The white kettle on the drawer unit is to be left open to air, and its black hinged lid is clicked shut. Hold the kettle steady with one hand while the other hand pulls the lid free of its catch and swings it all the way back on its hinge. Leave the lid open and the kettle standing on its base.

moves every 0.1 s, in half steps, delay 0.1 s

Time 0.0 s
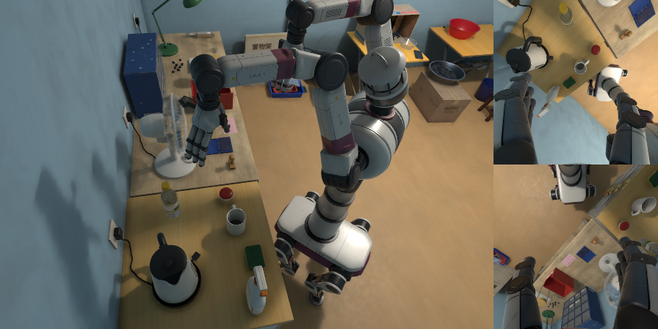C552 R545669487500600500444500417126t500425645i523574647m500574647r477574647e617618519 L479665395500600500556500583126t500576645i523426647m500426647r477426647e554616419

hold
Ri500503499r500503499
Ri500511495r500511495
Ri500517491r500517491
Ri500521487r500521487
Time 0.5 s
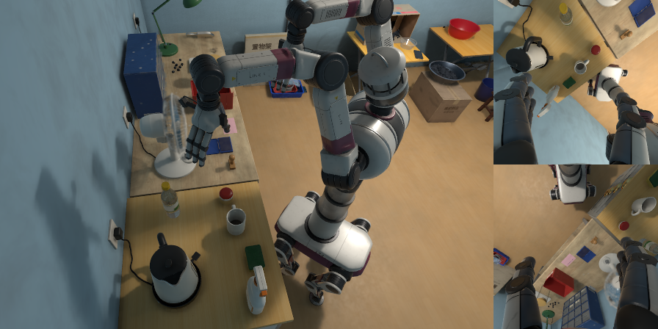C552 R545669487500600500444500417126t500425645i523577645m500574647r477577645e617618519 L479665395500600500556500583126t500576645i523426647m500426647r477426647e554616419

Ri500516489r500516489
Ri500511492r500511492
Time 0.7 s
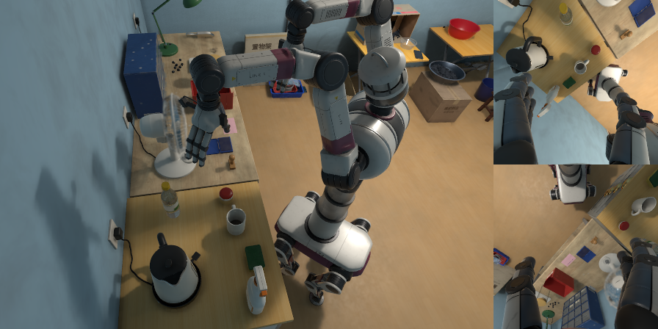C552 R545669487500600500444500417126t500425645i523589639m500574647r477589639e617618519 L479665395500600500556500583126t500576645i523426647m500426647r477426647e554616419

Ri500507495r500507495
Ri500505496r500505496
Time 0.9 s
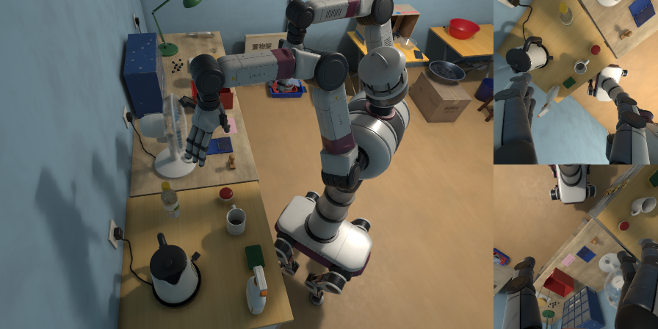C552 R545669487500600500444500417126t500424645i523598633m500574647r477598633e617618519 L479665395500600500556500583126t500576645i523426647m500426647r477426647e554616419

hold
Lt500502499i500498499m500498499r500498499
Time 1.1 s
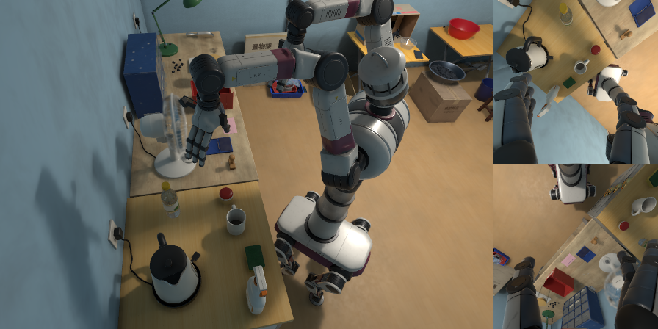C552 R545669487500600500444500417126t500424645i523602629m500574647r477602629e617618519 L479665395500600500556500583126t500576645i523426647m500426647r477426647e554616419

Ri500502498r500502498 Lt500510494i500490495m500490495r500490495
Lt500519487i500480489m500480489r500480489
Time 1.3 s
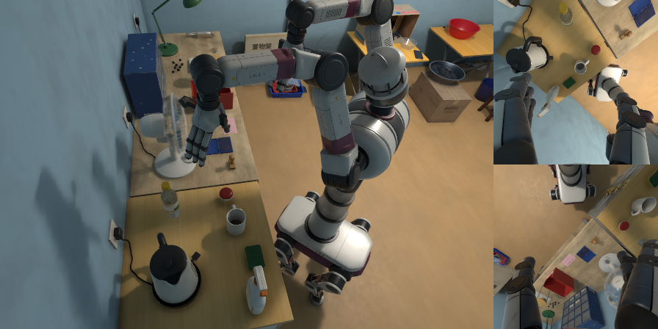C552 R545669487500600500444500417126t500424645i523600631m500574647r477600631e617618519 L479665395500600500556500583126t500576645i523426646m500426646r477426646e554616419

Lt500524482i500478486m500478486r500478486
Lt500519484i500481486m500481486r500481486
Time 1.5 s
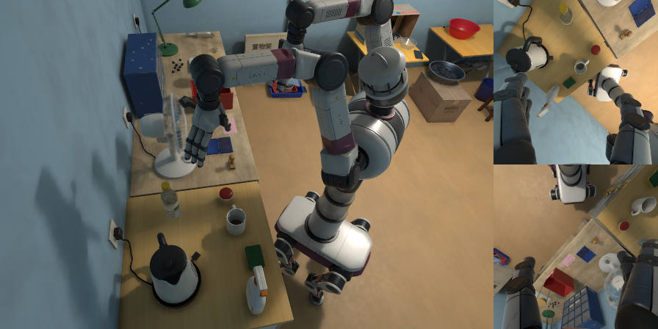C552 R545669487500600500444500417126t500424645i523600631m500574647r477600631e617618519 L479665395500600500556500583126t500583640i523417642m500417642r477417642e554616419

Ri500503497r500503497
Li500494495m500494495r500494495
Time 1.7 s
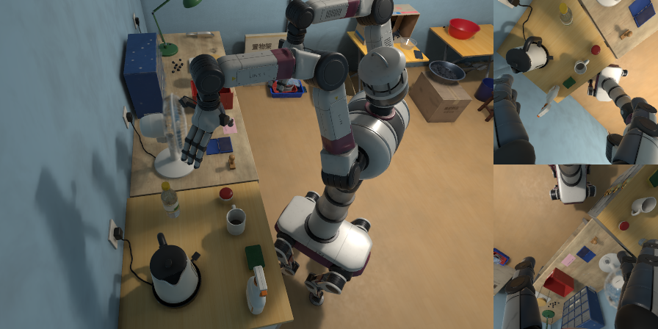C552 R545669487500600500444500417126t500424645i523601631m500574647r477601631e617618519 L479665395500600500556500583126t500596630i523404633m500404633r477404633e554616419

hold
Lt500501500i500501501m500501501r500501501
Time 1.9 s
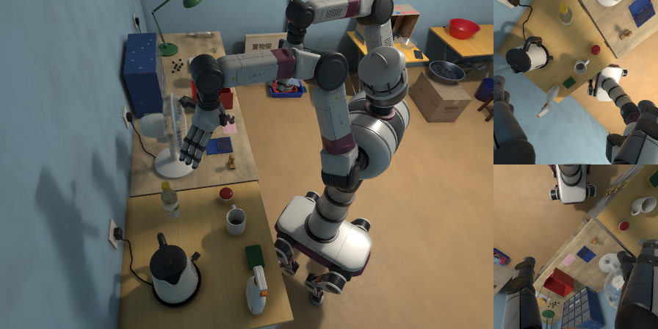C552 R545669487500600500444500417126t500424645i523601631m500574647r477601631e617618519 L479665395500600500556500583126t500601626i523399629m500399629r477399629e554616419

L499506497498496504500t500492508i500511507m500511507r500511507
L497516489498492508500t500489510i500513508m500513508r500513508
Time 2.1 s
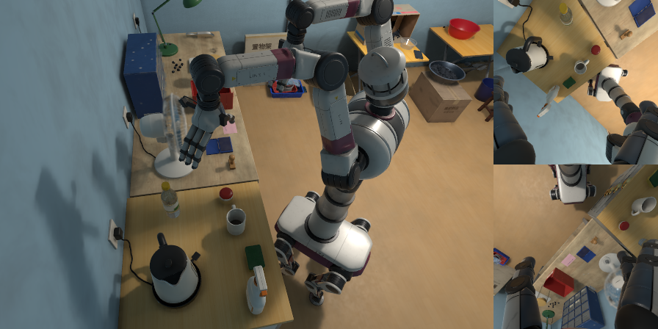C552 R545669487500600500444500417126t500424645i523600631m500574647r477600631e617618519 L479665395500600500556500583126t500602625i523398629m500398629r477398629e554616419

L496528482497486514500t500488510i500512507m500512507r500512507
L493538474496480521500t500487510i500510507m500510507r500510507
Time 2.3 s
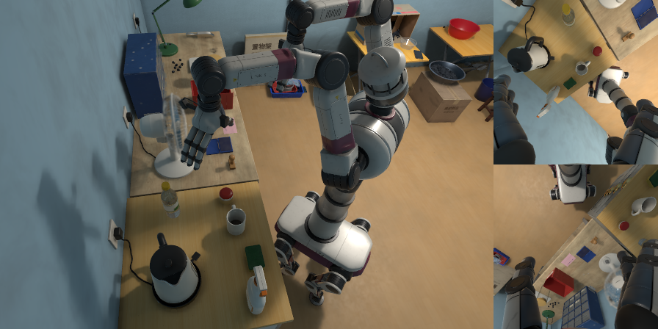C552 R545669487500600500444500417126t500424645i523600631m500574647r477600631e617618519 L478667394497600499553502585126t500597630i523407635m500407635r477407635e555616420

L493546470494476524500t500494504i500501501m500501501r500501501
L492550467493474528500t500484509i500507504m500507504r500507504
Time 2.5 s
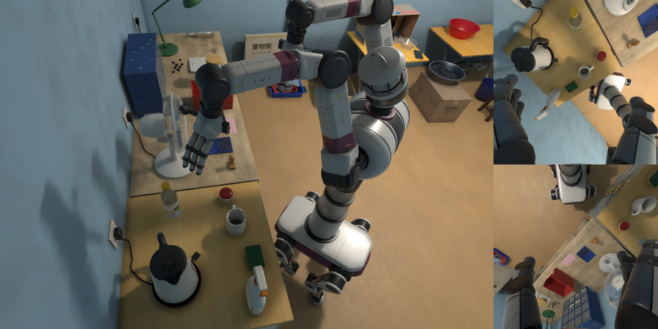C552 R545669487500600500444500417126t500424645i523600631m500574647r477600631e617618519 L478671392490600498547507588126t500591635i523412638m500412638r477412638e557616422

L490552466493472528500t500495503i500503502m500503502r500503502
L490552466494472529500t500486506i500509504m500509504r500509504
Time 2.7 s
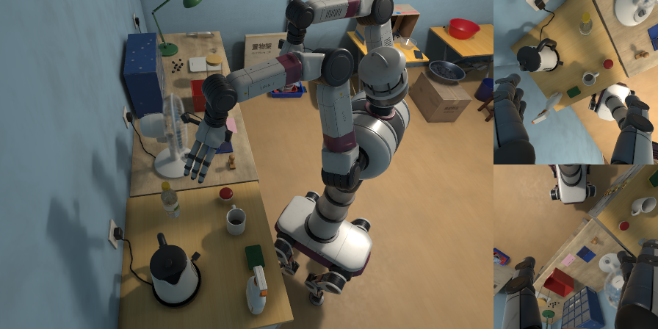C552 R545669487500600500444500417126t500424645i523600631m500574647r477600631e617618519 L476676388481598494538513592126t500585639i523414639m500414639r477414639e560617425

L490552466494472529500t500503499i500501501m500501501r500501501e518502514
L490552466493472528500t500495502i500503501m500503501r500503501e517498506
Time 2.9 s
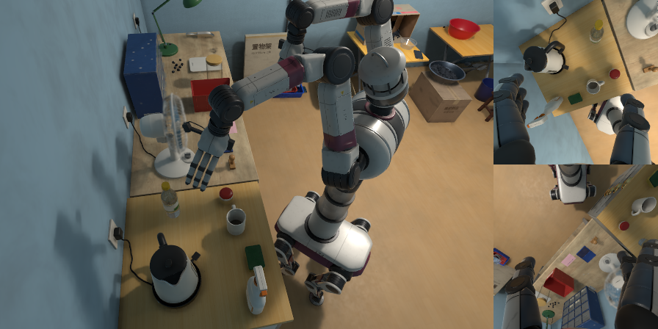C552 R545669487500600500444500417126t500424645i523600631m500574647r477600631e617618519 L475682384472596490526518595126t500580642i523418641m500418641r477418641e561618428

L490552468493472528500t500505498i500497499m500497499r500497499e513496497
L489554469493472528500t500504498i500499500m500499500r500499500e504500502
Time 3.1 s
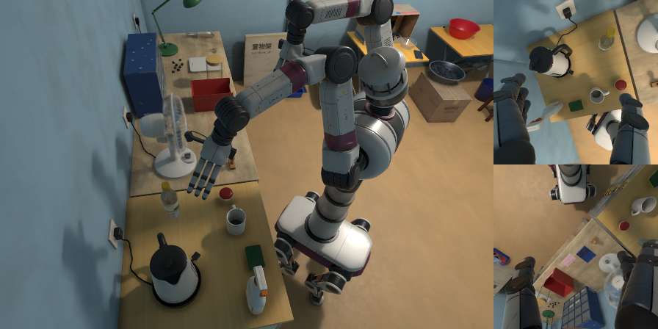C552 R545669487500600500444500417126t500424645i523600631m500574647r477600631e617618519 L474687380464592485514522597126t500580642i523419642m500419642r477419642e562617428

L490554468493472528500e494506508
L490554468492474529500e485508508
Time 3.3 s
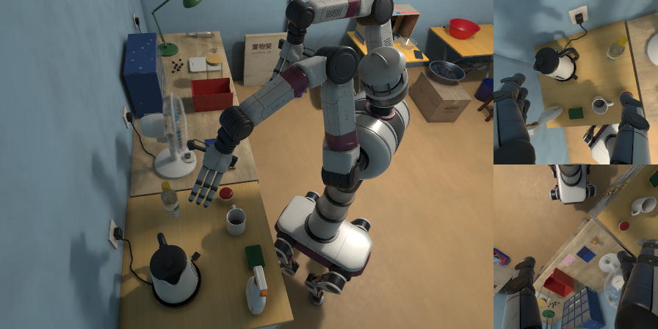C552 R545669487500600500444500417126t500424645i523600631m500574647r477600631e617618519 L473693377457588478502525597126t500581642i523418642m500418642r477418642e563617428

L490554468493474530500t500502499
L488554467494472529500
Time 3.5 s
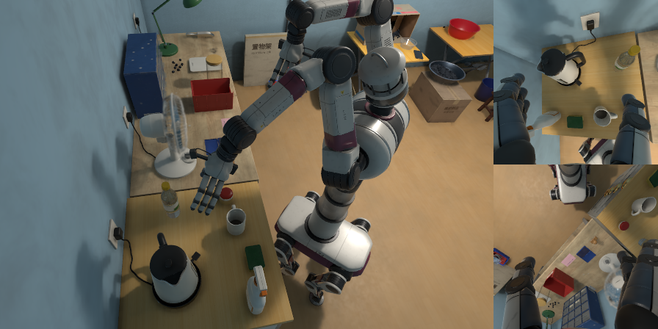C552 R545669487500600500444500417126t500424645i523600631m500574647r477600631e617618519 L471698373451582472490527596126t500583641i523418642m500418642r477418642e561618429

L488556467493472528500
L488558467493472528500
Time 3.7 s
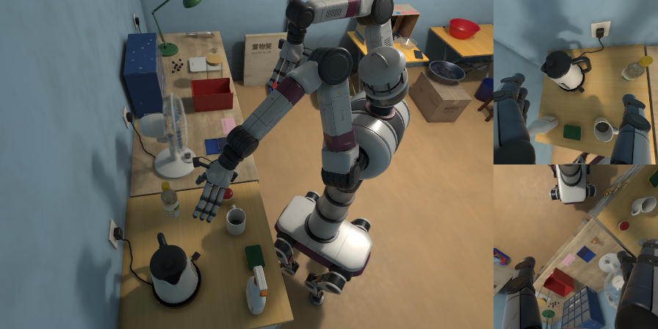C552 R545669487500600500444500417126t500424645i523600631m500574647r477600631e617618519 L470704370445576465477527594126t500584640i523418642m500418642r477418642e558618427

L490558468494474529500
L490558468493476530500
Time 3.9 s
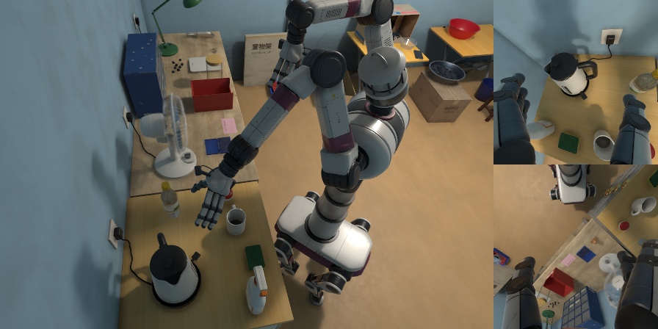C552 R545669487500600500444500417126t500424645i523601631m500574647r477601631e617618519 L469710366442569457465527590126t500584640i523418642m500418642r477418642e554618423

L490560470493476532500
L490564472494478533500e408538442
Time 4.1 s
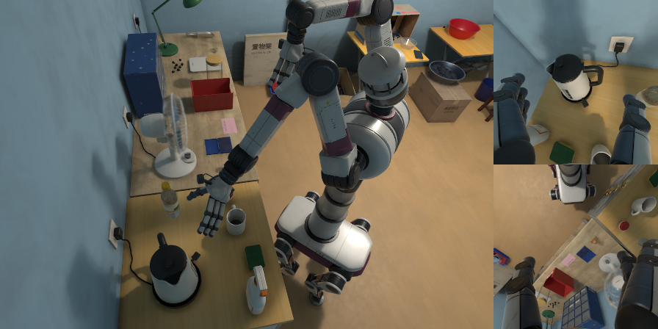C552 R545669487500600500444500417126t500424645i523600631m500574647r477601631e617618519 L468716362440562450454524586126t500584640i523418642m500418642r477418642e547617413

L488566476493482535500
L490568475493484535500
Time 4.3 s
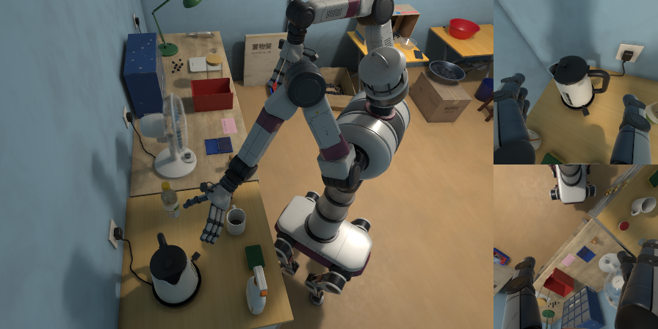C552 R545669487500600500444500417126t500424645i523601631m500574647r477601631e617618519 L467722359437554444445520581126t500584640i523418642m500418642r477418642e538621407

L492570476492486537500
L491570478492488537500
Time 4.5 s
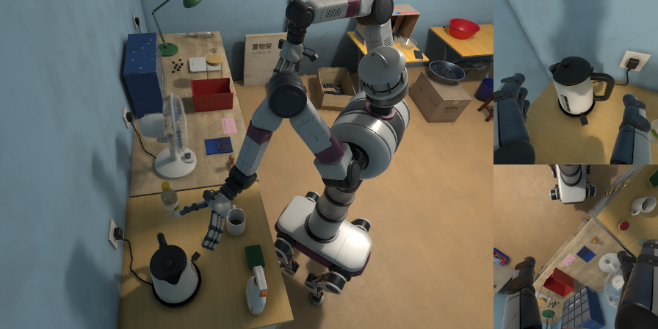C552 R544669487500600500444500417126t500424645i523601631m500574647r477601631e617618519 L465729356435544439438514577126t500584640i523418642m500418642r477418642e527628404

L493564483494492533500
L496554487494496529500
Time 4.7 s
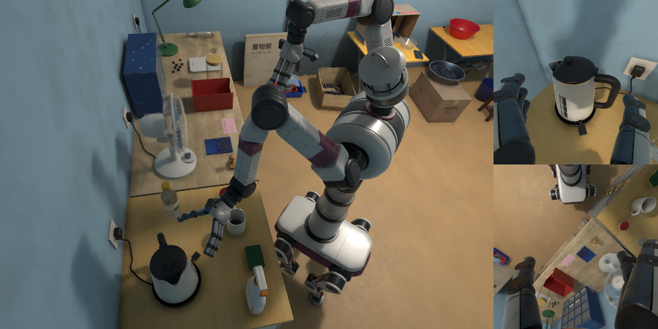C552 R545669487500600500444500417126t500424645i523601631m500574647r477601631e617618519 L464737354433534434433508573126t500584640i523418642m500418642r477418642e516639403

L500534491495498518500
L500514496
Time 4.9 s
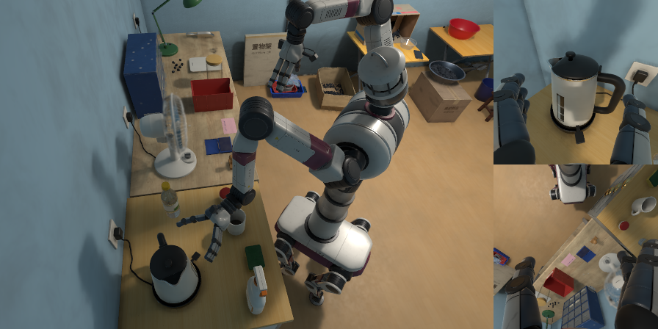C552 R544669487500600500444500417126t500424645i523601631m500574647r477601631e617618519 L464742352431525433431502572126t500584640i523418642m500418642r477418642e509649403

L500502500499500502500
hold
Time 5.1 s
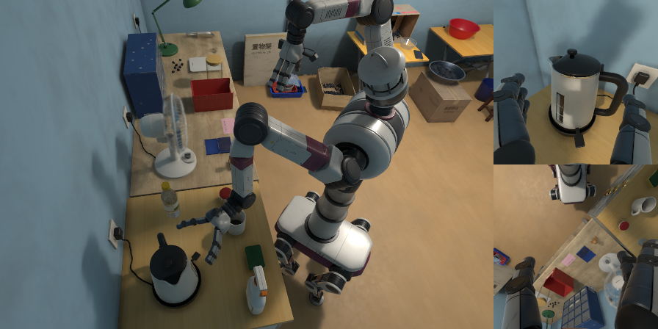C552 R544669487500600500444500417126t500424645i523601631m500574647r477601631e617618519 L464744352430523432430500572126t500584640i523418642m500418642r477418642e508652403

hold
L489520490499500502500
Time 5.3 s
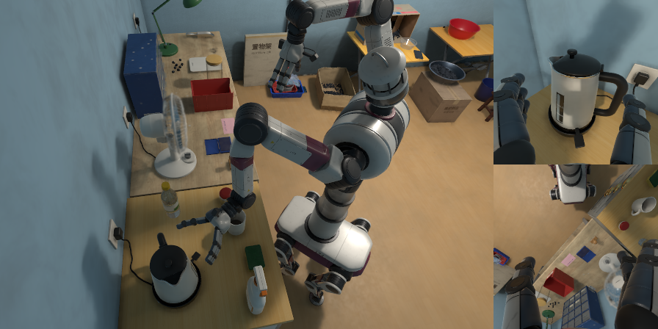C552 R545669487500600500444500417126t500424645i523601631m500574647r477601631e617618519 L464744352430522432430500572126t500584640i523418642m500418642r477418642e507653403

L481538479495500504500
L473548470495500504500
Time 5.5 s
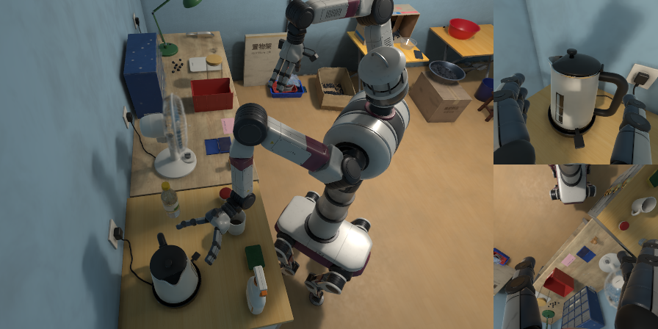C552 R545669487500600500444500417126t500424645i523601631m500574647r477601631e617618519 L463746351430522432430500572126t500584640i523418642m500418642r477418642e506654403

L465544467495500504500
L465526464e485540490
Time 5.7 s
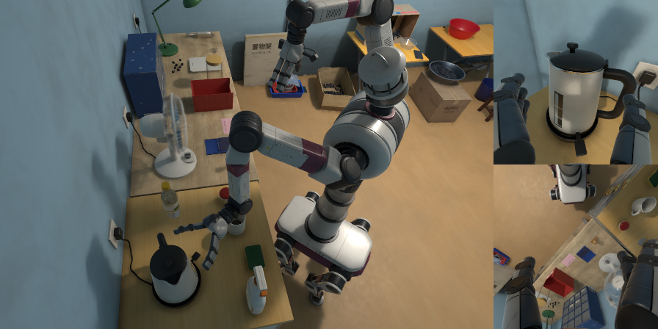C552 R544669487500600500444500417126t500424645i523601631m500574647r477601631e617618519 L460751348430519431430500572126t500584640i523418642m500418642r477418642e503661402

L465510464e493516487
L465502464
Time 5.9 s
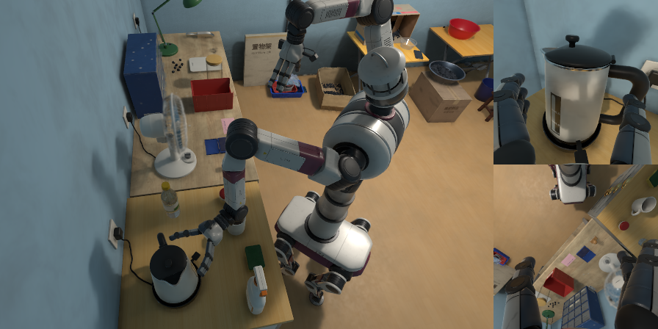C552 R544669487500600500444500417126t500424645i523601631m500574647r477601631e617618519 L456754344430517431430500571126t500584640i523418642m500418642r477418642e501666401

L466500465
L469500468
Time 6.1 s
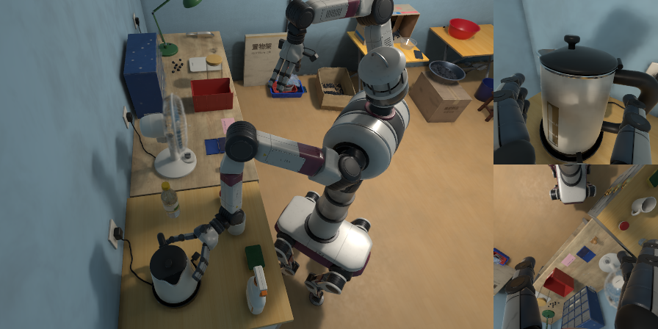C552 R545669487500600500444500417126t500424645i523601631m500574647r477601631e617618519 L452754340430517431430500571126t500584640i523418642m500418642r477418642e501667398

L473500475
L485500486
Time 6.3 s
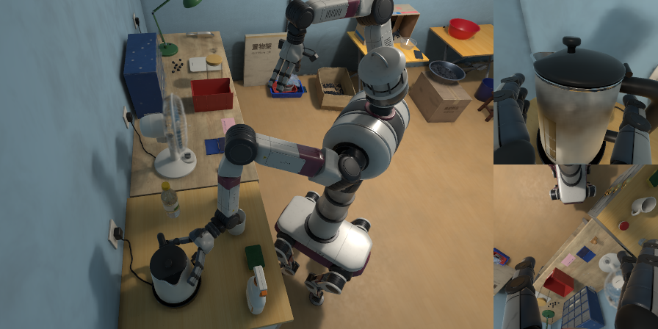C552 R544669487500600500444500417126t500424645i523601631m500574647r477601631e617618519 L449754337430517431430500571126t500584640i523418642m500418642r477418642e501668396

L496498495
hold
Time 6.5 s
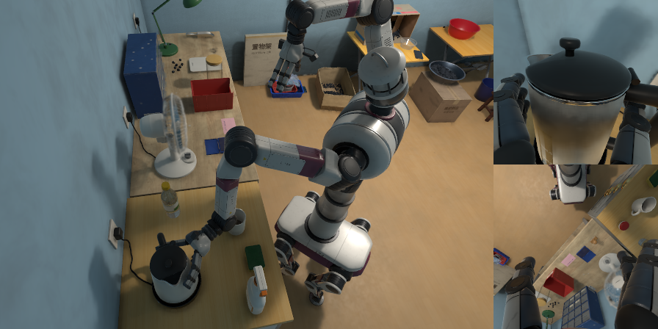C552 R545669487500600500444500417126t500424645i523601631m500574647r477601631e617618519 L447754335430517431430500572126t500584640i523418642m500418642r477418642e500668395

L500500500
hold
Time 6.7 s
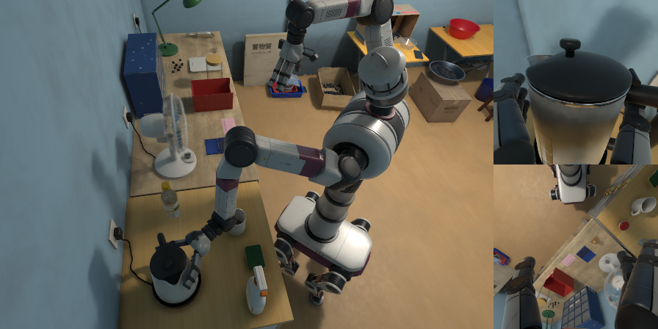C552 R545669487500600500444500417126t500424645i523601631m500574647r477601631e617618519 L447754335430517431430500572126t500584640i523418642m500418642r477418642e500668395

Lt500494503i500505503m500505503r500505503
hold
Lt500495503i500505503m500505503r500505503
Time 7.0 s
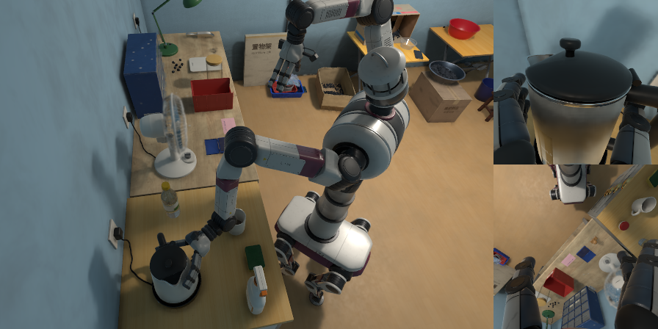C552 R544669487500600500444500417126t500424645i523601631m500574647r477601631e617618519 L447754335429517431430500572126t500582641i523420643m500420643r477420643e500668395

Li500505503m500505503r500505503
Lt500498502i500505502m500505502r500505502
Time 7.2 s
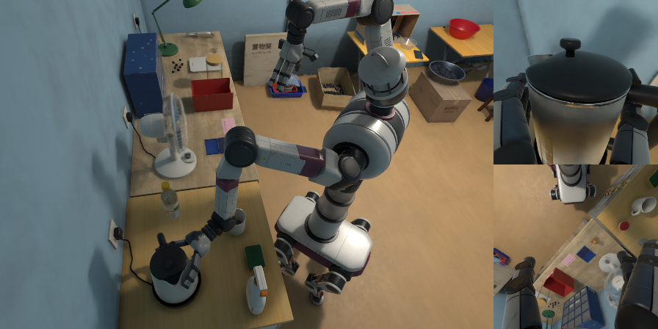C552 R545669487500600500444500417126t500424645i523601631m500574647r477601631e617618519 L447754335430517431430500572126t500579643i523423645m500423645r477423645e500668395

Lt500497502i500506501m500506501r500506501
Lt500495502i500505501m500505501r500505501
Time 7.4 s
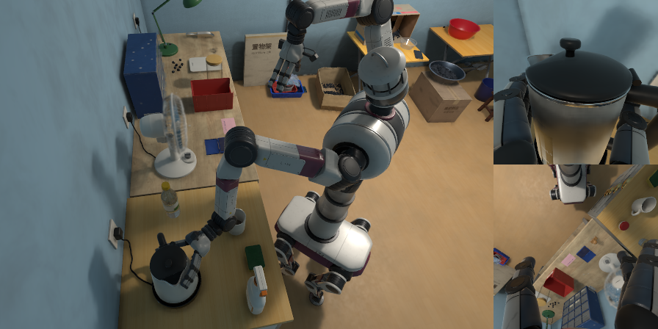C552 R545669487500600500444500417126t500424645i523601631m500574647r477601631e617618519 L447754335430517431430500572126t500579643i523426646m500426646r477426646e500668395

Lt500494501i500505500m500505500r500505500
Li500505500m500505500r500499500
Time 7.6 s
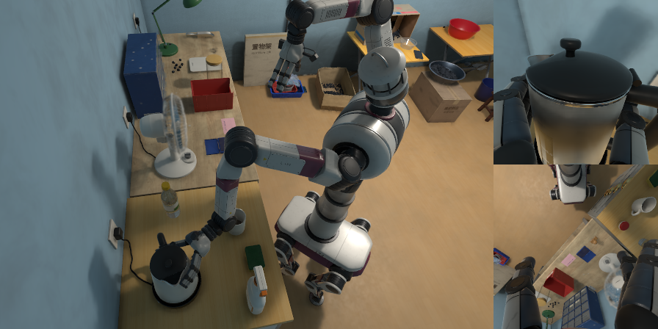C552 R545669487500600500444500417126t500424645i523601631m500574647r477601631e617618519 L447754335430517431430500572126t500576645i523430647m500430647r477428646e500668395

Lt500502499r500499500
Li500504500m500499500
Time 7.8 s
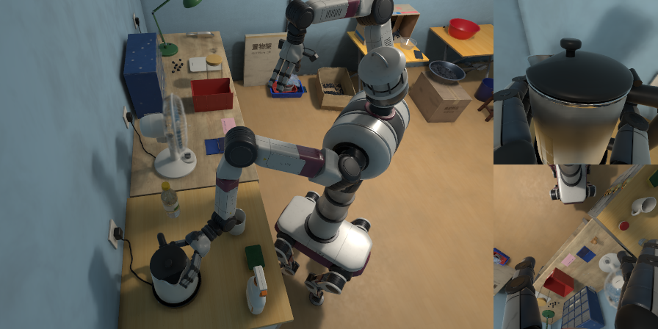C552 R545669487500600500444500417126t500424645i523601631m500574647r477601631e617618519 L447754335429517431430500572125t500574645i523434647m500432646r477427646e500668395

Li500504500
Lt500498501i500499500m500501501r500501501
Lt500483505i500506502m500510502r500509503
Lt500467507i500515503m500518503r500517504
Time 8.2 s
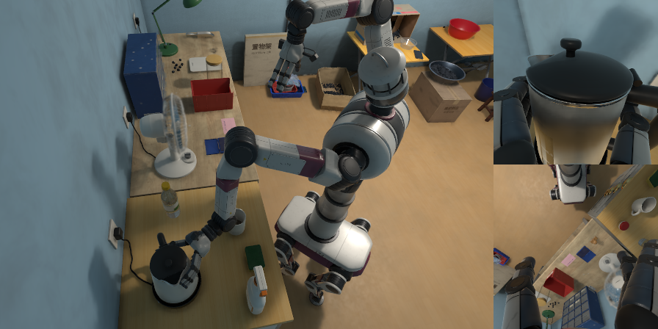C552 R545669487500600500444500417126t500424645i523601631m500574647r477601631e617618519 L447754335429517431430500572126t500577644i523435647m500431647r477427646e500668395

Lt500458506i500522503m500523504r500523505
Lt500461505i500522503m500523504
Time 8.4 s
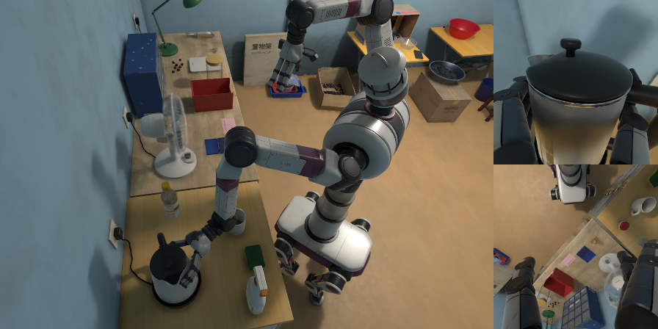C552 R545669487500600500444500417126t500424645i523601631m500574647r477601631e617618519 L447754335429517431430500572119t500570646i523436647m500433647r477430647e500668395

Lt500461504i500523502m500524503r500523504
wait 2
R496500498498504499500t500508500i500501499m500492500r500501499 L500480500
R494500499498506499500t500512500m500488500 L501454503
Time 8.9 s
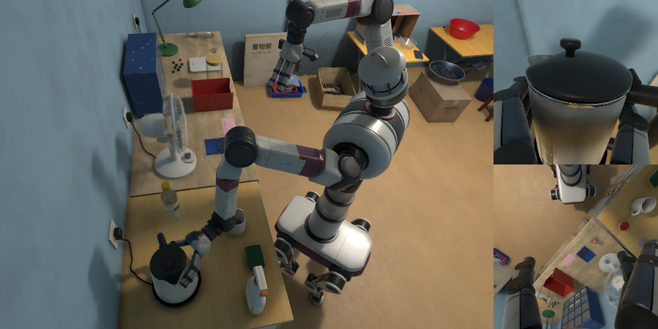C552 R545669487500600500444500417126t500424645i523601630m500574647r477601630e617618519 L447754335429517431430500572119t500570646i523436647m500433647r477430647e500668395

R492500498496510498500t500511500m500489500 L503420511499502502500
R494500499496514500500t500509499i500502498m500490499r500502498 L509396518
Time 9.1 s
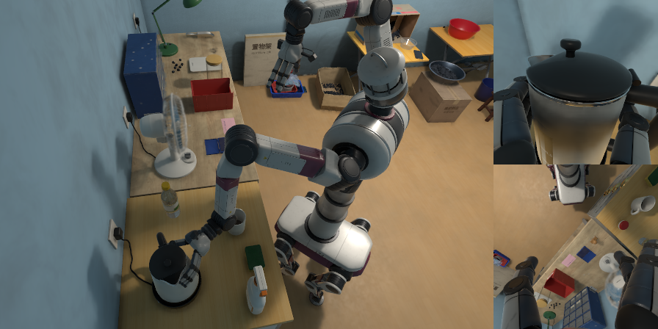C552 R543669486501600499442500418117t500431646i523601631m500566647r477601631e616619519 L447751335430518431430501572119t500570646i523436647m500433647r477430647e502664395

R489502499494516499500t500507499m500489499 L511380522499502502500e551406524
R486502497494518499500t500506500m500489500 L512380524499502502500
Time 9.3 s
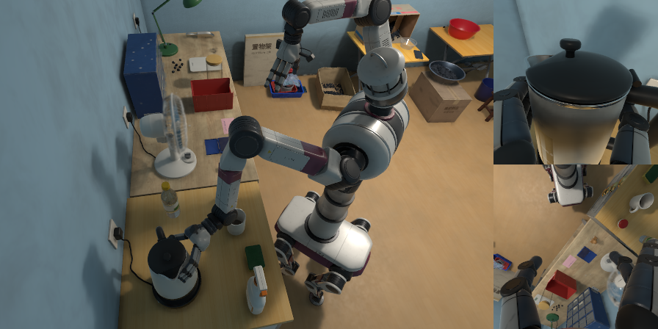C552 R542669486501600498438499421105t500437645i523600631m500560647r477600631e615619518 L447741337429518432431501572119t500570646i523436647m500433647r477430647e505655396

R482502495495520497500t500507500m500488500 L513384531501504503500
R480502494493522496500t500507500m500487500 L518392543501504503500
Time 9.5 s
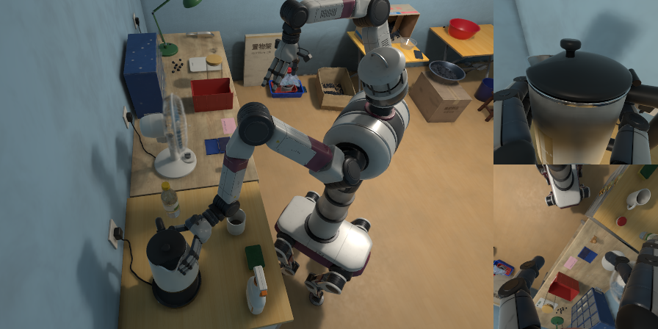C552 R540669486501600495433497426094t500441645i523600631m500553646r477600631e613619518 L449729339428518433432501573119t500570646i523436647m500433647r477430647e512645399

R482502495492522498500t500508500m500488500 L525406565501504503500
R484502496494522499500t500509500m500489500 L529424584501506503500
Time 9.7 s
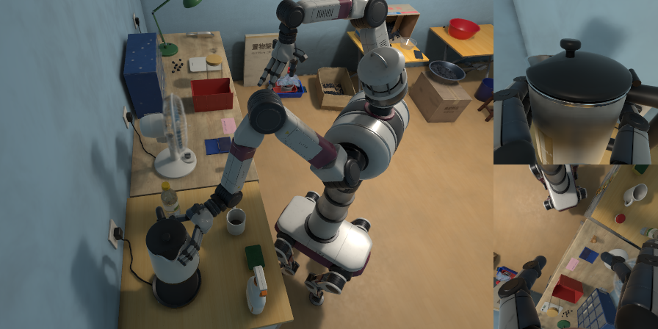C552 R538669485503600493427497431083t500444645i523600632m500545647r477600632e611620517 L450719343427518434433501574119t500570646i523436647m500433647r477430647e519635402

R483502498494522499500t500509500m500495500 L531446597501508503500e566460565
R480502494492522498500t500509500m500496500 L533464602500508500500
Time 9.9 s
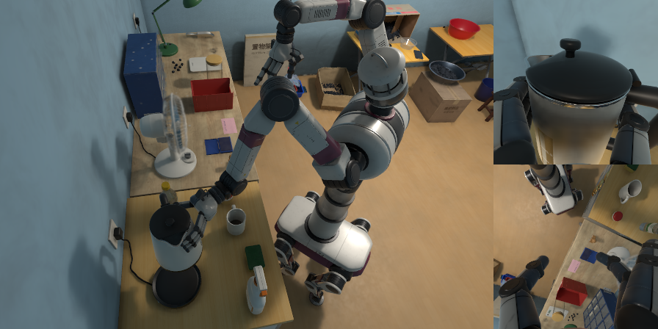C552 R536669484502600490422496438072t500448645i523600632m500539647r477600632e610621516 L453711351426518436435500576119t500570646i523436647m500433647r477430647e527629407

R480502494492522498500t500509500 L535480608500508500500
R482502495492522498500t500509500 L536490610501508503500
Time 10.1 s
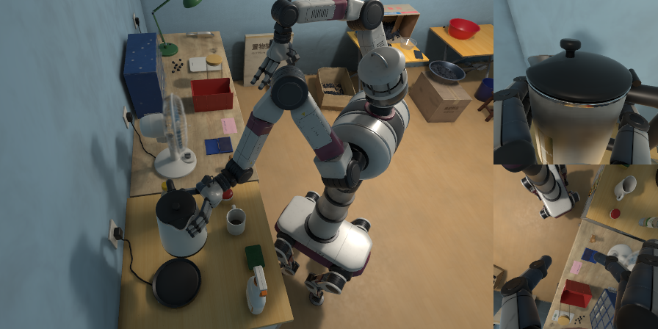C552 R534670483502599487417495444065t500453645i523600632m500536647r477600632e608621515 L457707362424518438437501578119t500570646i523436647m500433647r477430647e534626414

R482502495494522499500t500500499 L536498610501510503500t500463504m500525503
R480502494494522499500t500507499i500501499m500486497r500501499 L536502610502510501500
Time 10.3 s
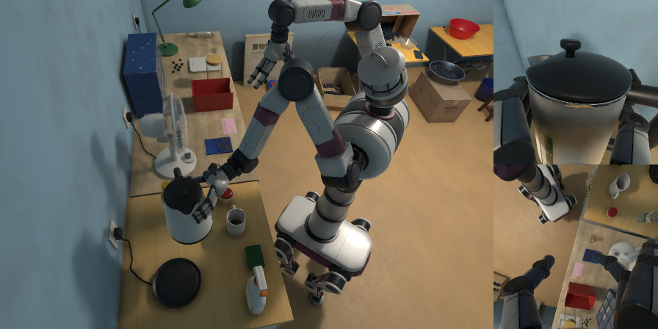C552 R531670483502599484413494452059t500458645i523600632m500535647r477600632e606622514 L460707373422518440439501579119t500570646i523436647m500433647r477430647e539625422

R481504493493520496500t500503500i500503498m500499500r500503498 L538504609502510501500
R482504495492520498500t500508499i500502498m500492498r500502498 L541504609502510501500e536500530
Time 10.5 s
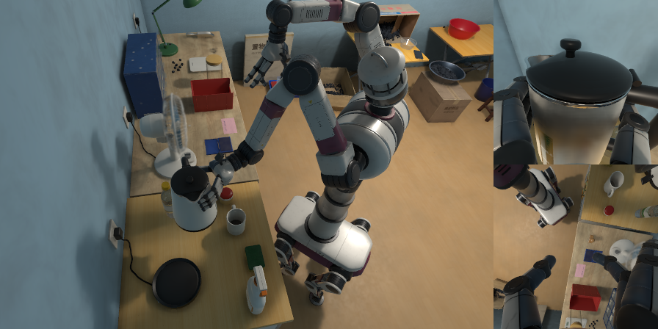C552 R529670482502598482409494459055t500459645i523600632m500532646r477600632e605623513 L464707385420517443442501581119t500570646i523436647m500434647r477430647e544625428

R482506495492522498500t500503500i500503497m500506501r500503497 L541504609500512500500e521492504
R483506494494522499500t500501500m500505501 L545504606502514501500e512492495
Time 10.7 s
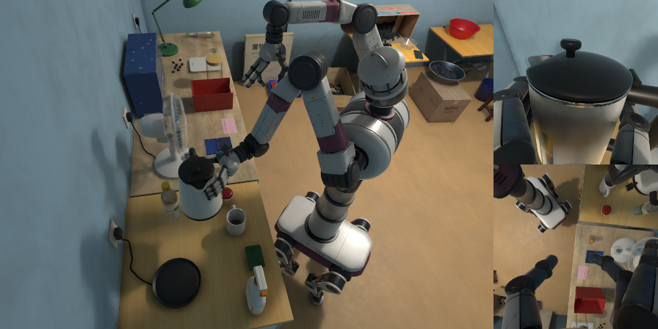C552 R527671481502598479406494466048t500463645i523601631m500529646r477601631e603624513 L468708396418517445445501583119t500570646i523436647m500434647r477431647e548625432

R481508493495522497500i500501499r500501499 L548504603502516501500e508496493
R482506495492522498500 L550504604502516501500e498498490
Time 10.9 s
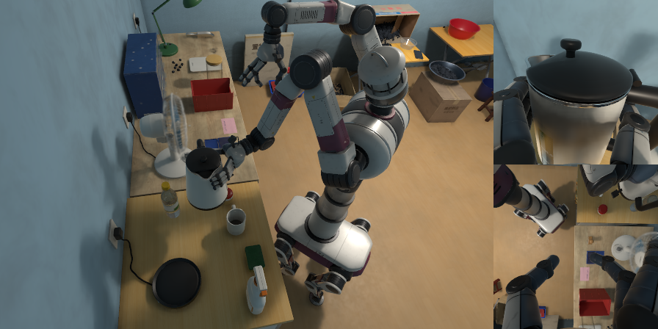C552 R525671481501597477404494474049t500464645i523602629m500531646r477602629e602625513 L473709407416517449449501586119t500570646i523437647m500434647r477431647e550624432

R482506495492522498500 L551504602502516501500e498502499
R482508495494522499500 L554504602502518501500e496506507
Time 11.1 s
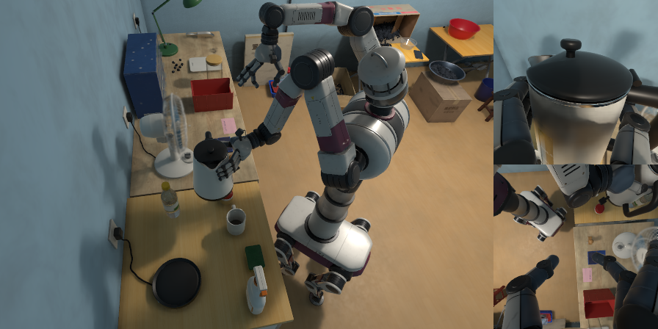C552 R523672480500597474402495482052t500464645i523603629m500534647r477603629e600626512 L478710418413517454454501589119t500570646i523437647m500434647r477431647e550624432

R481510493494522499500 L557504599502520501500e499508511
R481510493492522498500 L561506596503520499500e494512512
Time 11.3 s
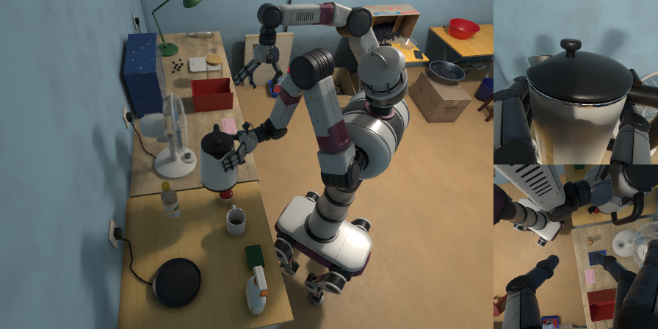C552 R520673479498596472401495490052t500464645i523602629m500534647r477602629e599626512 L484710428410517459459501591119t500570646i523437647m500434647r477431647e550624433

R483510494493522496500 L563506597503522499500e496514516
R482510495492522498500 L563504597503522499500e493520519
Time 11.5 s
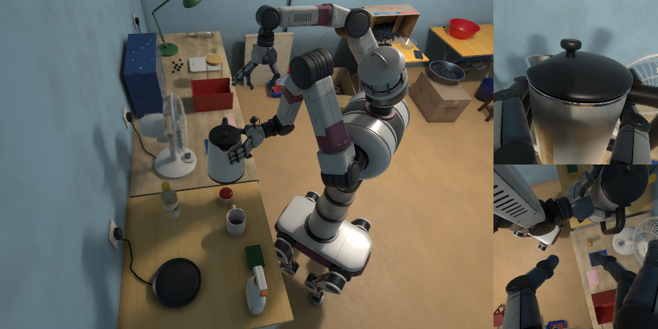C552 R518674479497595470400496499052t500464645i523602629m500534647r477602629e598627512 L490711438408517466465501594119t500570646i523437647m500434647r477431647e550626435

R483512494494520499500 L563504595502522501500e493522523
R483512494494520499500 L564504594502522501500
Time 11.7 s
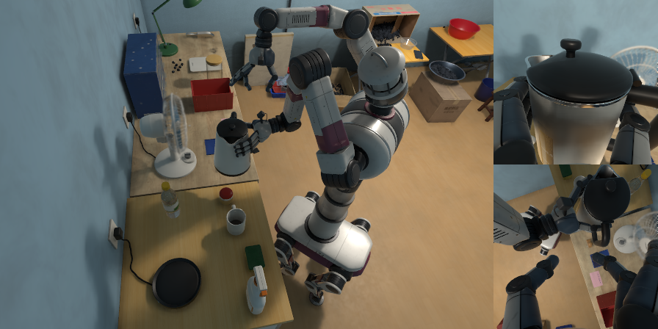C552 R516675478495594467400497507052t500464645i523602629m500534647r477602629e597628511 L496712449405517473473501596119t500570645i523437647m500434647r477431647e549627437

R485510494495518497500 L562504590503522499500
R490508497496514498500 L556502583503520499500e514520530
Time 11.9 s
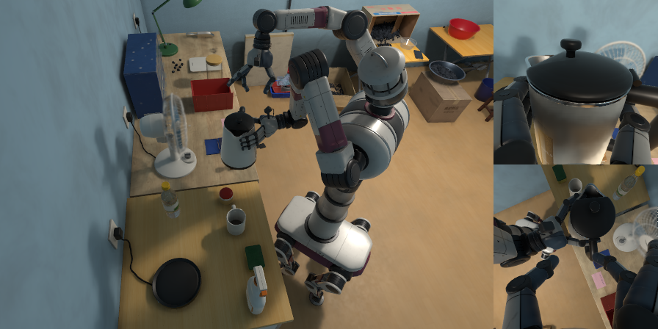C552 R514677477494594466401498514052t500464645i523602629m500534647r477602629e596629511 L503713459403517480480502598119t500570645i523437647m500434647r477431647e550630441

R493504496496510500500 L545502566503516499500e490524520
R494504495497506501500 L530500547504512500500e489518512
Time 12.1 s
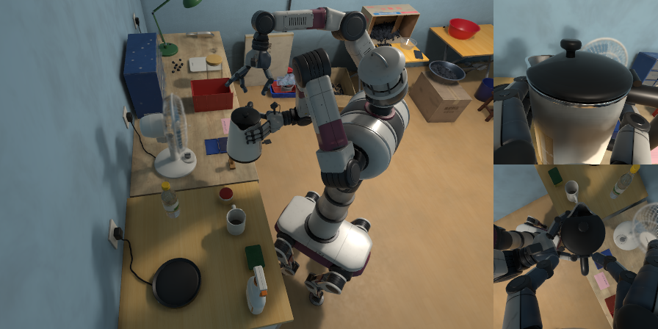C552 R512678477493593465402500520052t500464645i523602629m500534647r477602629e595629511 L509714467402517487487502599119t500570645i523437647m500434647r477431647e552631444

R497502496500504500500 L517498524
R501500498500502500500
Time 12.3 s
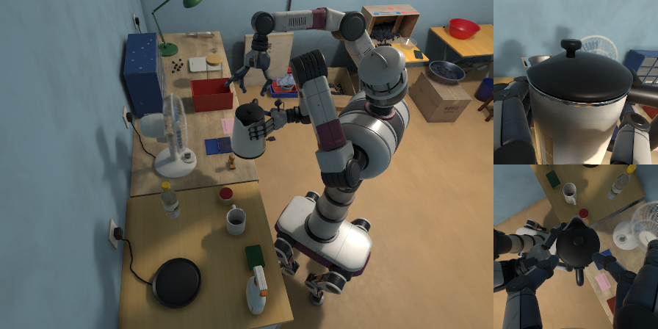C552 R511678477492593464402500522052t500464645i523602629m500534647r477602629e595630511 L512714473402517491491501600119t500570645i523437647m500434647r477431647e551633446

hold
L502494501
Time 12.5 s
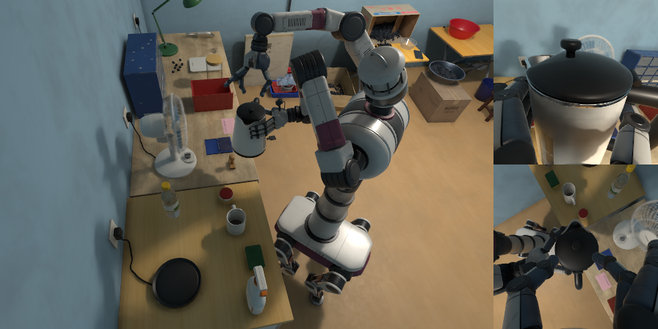C552 R511678476492593464403500523052t500464645i523602629m500534647r477602629e595630511 L513715474402517492492501600119t500570645i523437647m500434647r477431647e551634446

hold
R501510498t500505500m500495500
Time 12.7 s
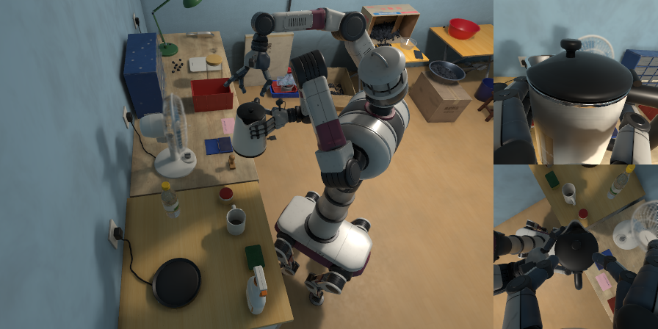C552 R511678476491593464403500523052t500464645i523602629m500534647r477602629e595630511 L513714474402517493493501600119t500570645i523437647m500434647r477431647e551634446

R503526495
R503542490t500505500m500495500
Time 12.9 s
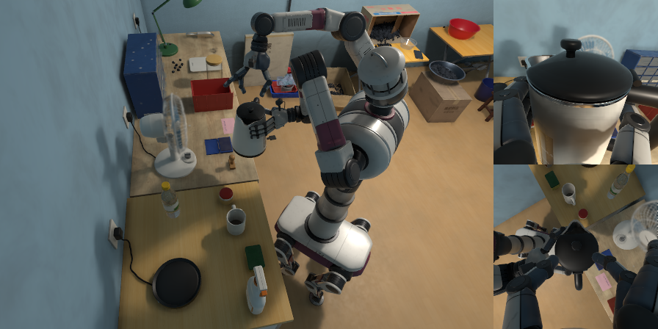C552 R511679476492593464403500523050t500465645i523602629m500533647r477602629e595630511 L513714474402517493493500600119t500570645i523437647m500434647r477431647e551634446

R502550487500502500500t500505500m500496500
R500550487t500507499i500498502m500489498r500498502
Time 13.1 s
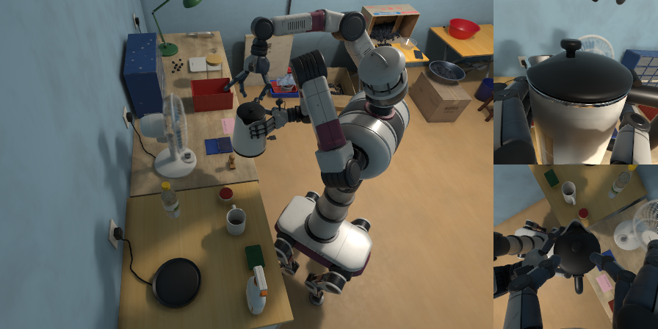C552 R511683475491593464403500523044t500468645i523602629m500530647r477602629e595630511 L513714474402518493493500600119t500570645i523437647m500434647r477431647e551634446

R500544487t500503500i500501500m500498500r500501500
R500538487t500507498i500498502m500489497r500498502
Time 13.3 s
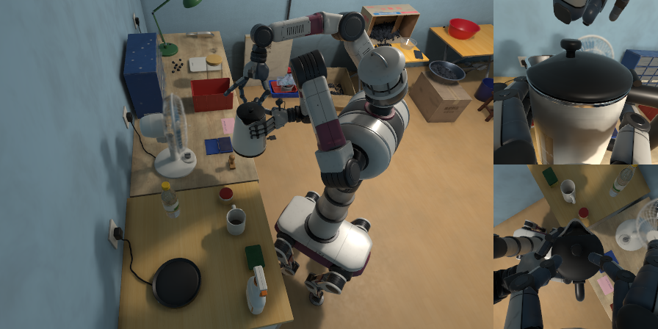C552 R511689474491593464403500524037t500471645i523602629m500526646r477602629e594630512 L513714474402518493493500600119t500570645i523437647m500434647r477431647e551634446

R499532488t500499501i500500499m500504501r500500499
R500522491m500504501
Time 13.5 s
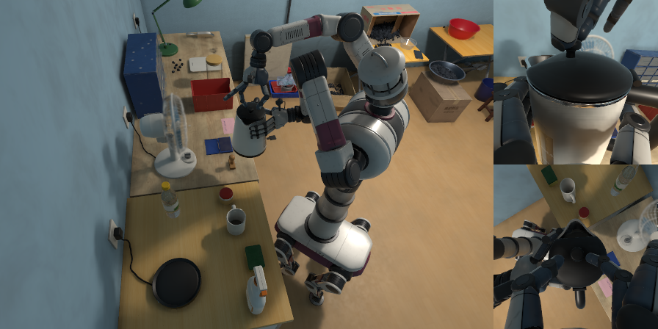C552 R511693473491593464403500524032t500473644i523602629m500523646r477602629e593631511 L513714474402518493493500600119t500570645i523437647m500434647r477431647e551634446

R500510496t500497501i500503497m500507502r500503497
Rt500499500m500503500 Lt500464505r500523505
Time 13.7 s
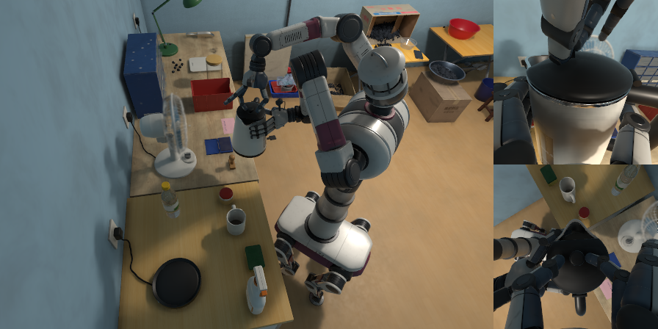C552 R511696472491593464403500524033t500473645i523599632m500524646r477599632e593632511 L513714474402518493492500600119t500570645i523437647m500434647r477431647e551634446

Ri500504496m500501500r500504496
Ri500504496r500504496
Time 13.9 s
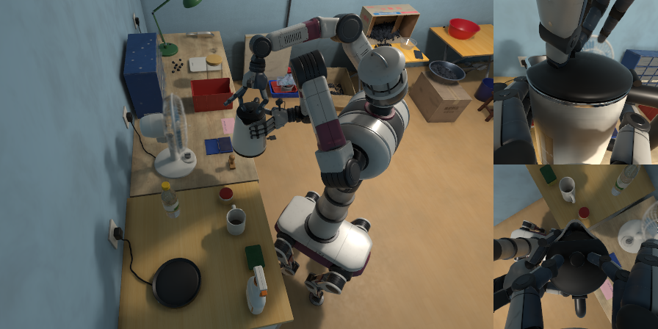C552 R511696472491593464403500524037t500472645i523600632m500527647r477600632e593632511 L513714474402518493493500600119t500570645i523437647m500434647r477431647e551634446

hold
hold
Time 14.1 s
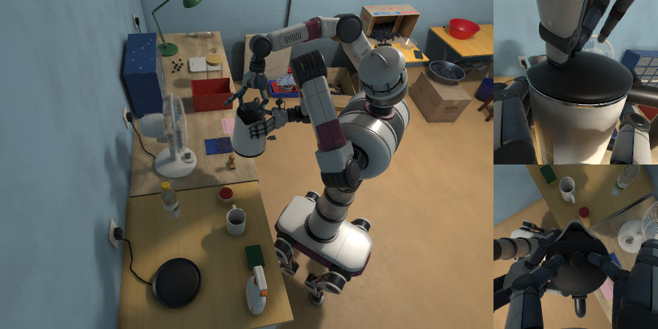C552 R511696472491593464403500524037t500472645i523599632m500527647r477599632e593632511 L513714474402518493493500600119t500570645i523437647m500434647r477431647e551634446

R503498499
hold
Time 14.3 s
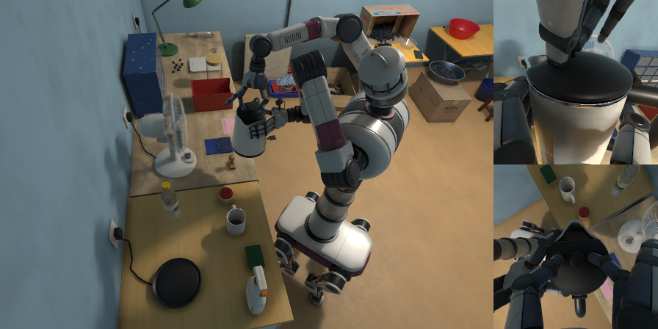C552 R511696472491593464403500524037t500472645i523599632m500527647r477599632e593632511 L513714474402518493493500600119t500570645i523437647m500434647r477431647e551634446

hold
hold
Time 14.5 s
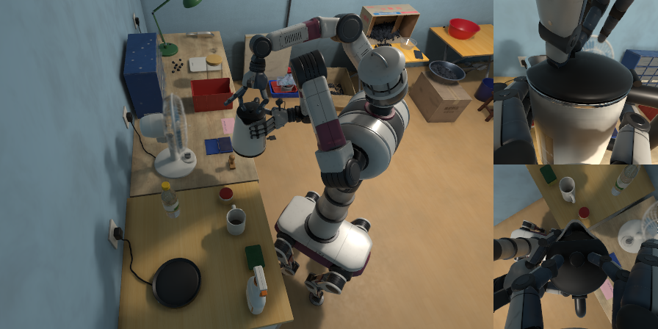C552 R511696472491593464403500524037t500472645i523599632m500527647r477599632e593632511 L513714474402518493493500600119t500570645i523437647m500434647r477431647e551634446

Rt500505500i500503497m500495500r500503497
hold
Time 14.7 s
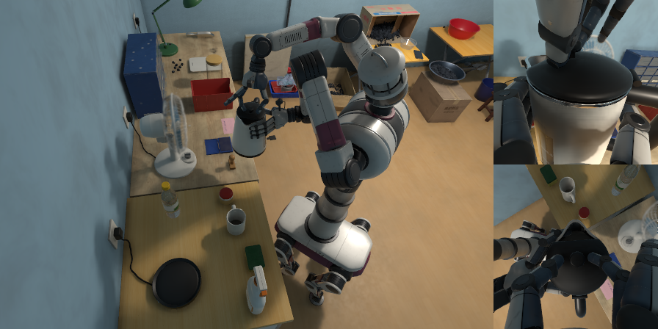C552 R511696472491593464403500524037t500472645i523599632m500527647r477599632e593632511 L513714474402518493493500600119t500570645i523437647m500434647r477431647e551634446

Rt500505500m500495500
Rt500505500m500495500
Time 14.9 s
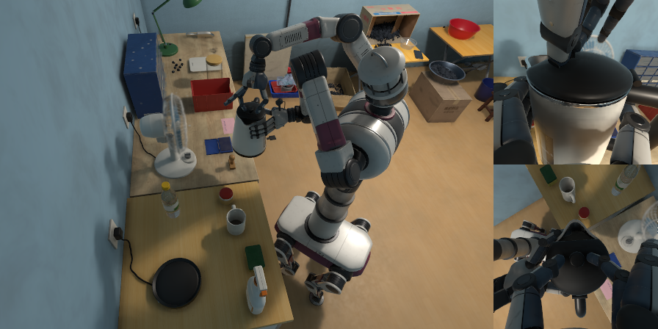C552 R511696472491593464403500524031t500475645i523599632m500524647r477599632e593632511 L513714474402518493493500600119t500570645i523437647m500434647r477431647e551634446

Rt500505500m500495500
Rt500505500m500495500
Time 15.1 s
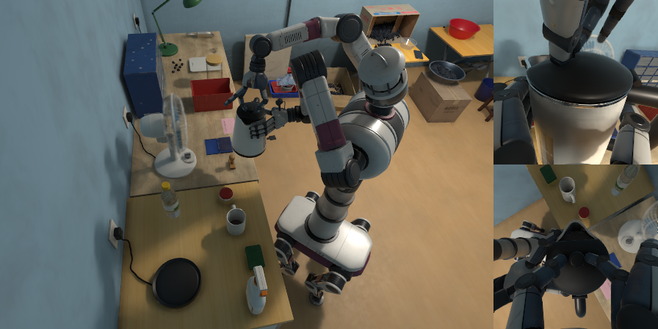C552 R511696472491593464403500524026t500477645i523599633m500521647r477599633e593632511 L513714474402518493493500600119t500570645i523437647m500434647r477431647e551634446

Rt500505500m500495500
Rt500505500m500500499 Lm500526504
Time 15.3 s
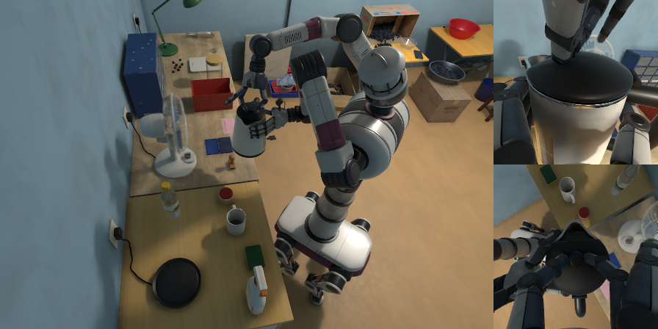C552 R511696472491593464403500524021t500480645i523599633m500519647r477599633e593632511 L513714474402517493493500600119t500570645i523437647m500434647r477431647e551634446

R504500497t500503499m500494498
Rt500509496i500501499m500483493r500501499
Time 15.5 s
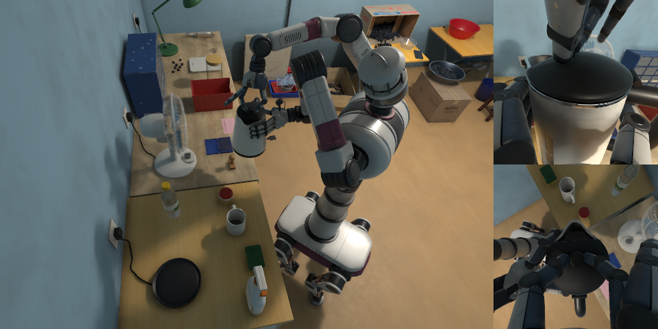C552 R511696472491593464403500524019t500482645i523599633m500519647r477599633e593632511 L513715474402517493492500600119t500570645i523437647m500434647r477431647e551634446

Rt500512495i500498502m500477491r500498502
Rt500507497i500495504m500486495r500495504
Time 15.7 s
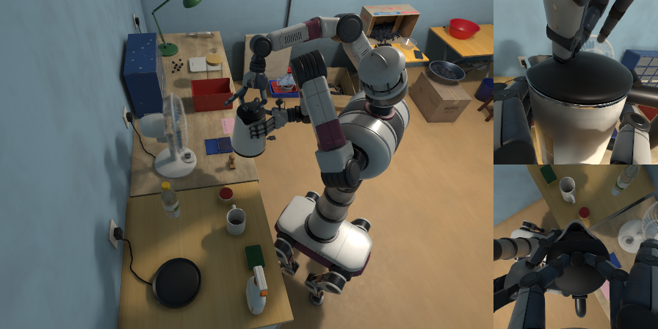C552 R511696472491593464403500524017t500483645i523598633m500518646r477598633e593631511 L513714474402517493492500600119t500570645i523437647m500434647r477431647e551634446

R502496501497500501500i500494504r500494504
R503492504492500503500i500494504r500494504
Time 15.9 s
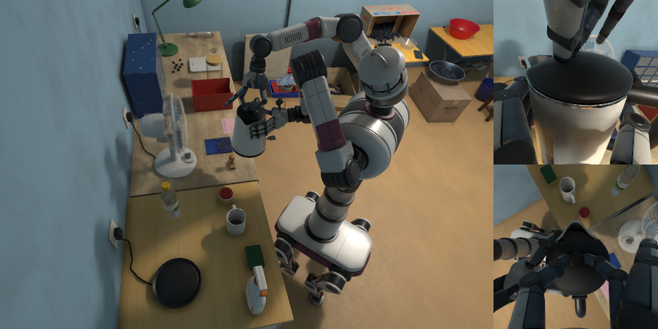C552 R511696472491593464403500524016t500483644i523596635m500517646r477596635e593631511 L513714474402517493492500600119t500570645i523437647m500434647r477431647e551634446

R504486506489500503500i500495504r500495504
R504482509487500504500i500493504r500493504
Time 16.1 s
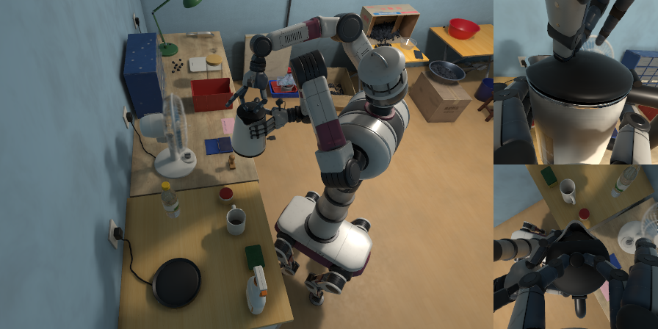C552 R511696472491592461403500524016t500483644i523591638m500517646r477591638e593632513 L513714474402517493493500600119t500570645i523437647m500434647r477431647e551634446

R506480510482500504500t500509497m500484495e511508544
R505480512478500504500t500507498i500496502m500487496r500496502
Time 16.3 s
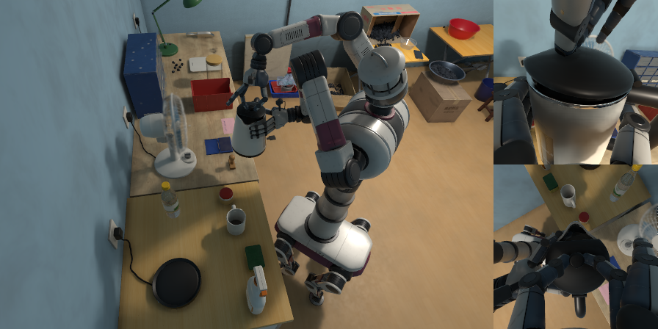C552 R511694473489590457403500524016t500483644i523589640m500517646r477589640e594632516 L513714474402517493493500600119t500570645i523437647m500434647r477431647e551634446

R507478517474500507500t500508497i500496502m500486495r500496502
R508474524471500508500t500510496i500496502m500483493r500496502
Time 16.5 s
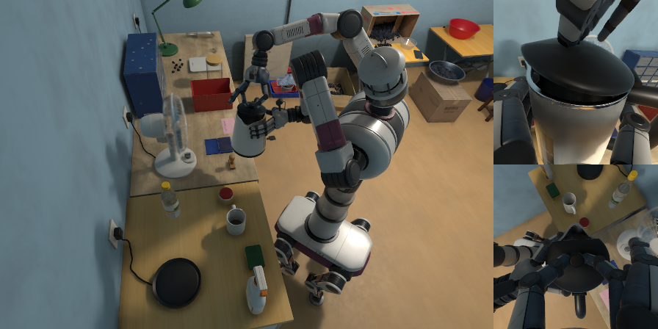C552 R511692473488586450403500524016t500483644i523584642m500517646r477585642e596633521 L513714474402517493493500600119t500570645i523437647m500434647r477431647e551634446

R510476525470498507500t500512495i500496502m500480492r500496502
R510478528470498507500t500514494i500497501m500478490r500497501
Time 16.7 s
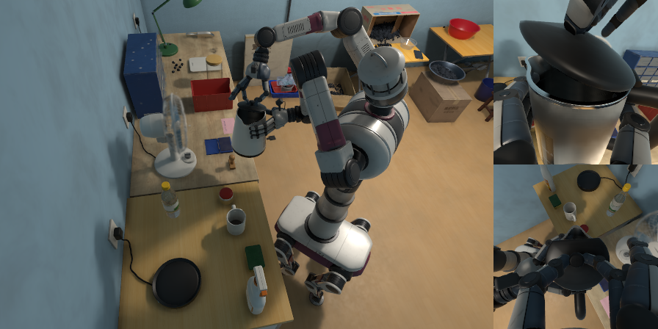C552 R512689476485580441403499524016t500483644i523582643m500517646r477582643e598634528 L513714474402517493493500600119t500570645i523437647m500434647r477431647e551634446

R510482530470500507500t500515494i500497501m500475489r500497501
R510484532467500508500t500517492i500497501m500473487r500497501
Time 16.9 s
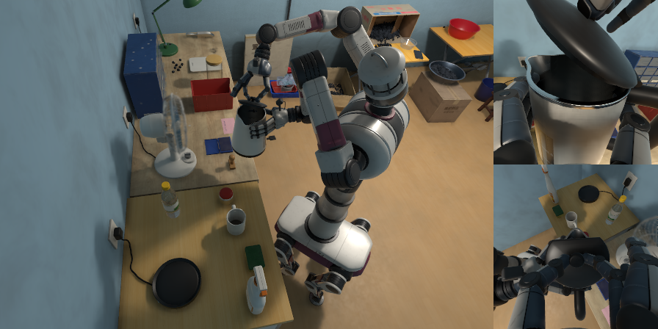C552 R513686478483572433403499523015t500483644i523580644m500517646r477580644e600637534 L513714474402517493493500600119t500570645i523437647m500434647r477431647e551634446

R512486533467500508500
R511490535470500507500
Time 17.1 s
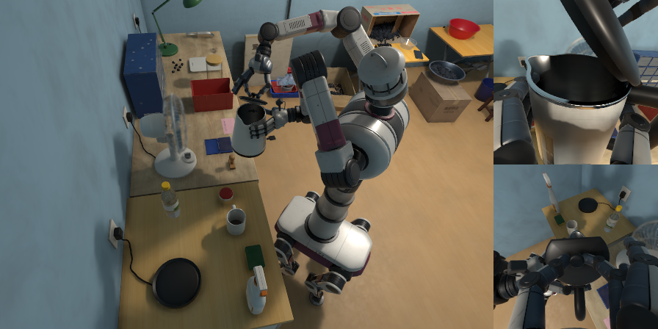C552 R513685481481563425403499523015t500483644i523578645m500516646r477578645e602641541 L513714474402517493493500600119t500570645i523437647m500434647r477431647e551634446

R511494535470498507500
R510498534470498507500 Lt500465504
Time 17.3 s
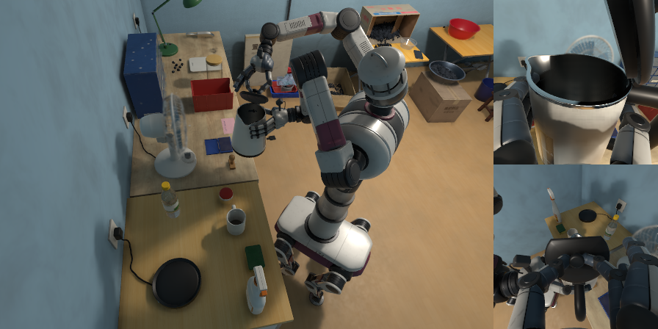C552 R514683485479553418403498524014t500484644i523578645m500516646r477578645e605646548 L513714474402517493493500600119t500570645i523437647m500434647r477431647e551634446

R509500531472498506500
R509502527478500504500
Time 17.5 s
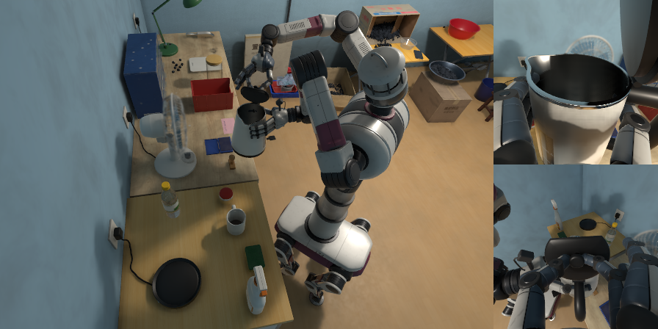C552 R515683489478543412403498523013t500484644i523578645m500515645r477578645e606651553 L513714474402517493493500600119t500571645i523437647m500434647r477431647e551634446

R508502520482500504500
R507502517485500503500
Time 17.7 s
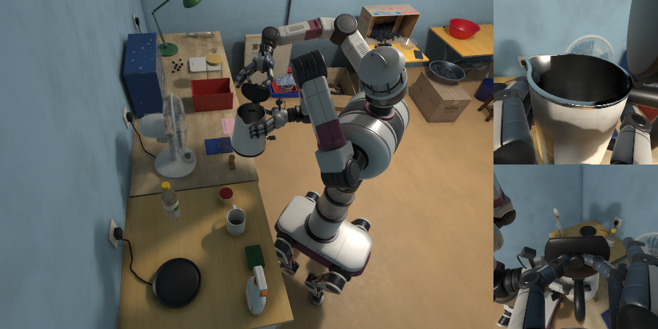C552 R516683492478535409403498523013t500484644i523578645m500515645r477578645e607656557 L513714474402517493493500600119t500571645i523438647m500435647r477432648e551634446

R505502512490498502500 Lt500464505i500520503m500524503r500521504
hold
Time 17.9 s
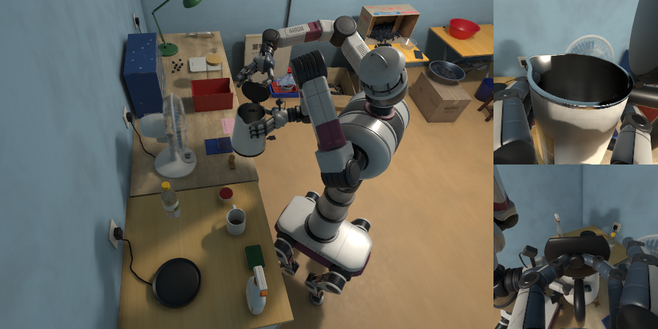C552 R517683493477529407403498523013t500484644i523578645m500515645r477578645e608659559 L513714474402517493493501600119t500572645i523438647m500435648r477432648e551634446

R503498504500500500500
hold
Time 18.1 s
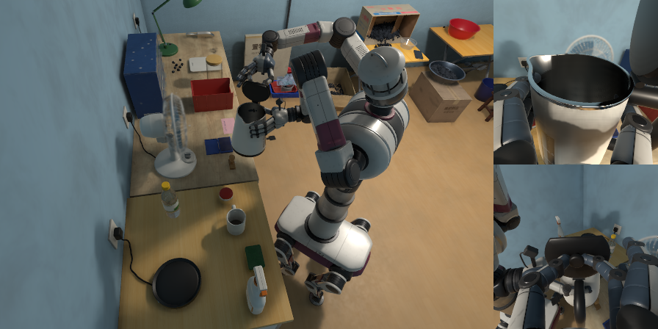C552 R517683494478527406403498523013t500484644i523578645m500515645r477578645e608660560 L513714474402517493493502600119t500572644i523438648m500436648r477432648e552634446

Rm500475489
Rt500513495m500481492
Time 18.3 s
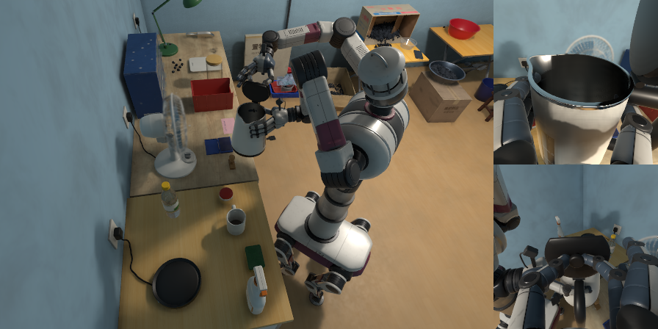C552 R517683494478526406403498523013t500484644i523578645m500515645r477578645e608660560 L513714474402517492493502600119t500572644i523438648m500436648r477432648e552634446

Rt500504499m500493498
Rt500499500m500501500 Li500519502m500523503r500519504
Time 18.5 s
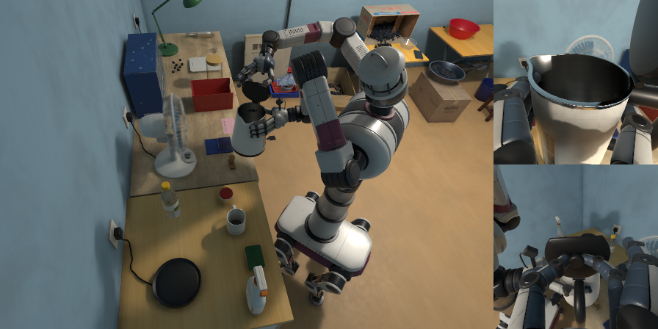C552 R517683494478526406403498523014t500484644i523578645m500515645r477578645e608660560 L513714474402517492493502600119t500572644i523438648m500436648r477432648e552634447

Rt500498500m500502500
Rt500497499m500502499
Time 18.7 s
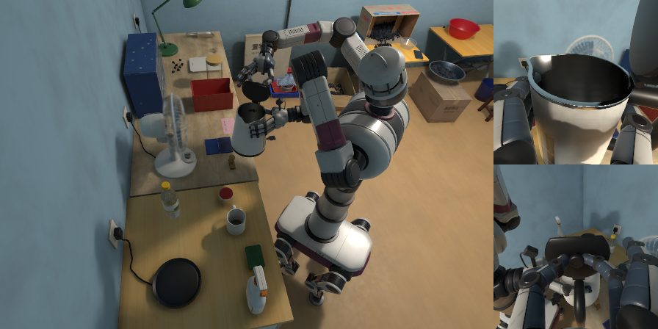C552 R517683494478527406403498523016t500482645i523578645m500517646r477578645e608660560 L513714474402517493493502600119t500572644i523438648m500436648r477432648e552634446

Rt500496499m500502499
R502500501t500486500i500512494m500511500r500512494
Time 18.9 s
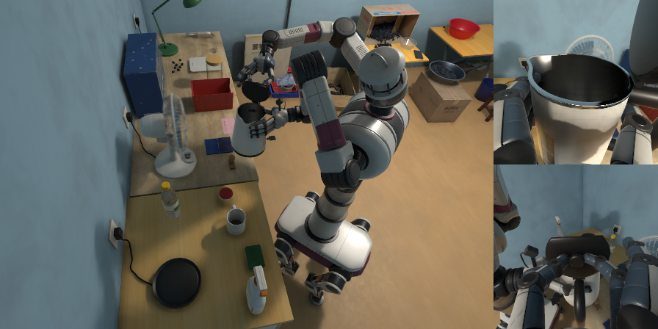C552 R517683494478527406403498523020t500481644i523578645m500519646r477578645e608660560 L513714474402517493493501600119t500572644i523438648m500436648r477432648e552634446

Rt500484501i500517491m500517500r500517491
Ri500518489m500515500r500516490
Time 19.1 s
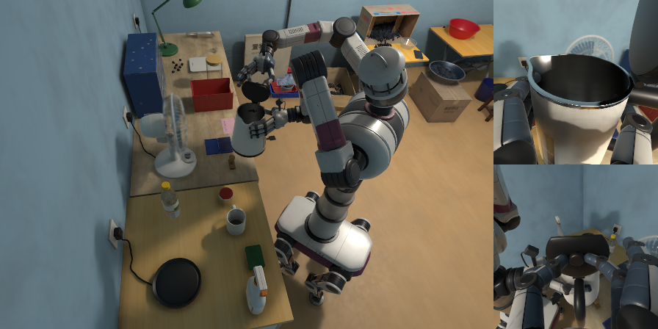C552 R517683494478527406403498523027t500477644i523580644m500522646r477580644e608660560 L513714474402517493493501600119t500572644i523438648m500436648r477432648e551634446

Ri500512492m500507500r500512492
Ri500508494m500501500r500509493
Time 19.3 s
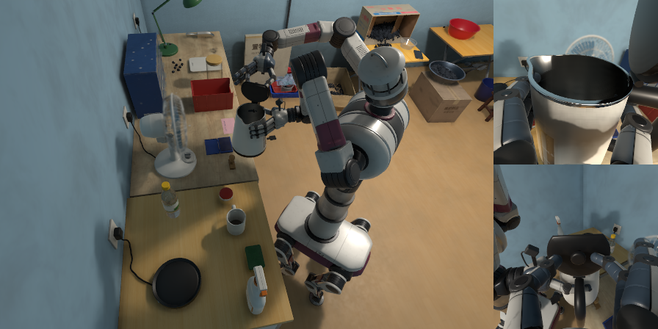C552 R517683494478527406403498523048t500467645i523593637m500534646r477593637e608660560 L513715474402517493493501600119t500572644i523438648m500436648r477432648e551634446

Ri500506495r500507494
hold
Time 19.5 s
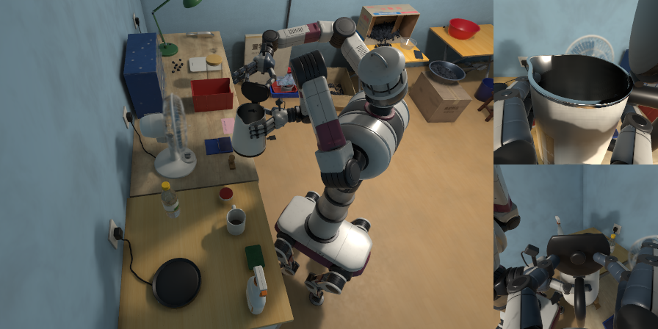C552 R517683494478527406403498523052t500465645i523599633m500535646r477599633e608660560 L513715474402517493493501600119t500572644i523438648m500436648r477432648e551634446

hold
Rr500504496
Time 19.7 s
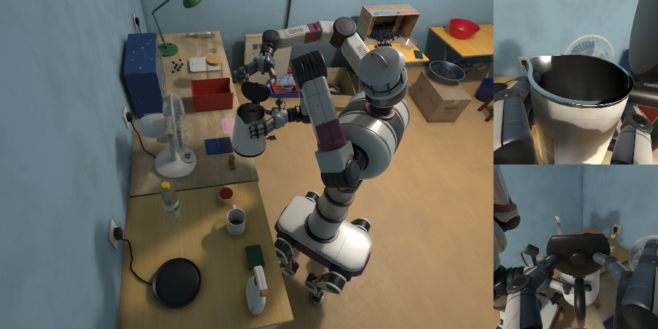C552 R517683494478527406403498523052t500464645i523601630m500535646r477600632e608660560 L513714474402518493493501600119t500572644i523438648m500436648r477432648e551634446

Rr500504496 Lt500462506
hold
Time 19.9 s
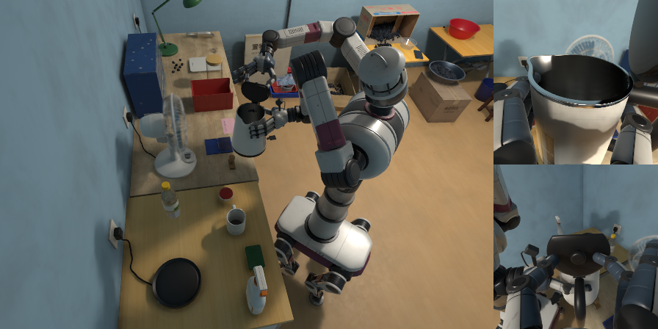C552 R517683494478527406403498523053t500464645i523602630m500535646r477599633e608660560 L513714474402517493492501600119t500572644i523438648m500436648r477432648e551634446

R502498501
R503498504
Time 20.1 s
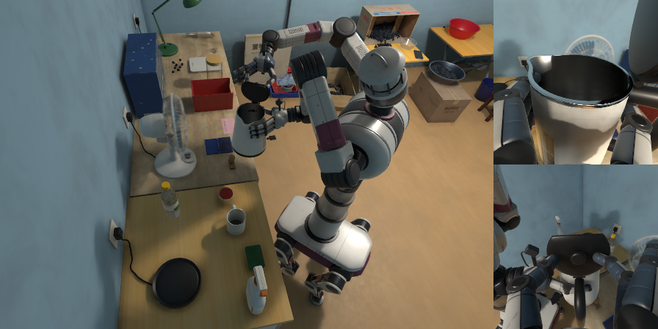C552 R517683494478527406403498523053t500464645i523602630m500535646r477599632e608660560 L513714474402518493493501600119t500572645i523438648m500435648r477432648e551634446

R506492514
R510486530r500504496 L500494496
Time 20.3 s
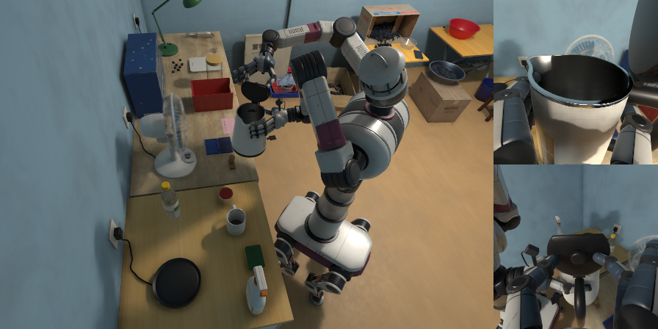C552 R517683494478527406403498523053t500464645i523602630m500535646r477599633e609660560 L513714474402517493493501600119t500572645i523438648m500435648r477432648e551634446

R514476552 L491494482502496501500
R517468567 L479492467502492501500
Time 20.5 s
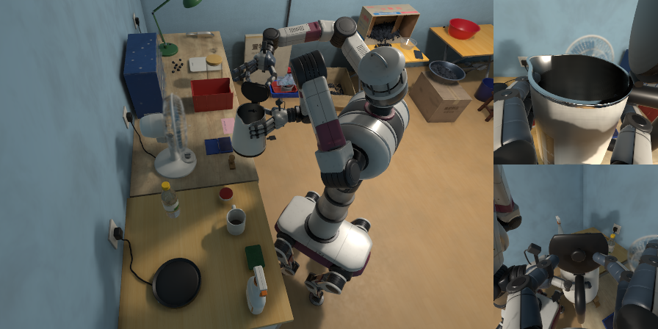C552 R518682497478527406403498523053t500464645i523602630m500535646r477599633e610660561 L513714474402518493493501600119t500572645i523438648m500435648r477432648e551634446

R519466573r500504496 L467490447503488499500
R516468569 L455488430503484499500
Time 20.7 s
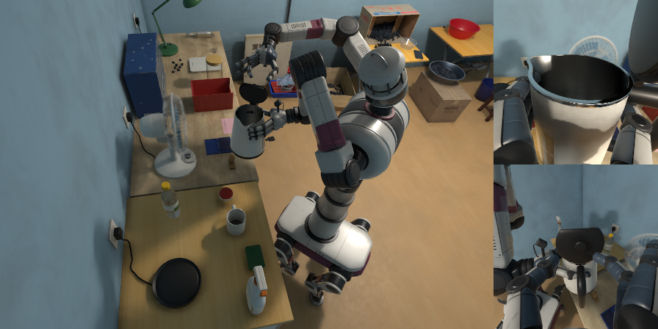C552 R519679504477527406403498523053t500464645i523602630m500535646r477598633e612659562 L510714470402517490490501599119t500572645i523438648m500435648r477432648e550633445

R513474554 L448488417502480501500
R510480537r500504496 L445488414502480501500
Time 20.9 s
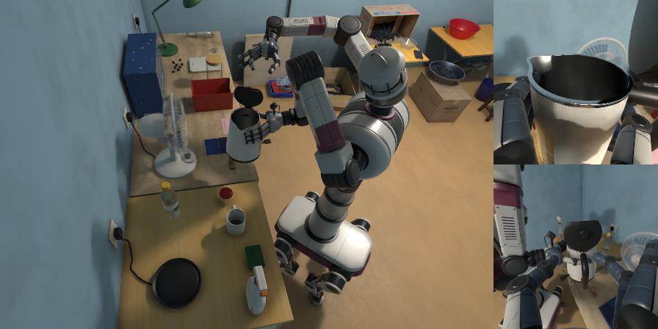C552 R521675512477527406403498523053t500464645i523602630m500535646r477598633e614659562 L505713463403518485484500599119t500572645i523438648m500435648r477432648e547632440

R506490519 L444488413502480501500
R504496506 L445486411502478501500
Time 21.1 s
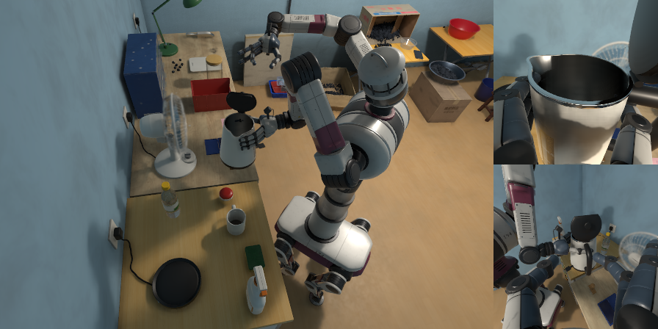C552 R522673516477527406403498523053t500464645i523602630m500535646r477598633e615659563 L499713454404518478477500597119t500572645i523438648m500435648r477432648e543630436

L445486411502480501500
Rr500506494 L447486410502480501500
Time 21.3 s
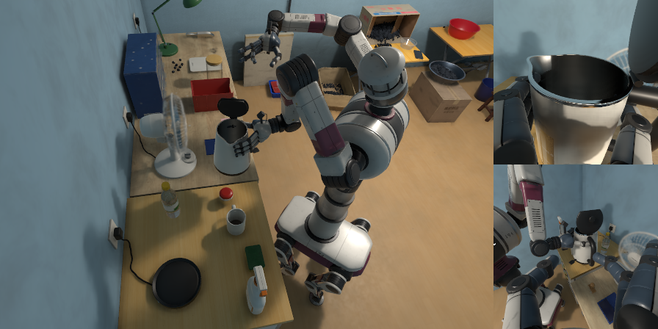C552 R522673517478527406403498523053t500464645i523602630m500535646r477598633e615659563 L493712444406517470470500595119t500572645i523438648m500435648r477432648e539629430

L449488411500480500500
Rr500504496 L450486409500482500500
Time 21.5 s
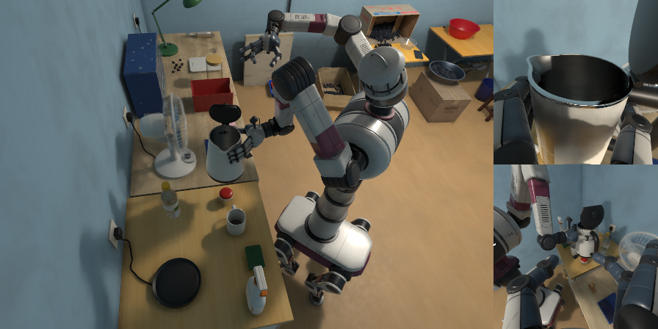C552 R522673517478527406403498523053t500464645i523602630m500535646r477598633e615659563 L487711434408518464463500593119t500572645i523438648m500435648r477432648e536628424

Rr500504496 L453486408502484501500
L454486405502484501500
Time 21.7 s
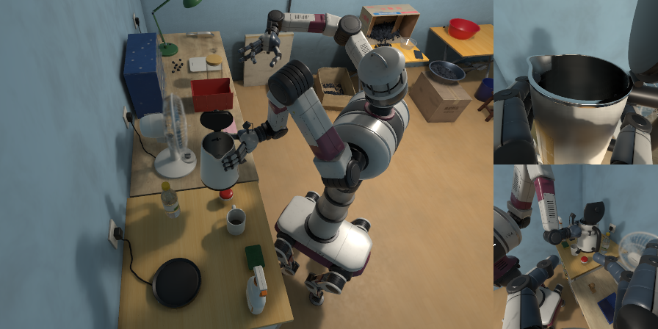C552 R522673517478527406403498523053t500464645i523602630m500535646r477599632e615659563 L481710425411518458457501590119t500572645i523438648m500435648r477432648e533627417

Rr500504496 L456486406502486501500
L459486405502488501500
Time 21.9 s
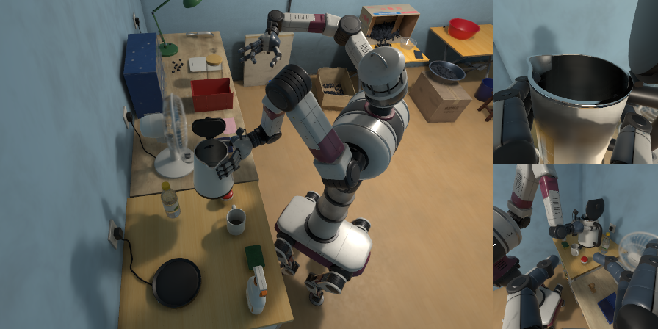C552 R522673517478527406403498523053t500464645i523602630m500535646r477598633e615659563 L476710414414518453452501588119t500572645i523438648m500435648r477432648e531626410

L462484404501488503500
L462484402501488503500
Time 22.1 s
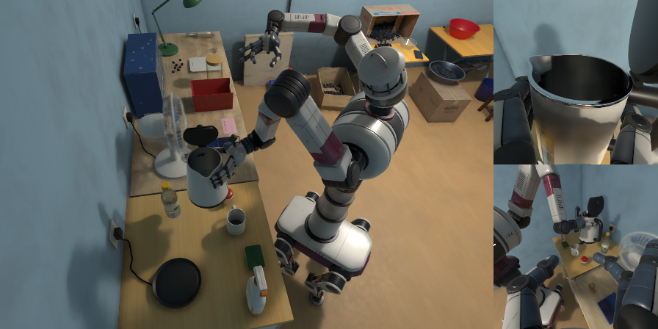C552 R522673517478527406403498523053t500464645i523602630m500535646r477598633e615659563 L471709404416518449448501585119t500572645i523438648m500435648r477432648e530626403

Rr500504496 L464484403502490501500
L467484402502490501500
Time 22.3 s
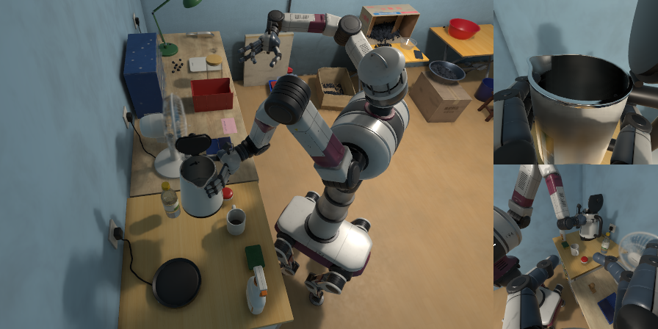C552 R522673517478527406403498523053t500464645i523602630m500535646r477598633e615659563 L467708393418518445444501583119t500572645i523438648m500435648r477432648e530625396

L470486401501492503500
L470490401501492503500
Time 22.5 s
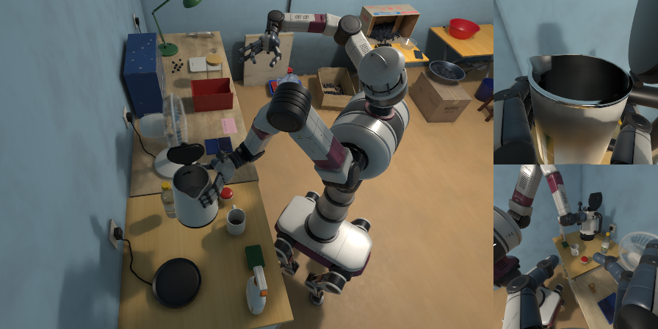C552 R522673517478527406403498523053t500464645i523602630m500535646r477598633e615659563 L463708382420518442441501581119t500572645i523438648m500435648r477432648e530625388

Rr500504496 L468496400501492503500
L469506403501492503500t500461505i500519502r500518503
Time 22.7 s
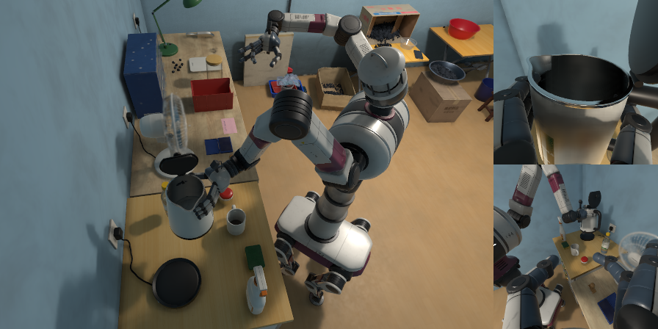C552 R522673517478527406403498523053t500464645i523602630m500535646r477598633e615659563 L460707372422518440439501579119t500572645i523438648m500435648r477432648e531625382

L470522408501492503500
L470538413501492503500
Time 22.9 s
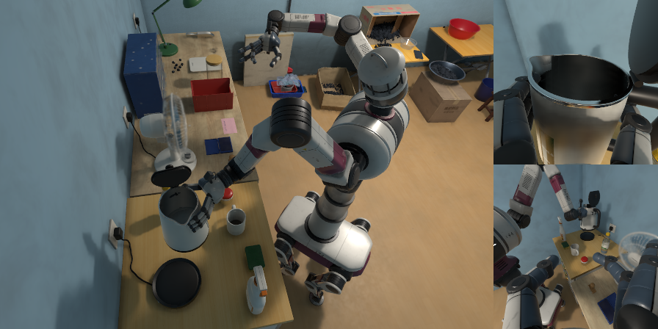C552 R522673517478527406403498523053t500464645i523602630m500535646r477598633e615659563 L456709361424518438437500577119t500572645i523438648m500435648r477432648e530627376

Rr500504496 L472554423501492503500
L477568434501494503500
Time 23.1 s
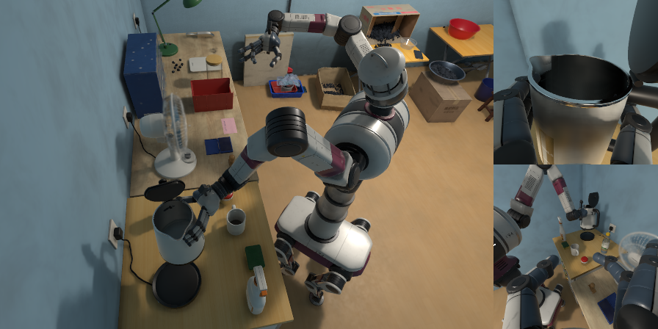C552 R522673517478527406403498523053t500464645i523602630m500535646r477598633e615659563 L453714351426518436434500576119t500571645i523438648m500435647r477432647e526631372

L481580450500496500500
L484586460500496500500
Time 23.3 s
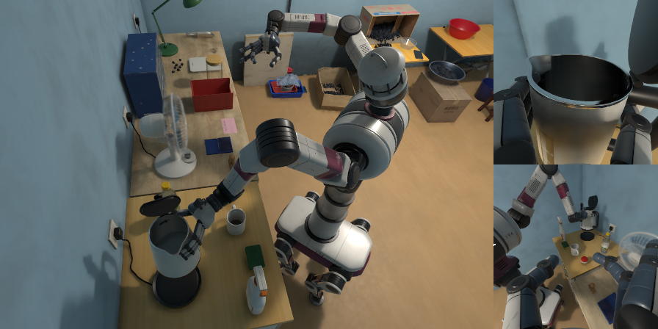C552 R522673517478527406403498523053t500464645i523602630m500535646r477597634e615659563 L450722344427518434432500574119t500571645i523438647m500435647r477432647e521638369

Rr500504496 L487584473501496503500
L491580482
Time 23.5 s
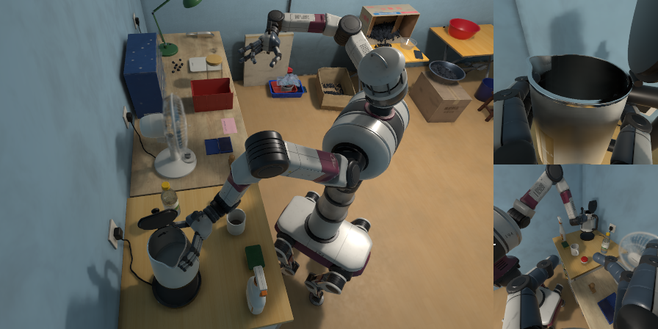C552 R522673517478527406403498523053t500464645i523602630m500535646r477597634e615659563 L449732339429518432431501573119t500571645i523438648m500435647r477432647e515646366

L495562488
L498540495502500501500
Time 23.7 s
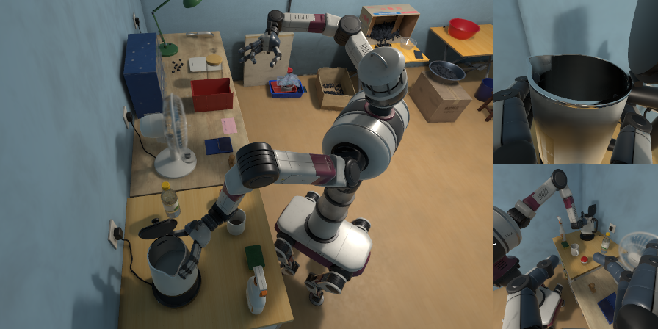C552 R522673517478527406403498523053t500464645i523602630m500535646r477597634e615659563 L448741336430518431430500572119t500571645i523438647m500435647r477432647e511655365

Rr500504497 L500516500
hold
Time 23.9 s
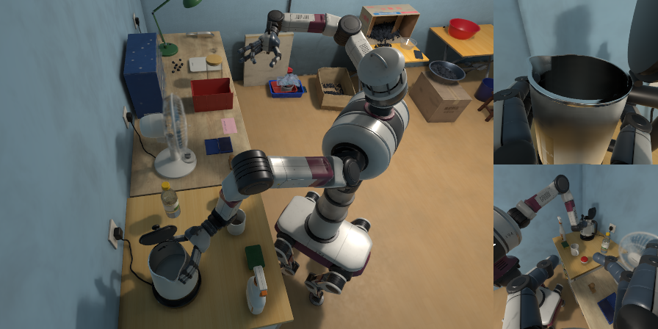C552 R522673517478527406403498523053t500464645i523602630m500535646r477597634e615659563 L447747335430518431430500571119t500571645i523438647m500435647r477432647e508660364

L501494503
Rr500504496
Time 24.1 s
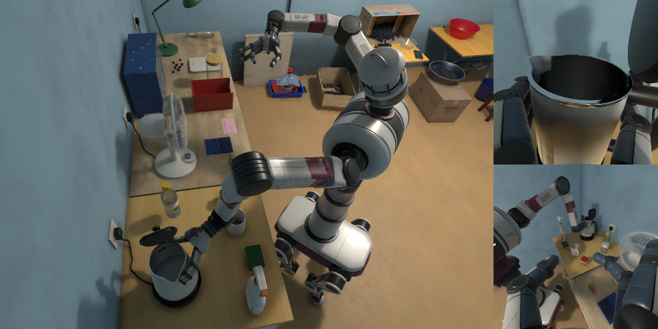C552 R522673517478527406403498523053t500464645i523602630m500535646r477598633e615659563 L447748335430518431430500571119t500571645i523438648m500435647r477432647e508661364

hold
Rr500504497
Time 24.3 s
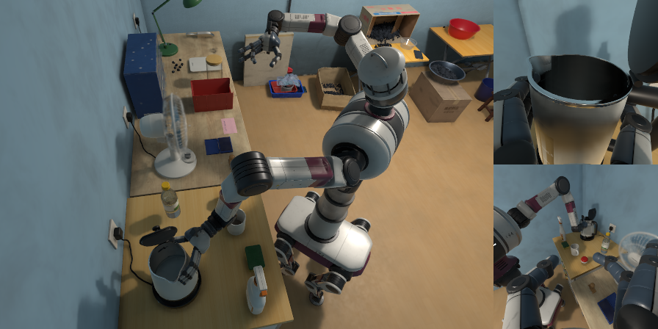C552 R522673517478527406403498523053t500464645i523602630m500535646r477600632e615659563 L447748335430518431430500572119t500571645i523438647m500435647r477432647e508661364

Rr500502498
R504500505r500503497 L503490504
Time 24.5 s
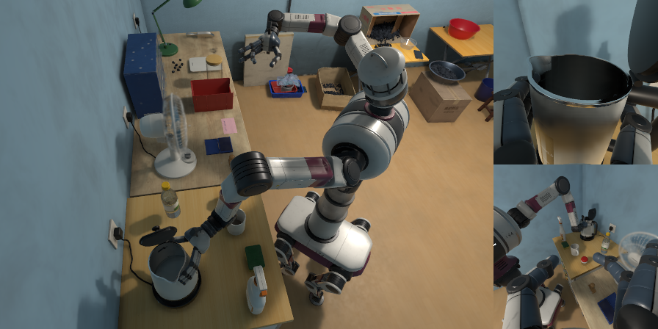C552 R522673517478527406403498523053t500464645i523602630m500535646r477600632e615659563 L447748335430518431430500572119t500571645i523438648m500435647r477432647e508661364

hold
L503492504
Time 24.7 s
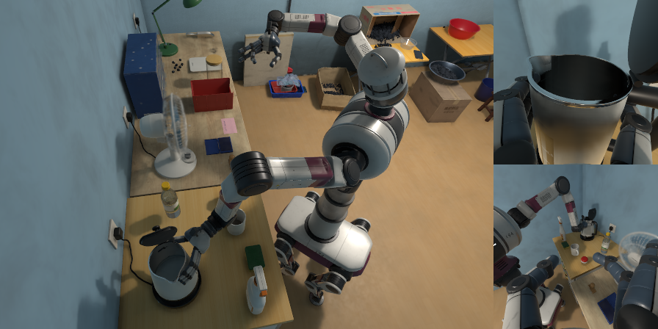C552 R522673517478527406403498523053t500464645i523602630m500535646r477601630e615659563 L447747335430518431430500572119t500571645i523438647m500435647r477432647e508660364

hold
hold
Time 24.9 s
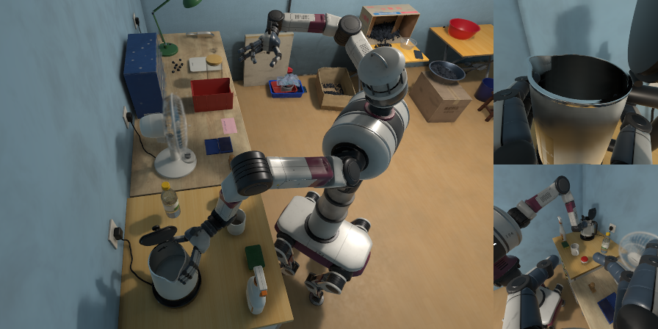C552 R522673517478527406403498523053t500464645i523602630m500535646r477602629e615659563 L447747335430518431430500572119t500571645i523438647m500435647r477432647e508660364

hold
L500502500
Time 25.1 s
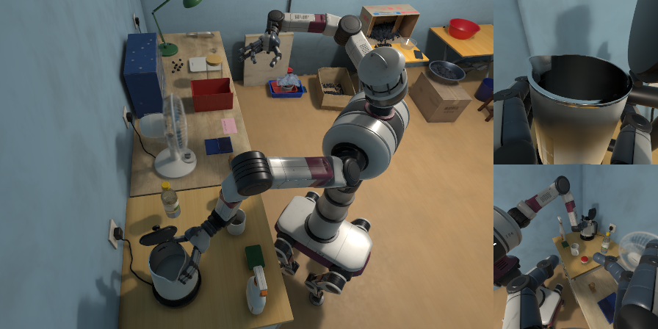C552 R522673517478527406403498523053t500464645i523602630m500535646r477602629e615659563 L447747335430518431430500572119t500571645i523438647m500435647r477432647e508660364

L497510496
L498514495
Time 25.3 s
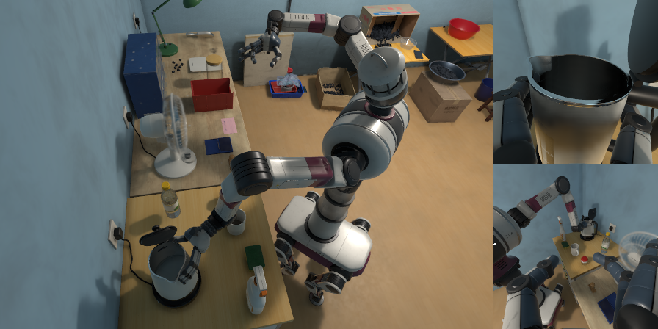C552 R522673517478527406403498523053t500464645i523602630m500535646r477602629e615659563 L447748335430518431430500572119t500571645i523438648m500435647r477432647e508661364

L499514497
L502512501
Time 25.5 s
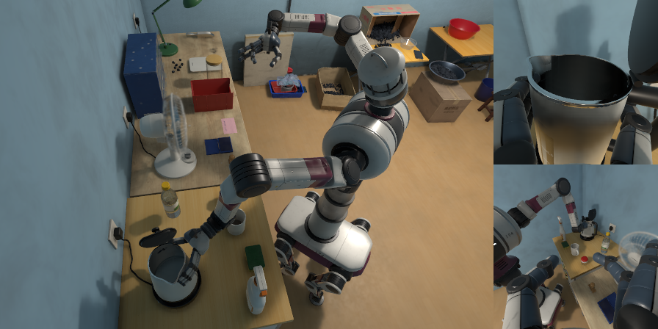C552 R522673517478527406403498523053t500464645i523602630m500535646r477602629e615659563 L446750334430518431430500572119t500571645i523438647m500435647r477432647e507663364

L504510505
L506506505
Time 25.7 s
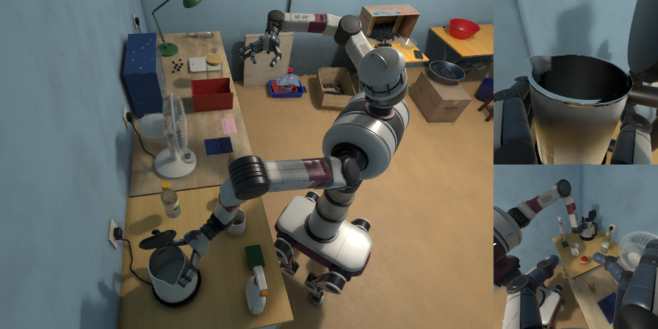C552 R522673517478527406403498523053t500464645i523602630m500535646r477602629e615659563 L446752334430518431430500572119t500571645i523438648m500435647r477432647e506665364

L509504505
hold
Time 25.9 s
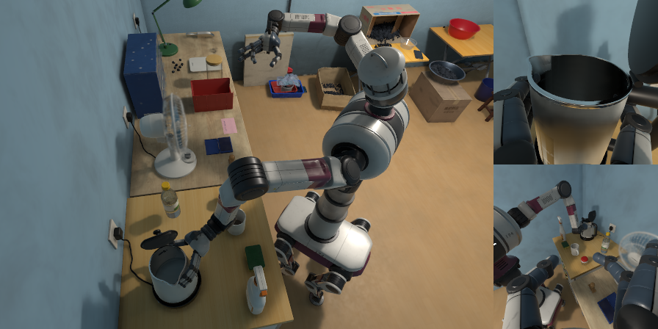C552 R522673517478527406403498523053t500464645i523602630m500535646r477602629e615659563 L446754335430518431430501572119t500571645i523438647m500435647r477432647e506666364

hold
hold
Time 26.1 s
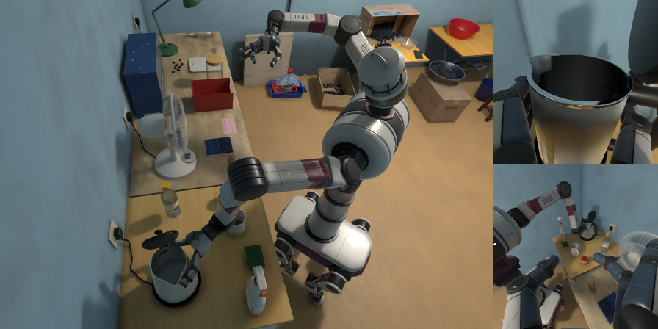C552 R522673517478527406403498523053t500464645i523602630m500535646r477602629e615659563 L447754335429518431430500572119t500571645i523438647m500435647r477432647e506667364

hold
hold
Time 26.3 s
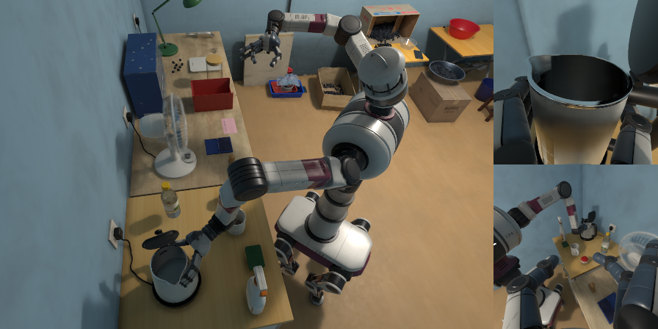C552 R522673517478527406403498523053t500464645i523602630m500535646r477602629e615659563 L447754335429518431430500572119t500571645i523438647m500435647r477432647e506667364

L502500501500500500500t500481505i500510502m500512503r500509503
Lt500499500i500500501m500500501r500500501
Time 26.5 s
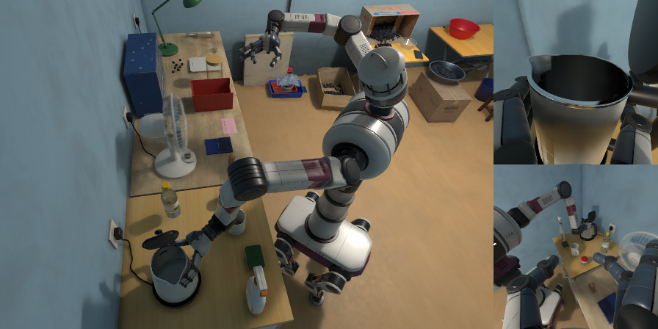C552 R522673517478527406403498523053t500464645i523602630m500535646r477602629e615659563 L447754335429518431430500572119t500571645i523438647m500435647r477432647e506667364

Lt500502500i500499500m500499500r500499500
Lt500503500i500498500m500498500r500498500
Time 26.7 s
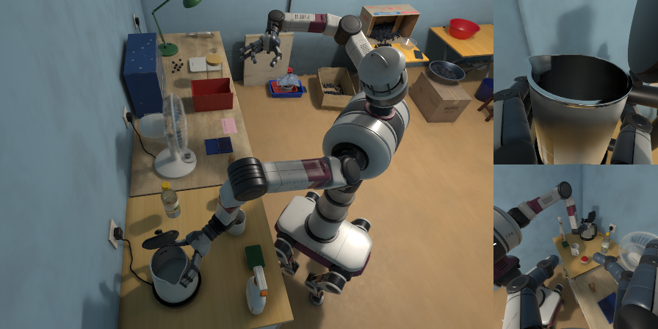C552 R523673518478527406403498523053t500464645i523602630m500535646r477602629e615659563 L447754335429517431430500572121t500572645i523436647m500433647r477430647e506667364

Lt500503500i500497500m500498500r500497499
L502500501t500506498i500490498m500492498r500492497
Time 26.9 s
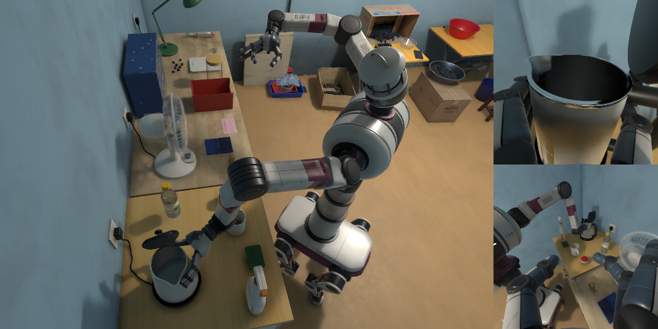C552 R523673518478527406403498523053t500464645i523602630m500535646r477602629e615659563 L447754335429517431430500572125t500575644i523435647m500432647r477429647e506667364

Lt500511494i500484495m500487495r500489494
Lt500509495i500487495r500492496
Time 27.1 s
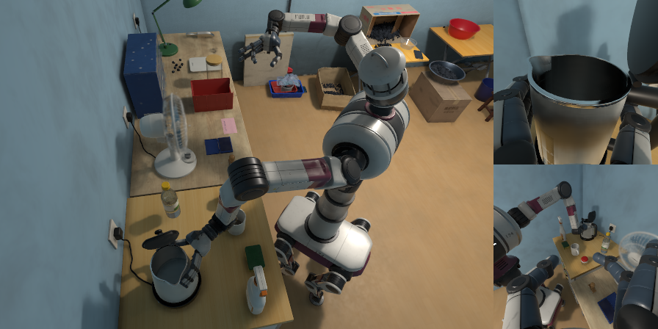C552 R523673518478527406403498523053t500464645i523602630m500535646r477602629e615659563 L447754335429517431430500572126t500577644i523431647m500429647r477426646e506667364

Lt500505497i500492496
Lm500497498r500498499
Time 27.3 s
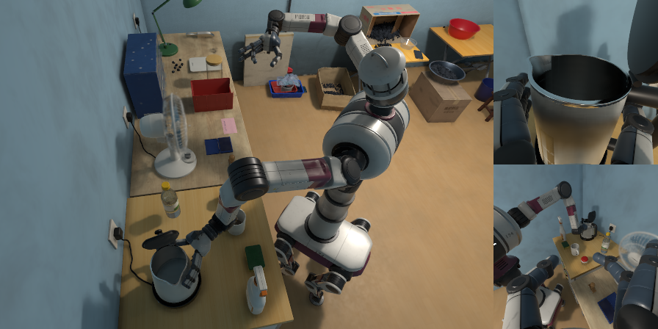C552 R523673518478527406403498523053t500464645i523602630m500535646r477602629e615659563 L447754335429518431430500572126t500583640i523421644m500421644r477419643e506667364

hold
hold
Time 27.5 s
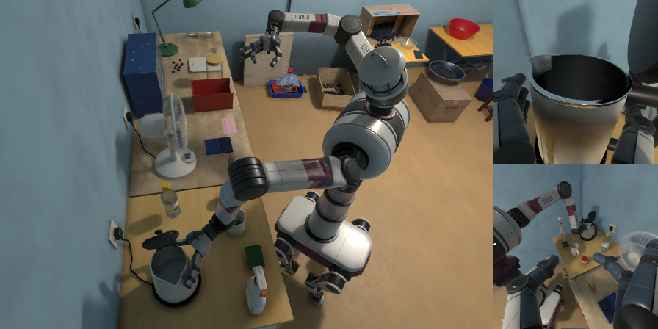C552 R523673518478527406403498523053t500464645i523602630m500535646r477602629e615659563 L447754335429518431430500572126t500585639i523419642m500419642r477418642e506667364

Lt500499501
hold
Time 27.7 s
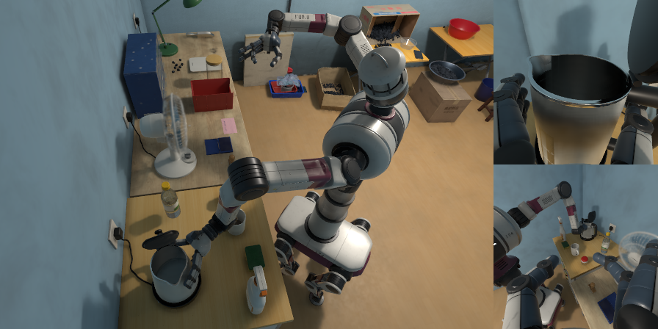C552 R523673518478527406403498523053t500464645i523602630m500535646r477602629e615659563 L447754335429518431430500572126t500585639i523418642m500418642r477418642e506667364

hold
hold
L507500508
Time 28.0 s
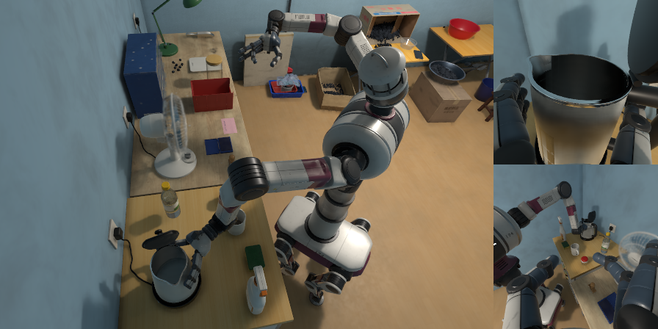C552 R523673518478527406403498523053t500464645i523602630m500535646r477602629e615659563 L447754335429518431430500572126t500584640i523418642m500418642r477418642e506667364

L520500522
L532498534
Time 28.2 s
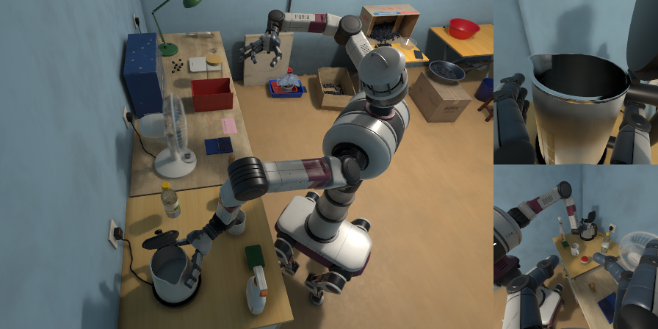C552 R523673518478527406403498523053t500464645i523602630m500535646r477602629e615659563 L449754336429518431430500572126t500584640i523418642m500418642r477418642e506667364

L540498541
L547494549500498500500
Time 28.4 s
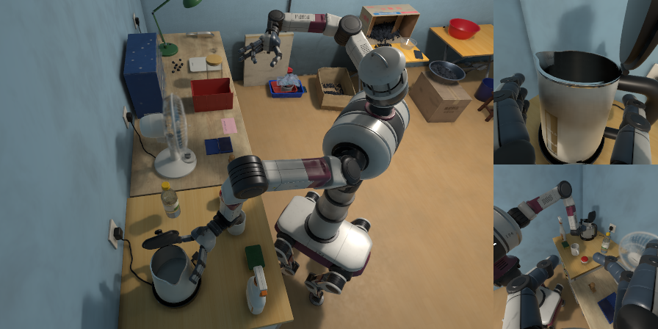C552 R523673518478527406403498523053t500464645i523602630m500535646r477602629e615659563 L452754340429518431430500572126t500584640i523418642m500418642r477418642e506666365

L550488555501496498500
L555474564504492497500
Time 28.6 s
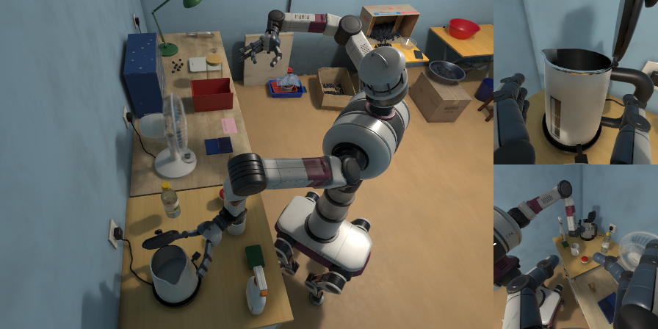C552 R523673518478527406403498523053t500464645i523602630m500535646r477602629e615659563 L458753346430518431430500571126t500584640i523418642m500418642r477418642e505666367

L558458570506486496500
L559450573507482495500
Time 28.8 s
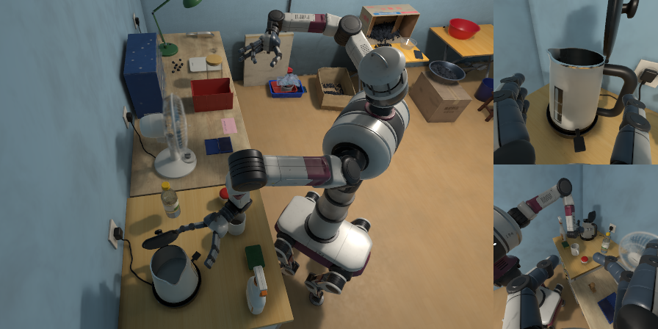C552 R523673518478527406403498523053t500464645i523602630m500535646r477602629e615659563 L464750353433520429428500569126t500584640i523418642m500418642r477417642e505664369

L557450572505482494500e509448543
L548458560505484494500e509450556
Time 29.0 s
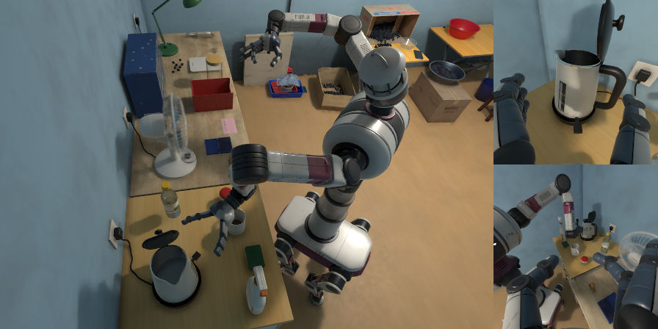C552 R523673518478527406403498523053t500464645i523602630m500535646r477602629e615659563 L470745360438524426423500564126t500584640i523418642m500418642r477417642e507659370

L537468546505488496500e510458550
L524480528504492497500e510472534
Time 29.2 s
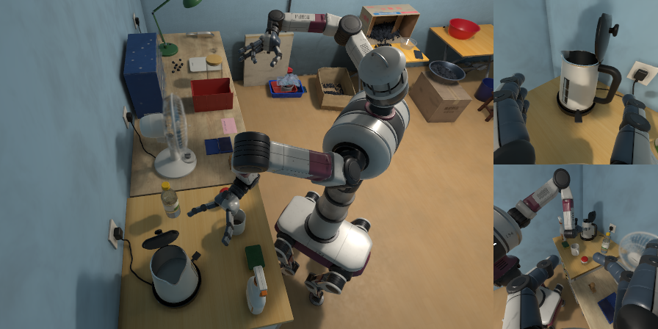C552 R523673518478527406403498523053t500464645i523602630m500535646r477602629e615659563 L475741366442526423420500560126t500584640i523418642m500418642r477417642e508654376

hold
hold
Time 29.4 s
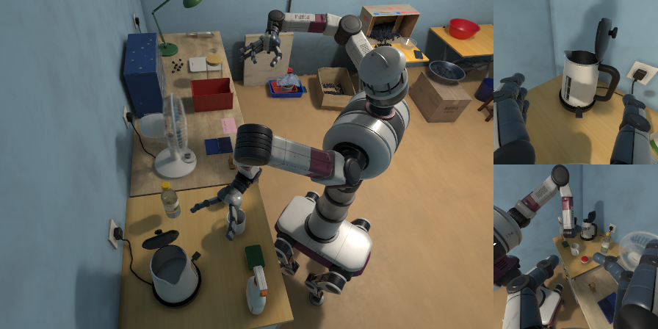C552 R523673518478527406403498523053t500464645i523602630m500535646r477602629e615659563 L477739368444528422419500559126t500584640i523418642m500418642r477417642e509651380

hold
hold
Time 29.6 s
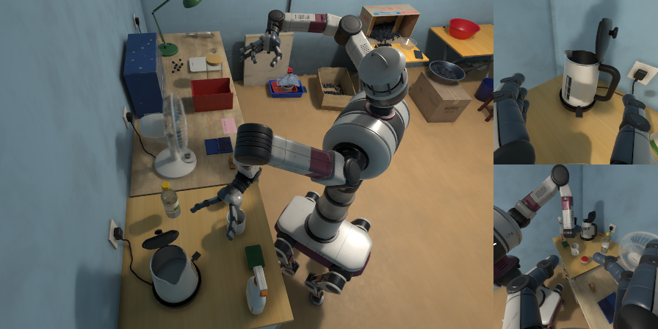C552 R523673518478527406403498523053t500464645i523602630m500535646r477602629e615659563 L477739368444528422419500558126t500584640i523418642m500418642r477417642e509650381

hold
L500498500
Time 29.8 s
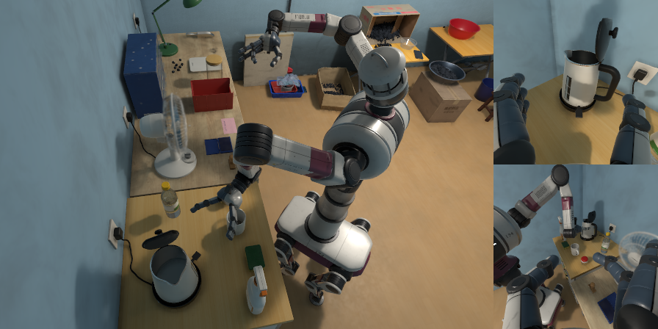C552 R523673518478527406403498523053t500464645i523602630m500535646r477602629e615659563 L477739368444528422419500558126t500584640i523418642m500418642r477417642e509650381

hold
hold
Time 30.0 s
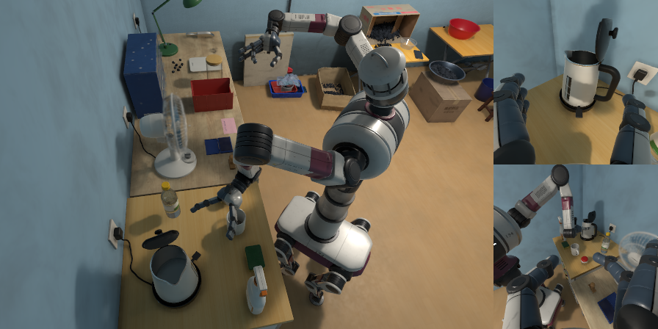C552 R523673518478527406403498523053t500464645i523602630m500535646r477602629e615659563 L477739368444528422419500558126t500584640i523418642m500418642r477417642e509650381

hold
hold
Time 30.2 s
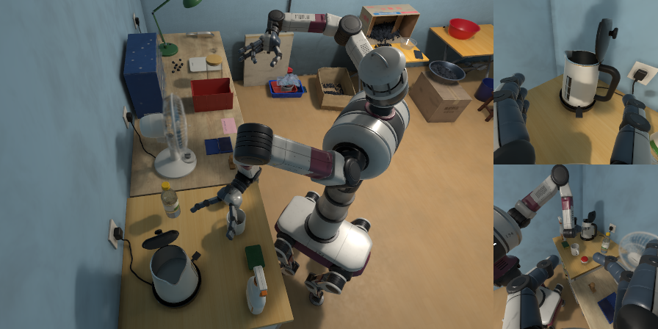C552 R523673518478527406403498523053t500464645i523602630m500535646r477602629e615659563 L477739368444528422419500558126t500584640i523418642m500418642r477417642e509650381

hold
hold
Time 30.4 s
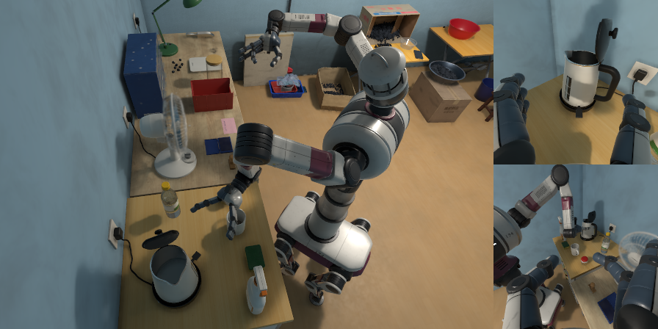C552 R523673518478527406403498523053t500464645i523602630m500535646r477602629e615659563 L477739368444528422419500558126t500584640i523418642m500418642r477417642e509650381

done
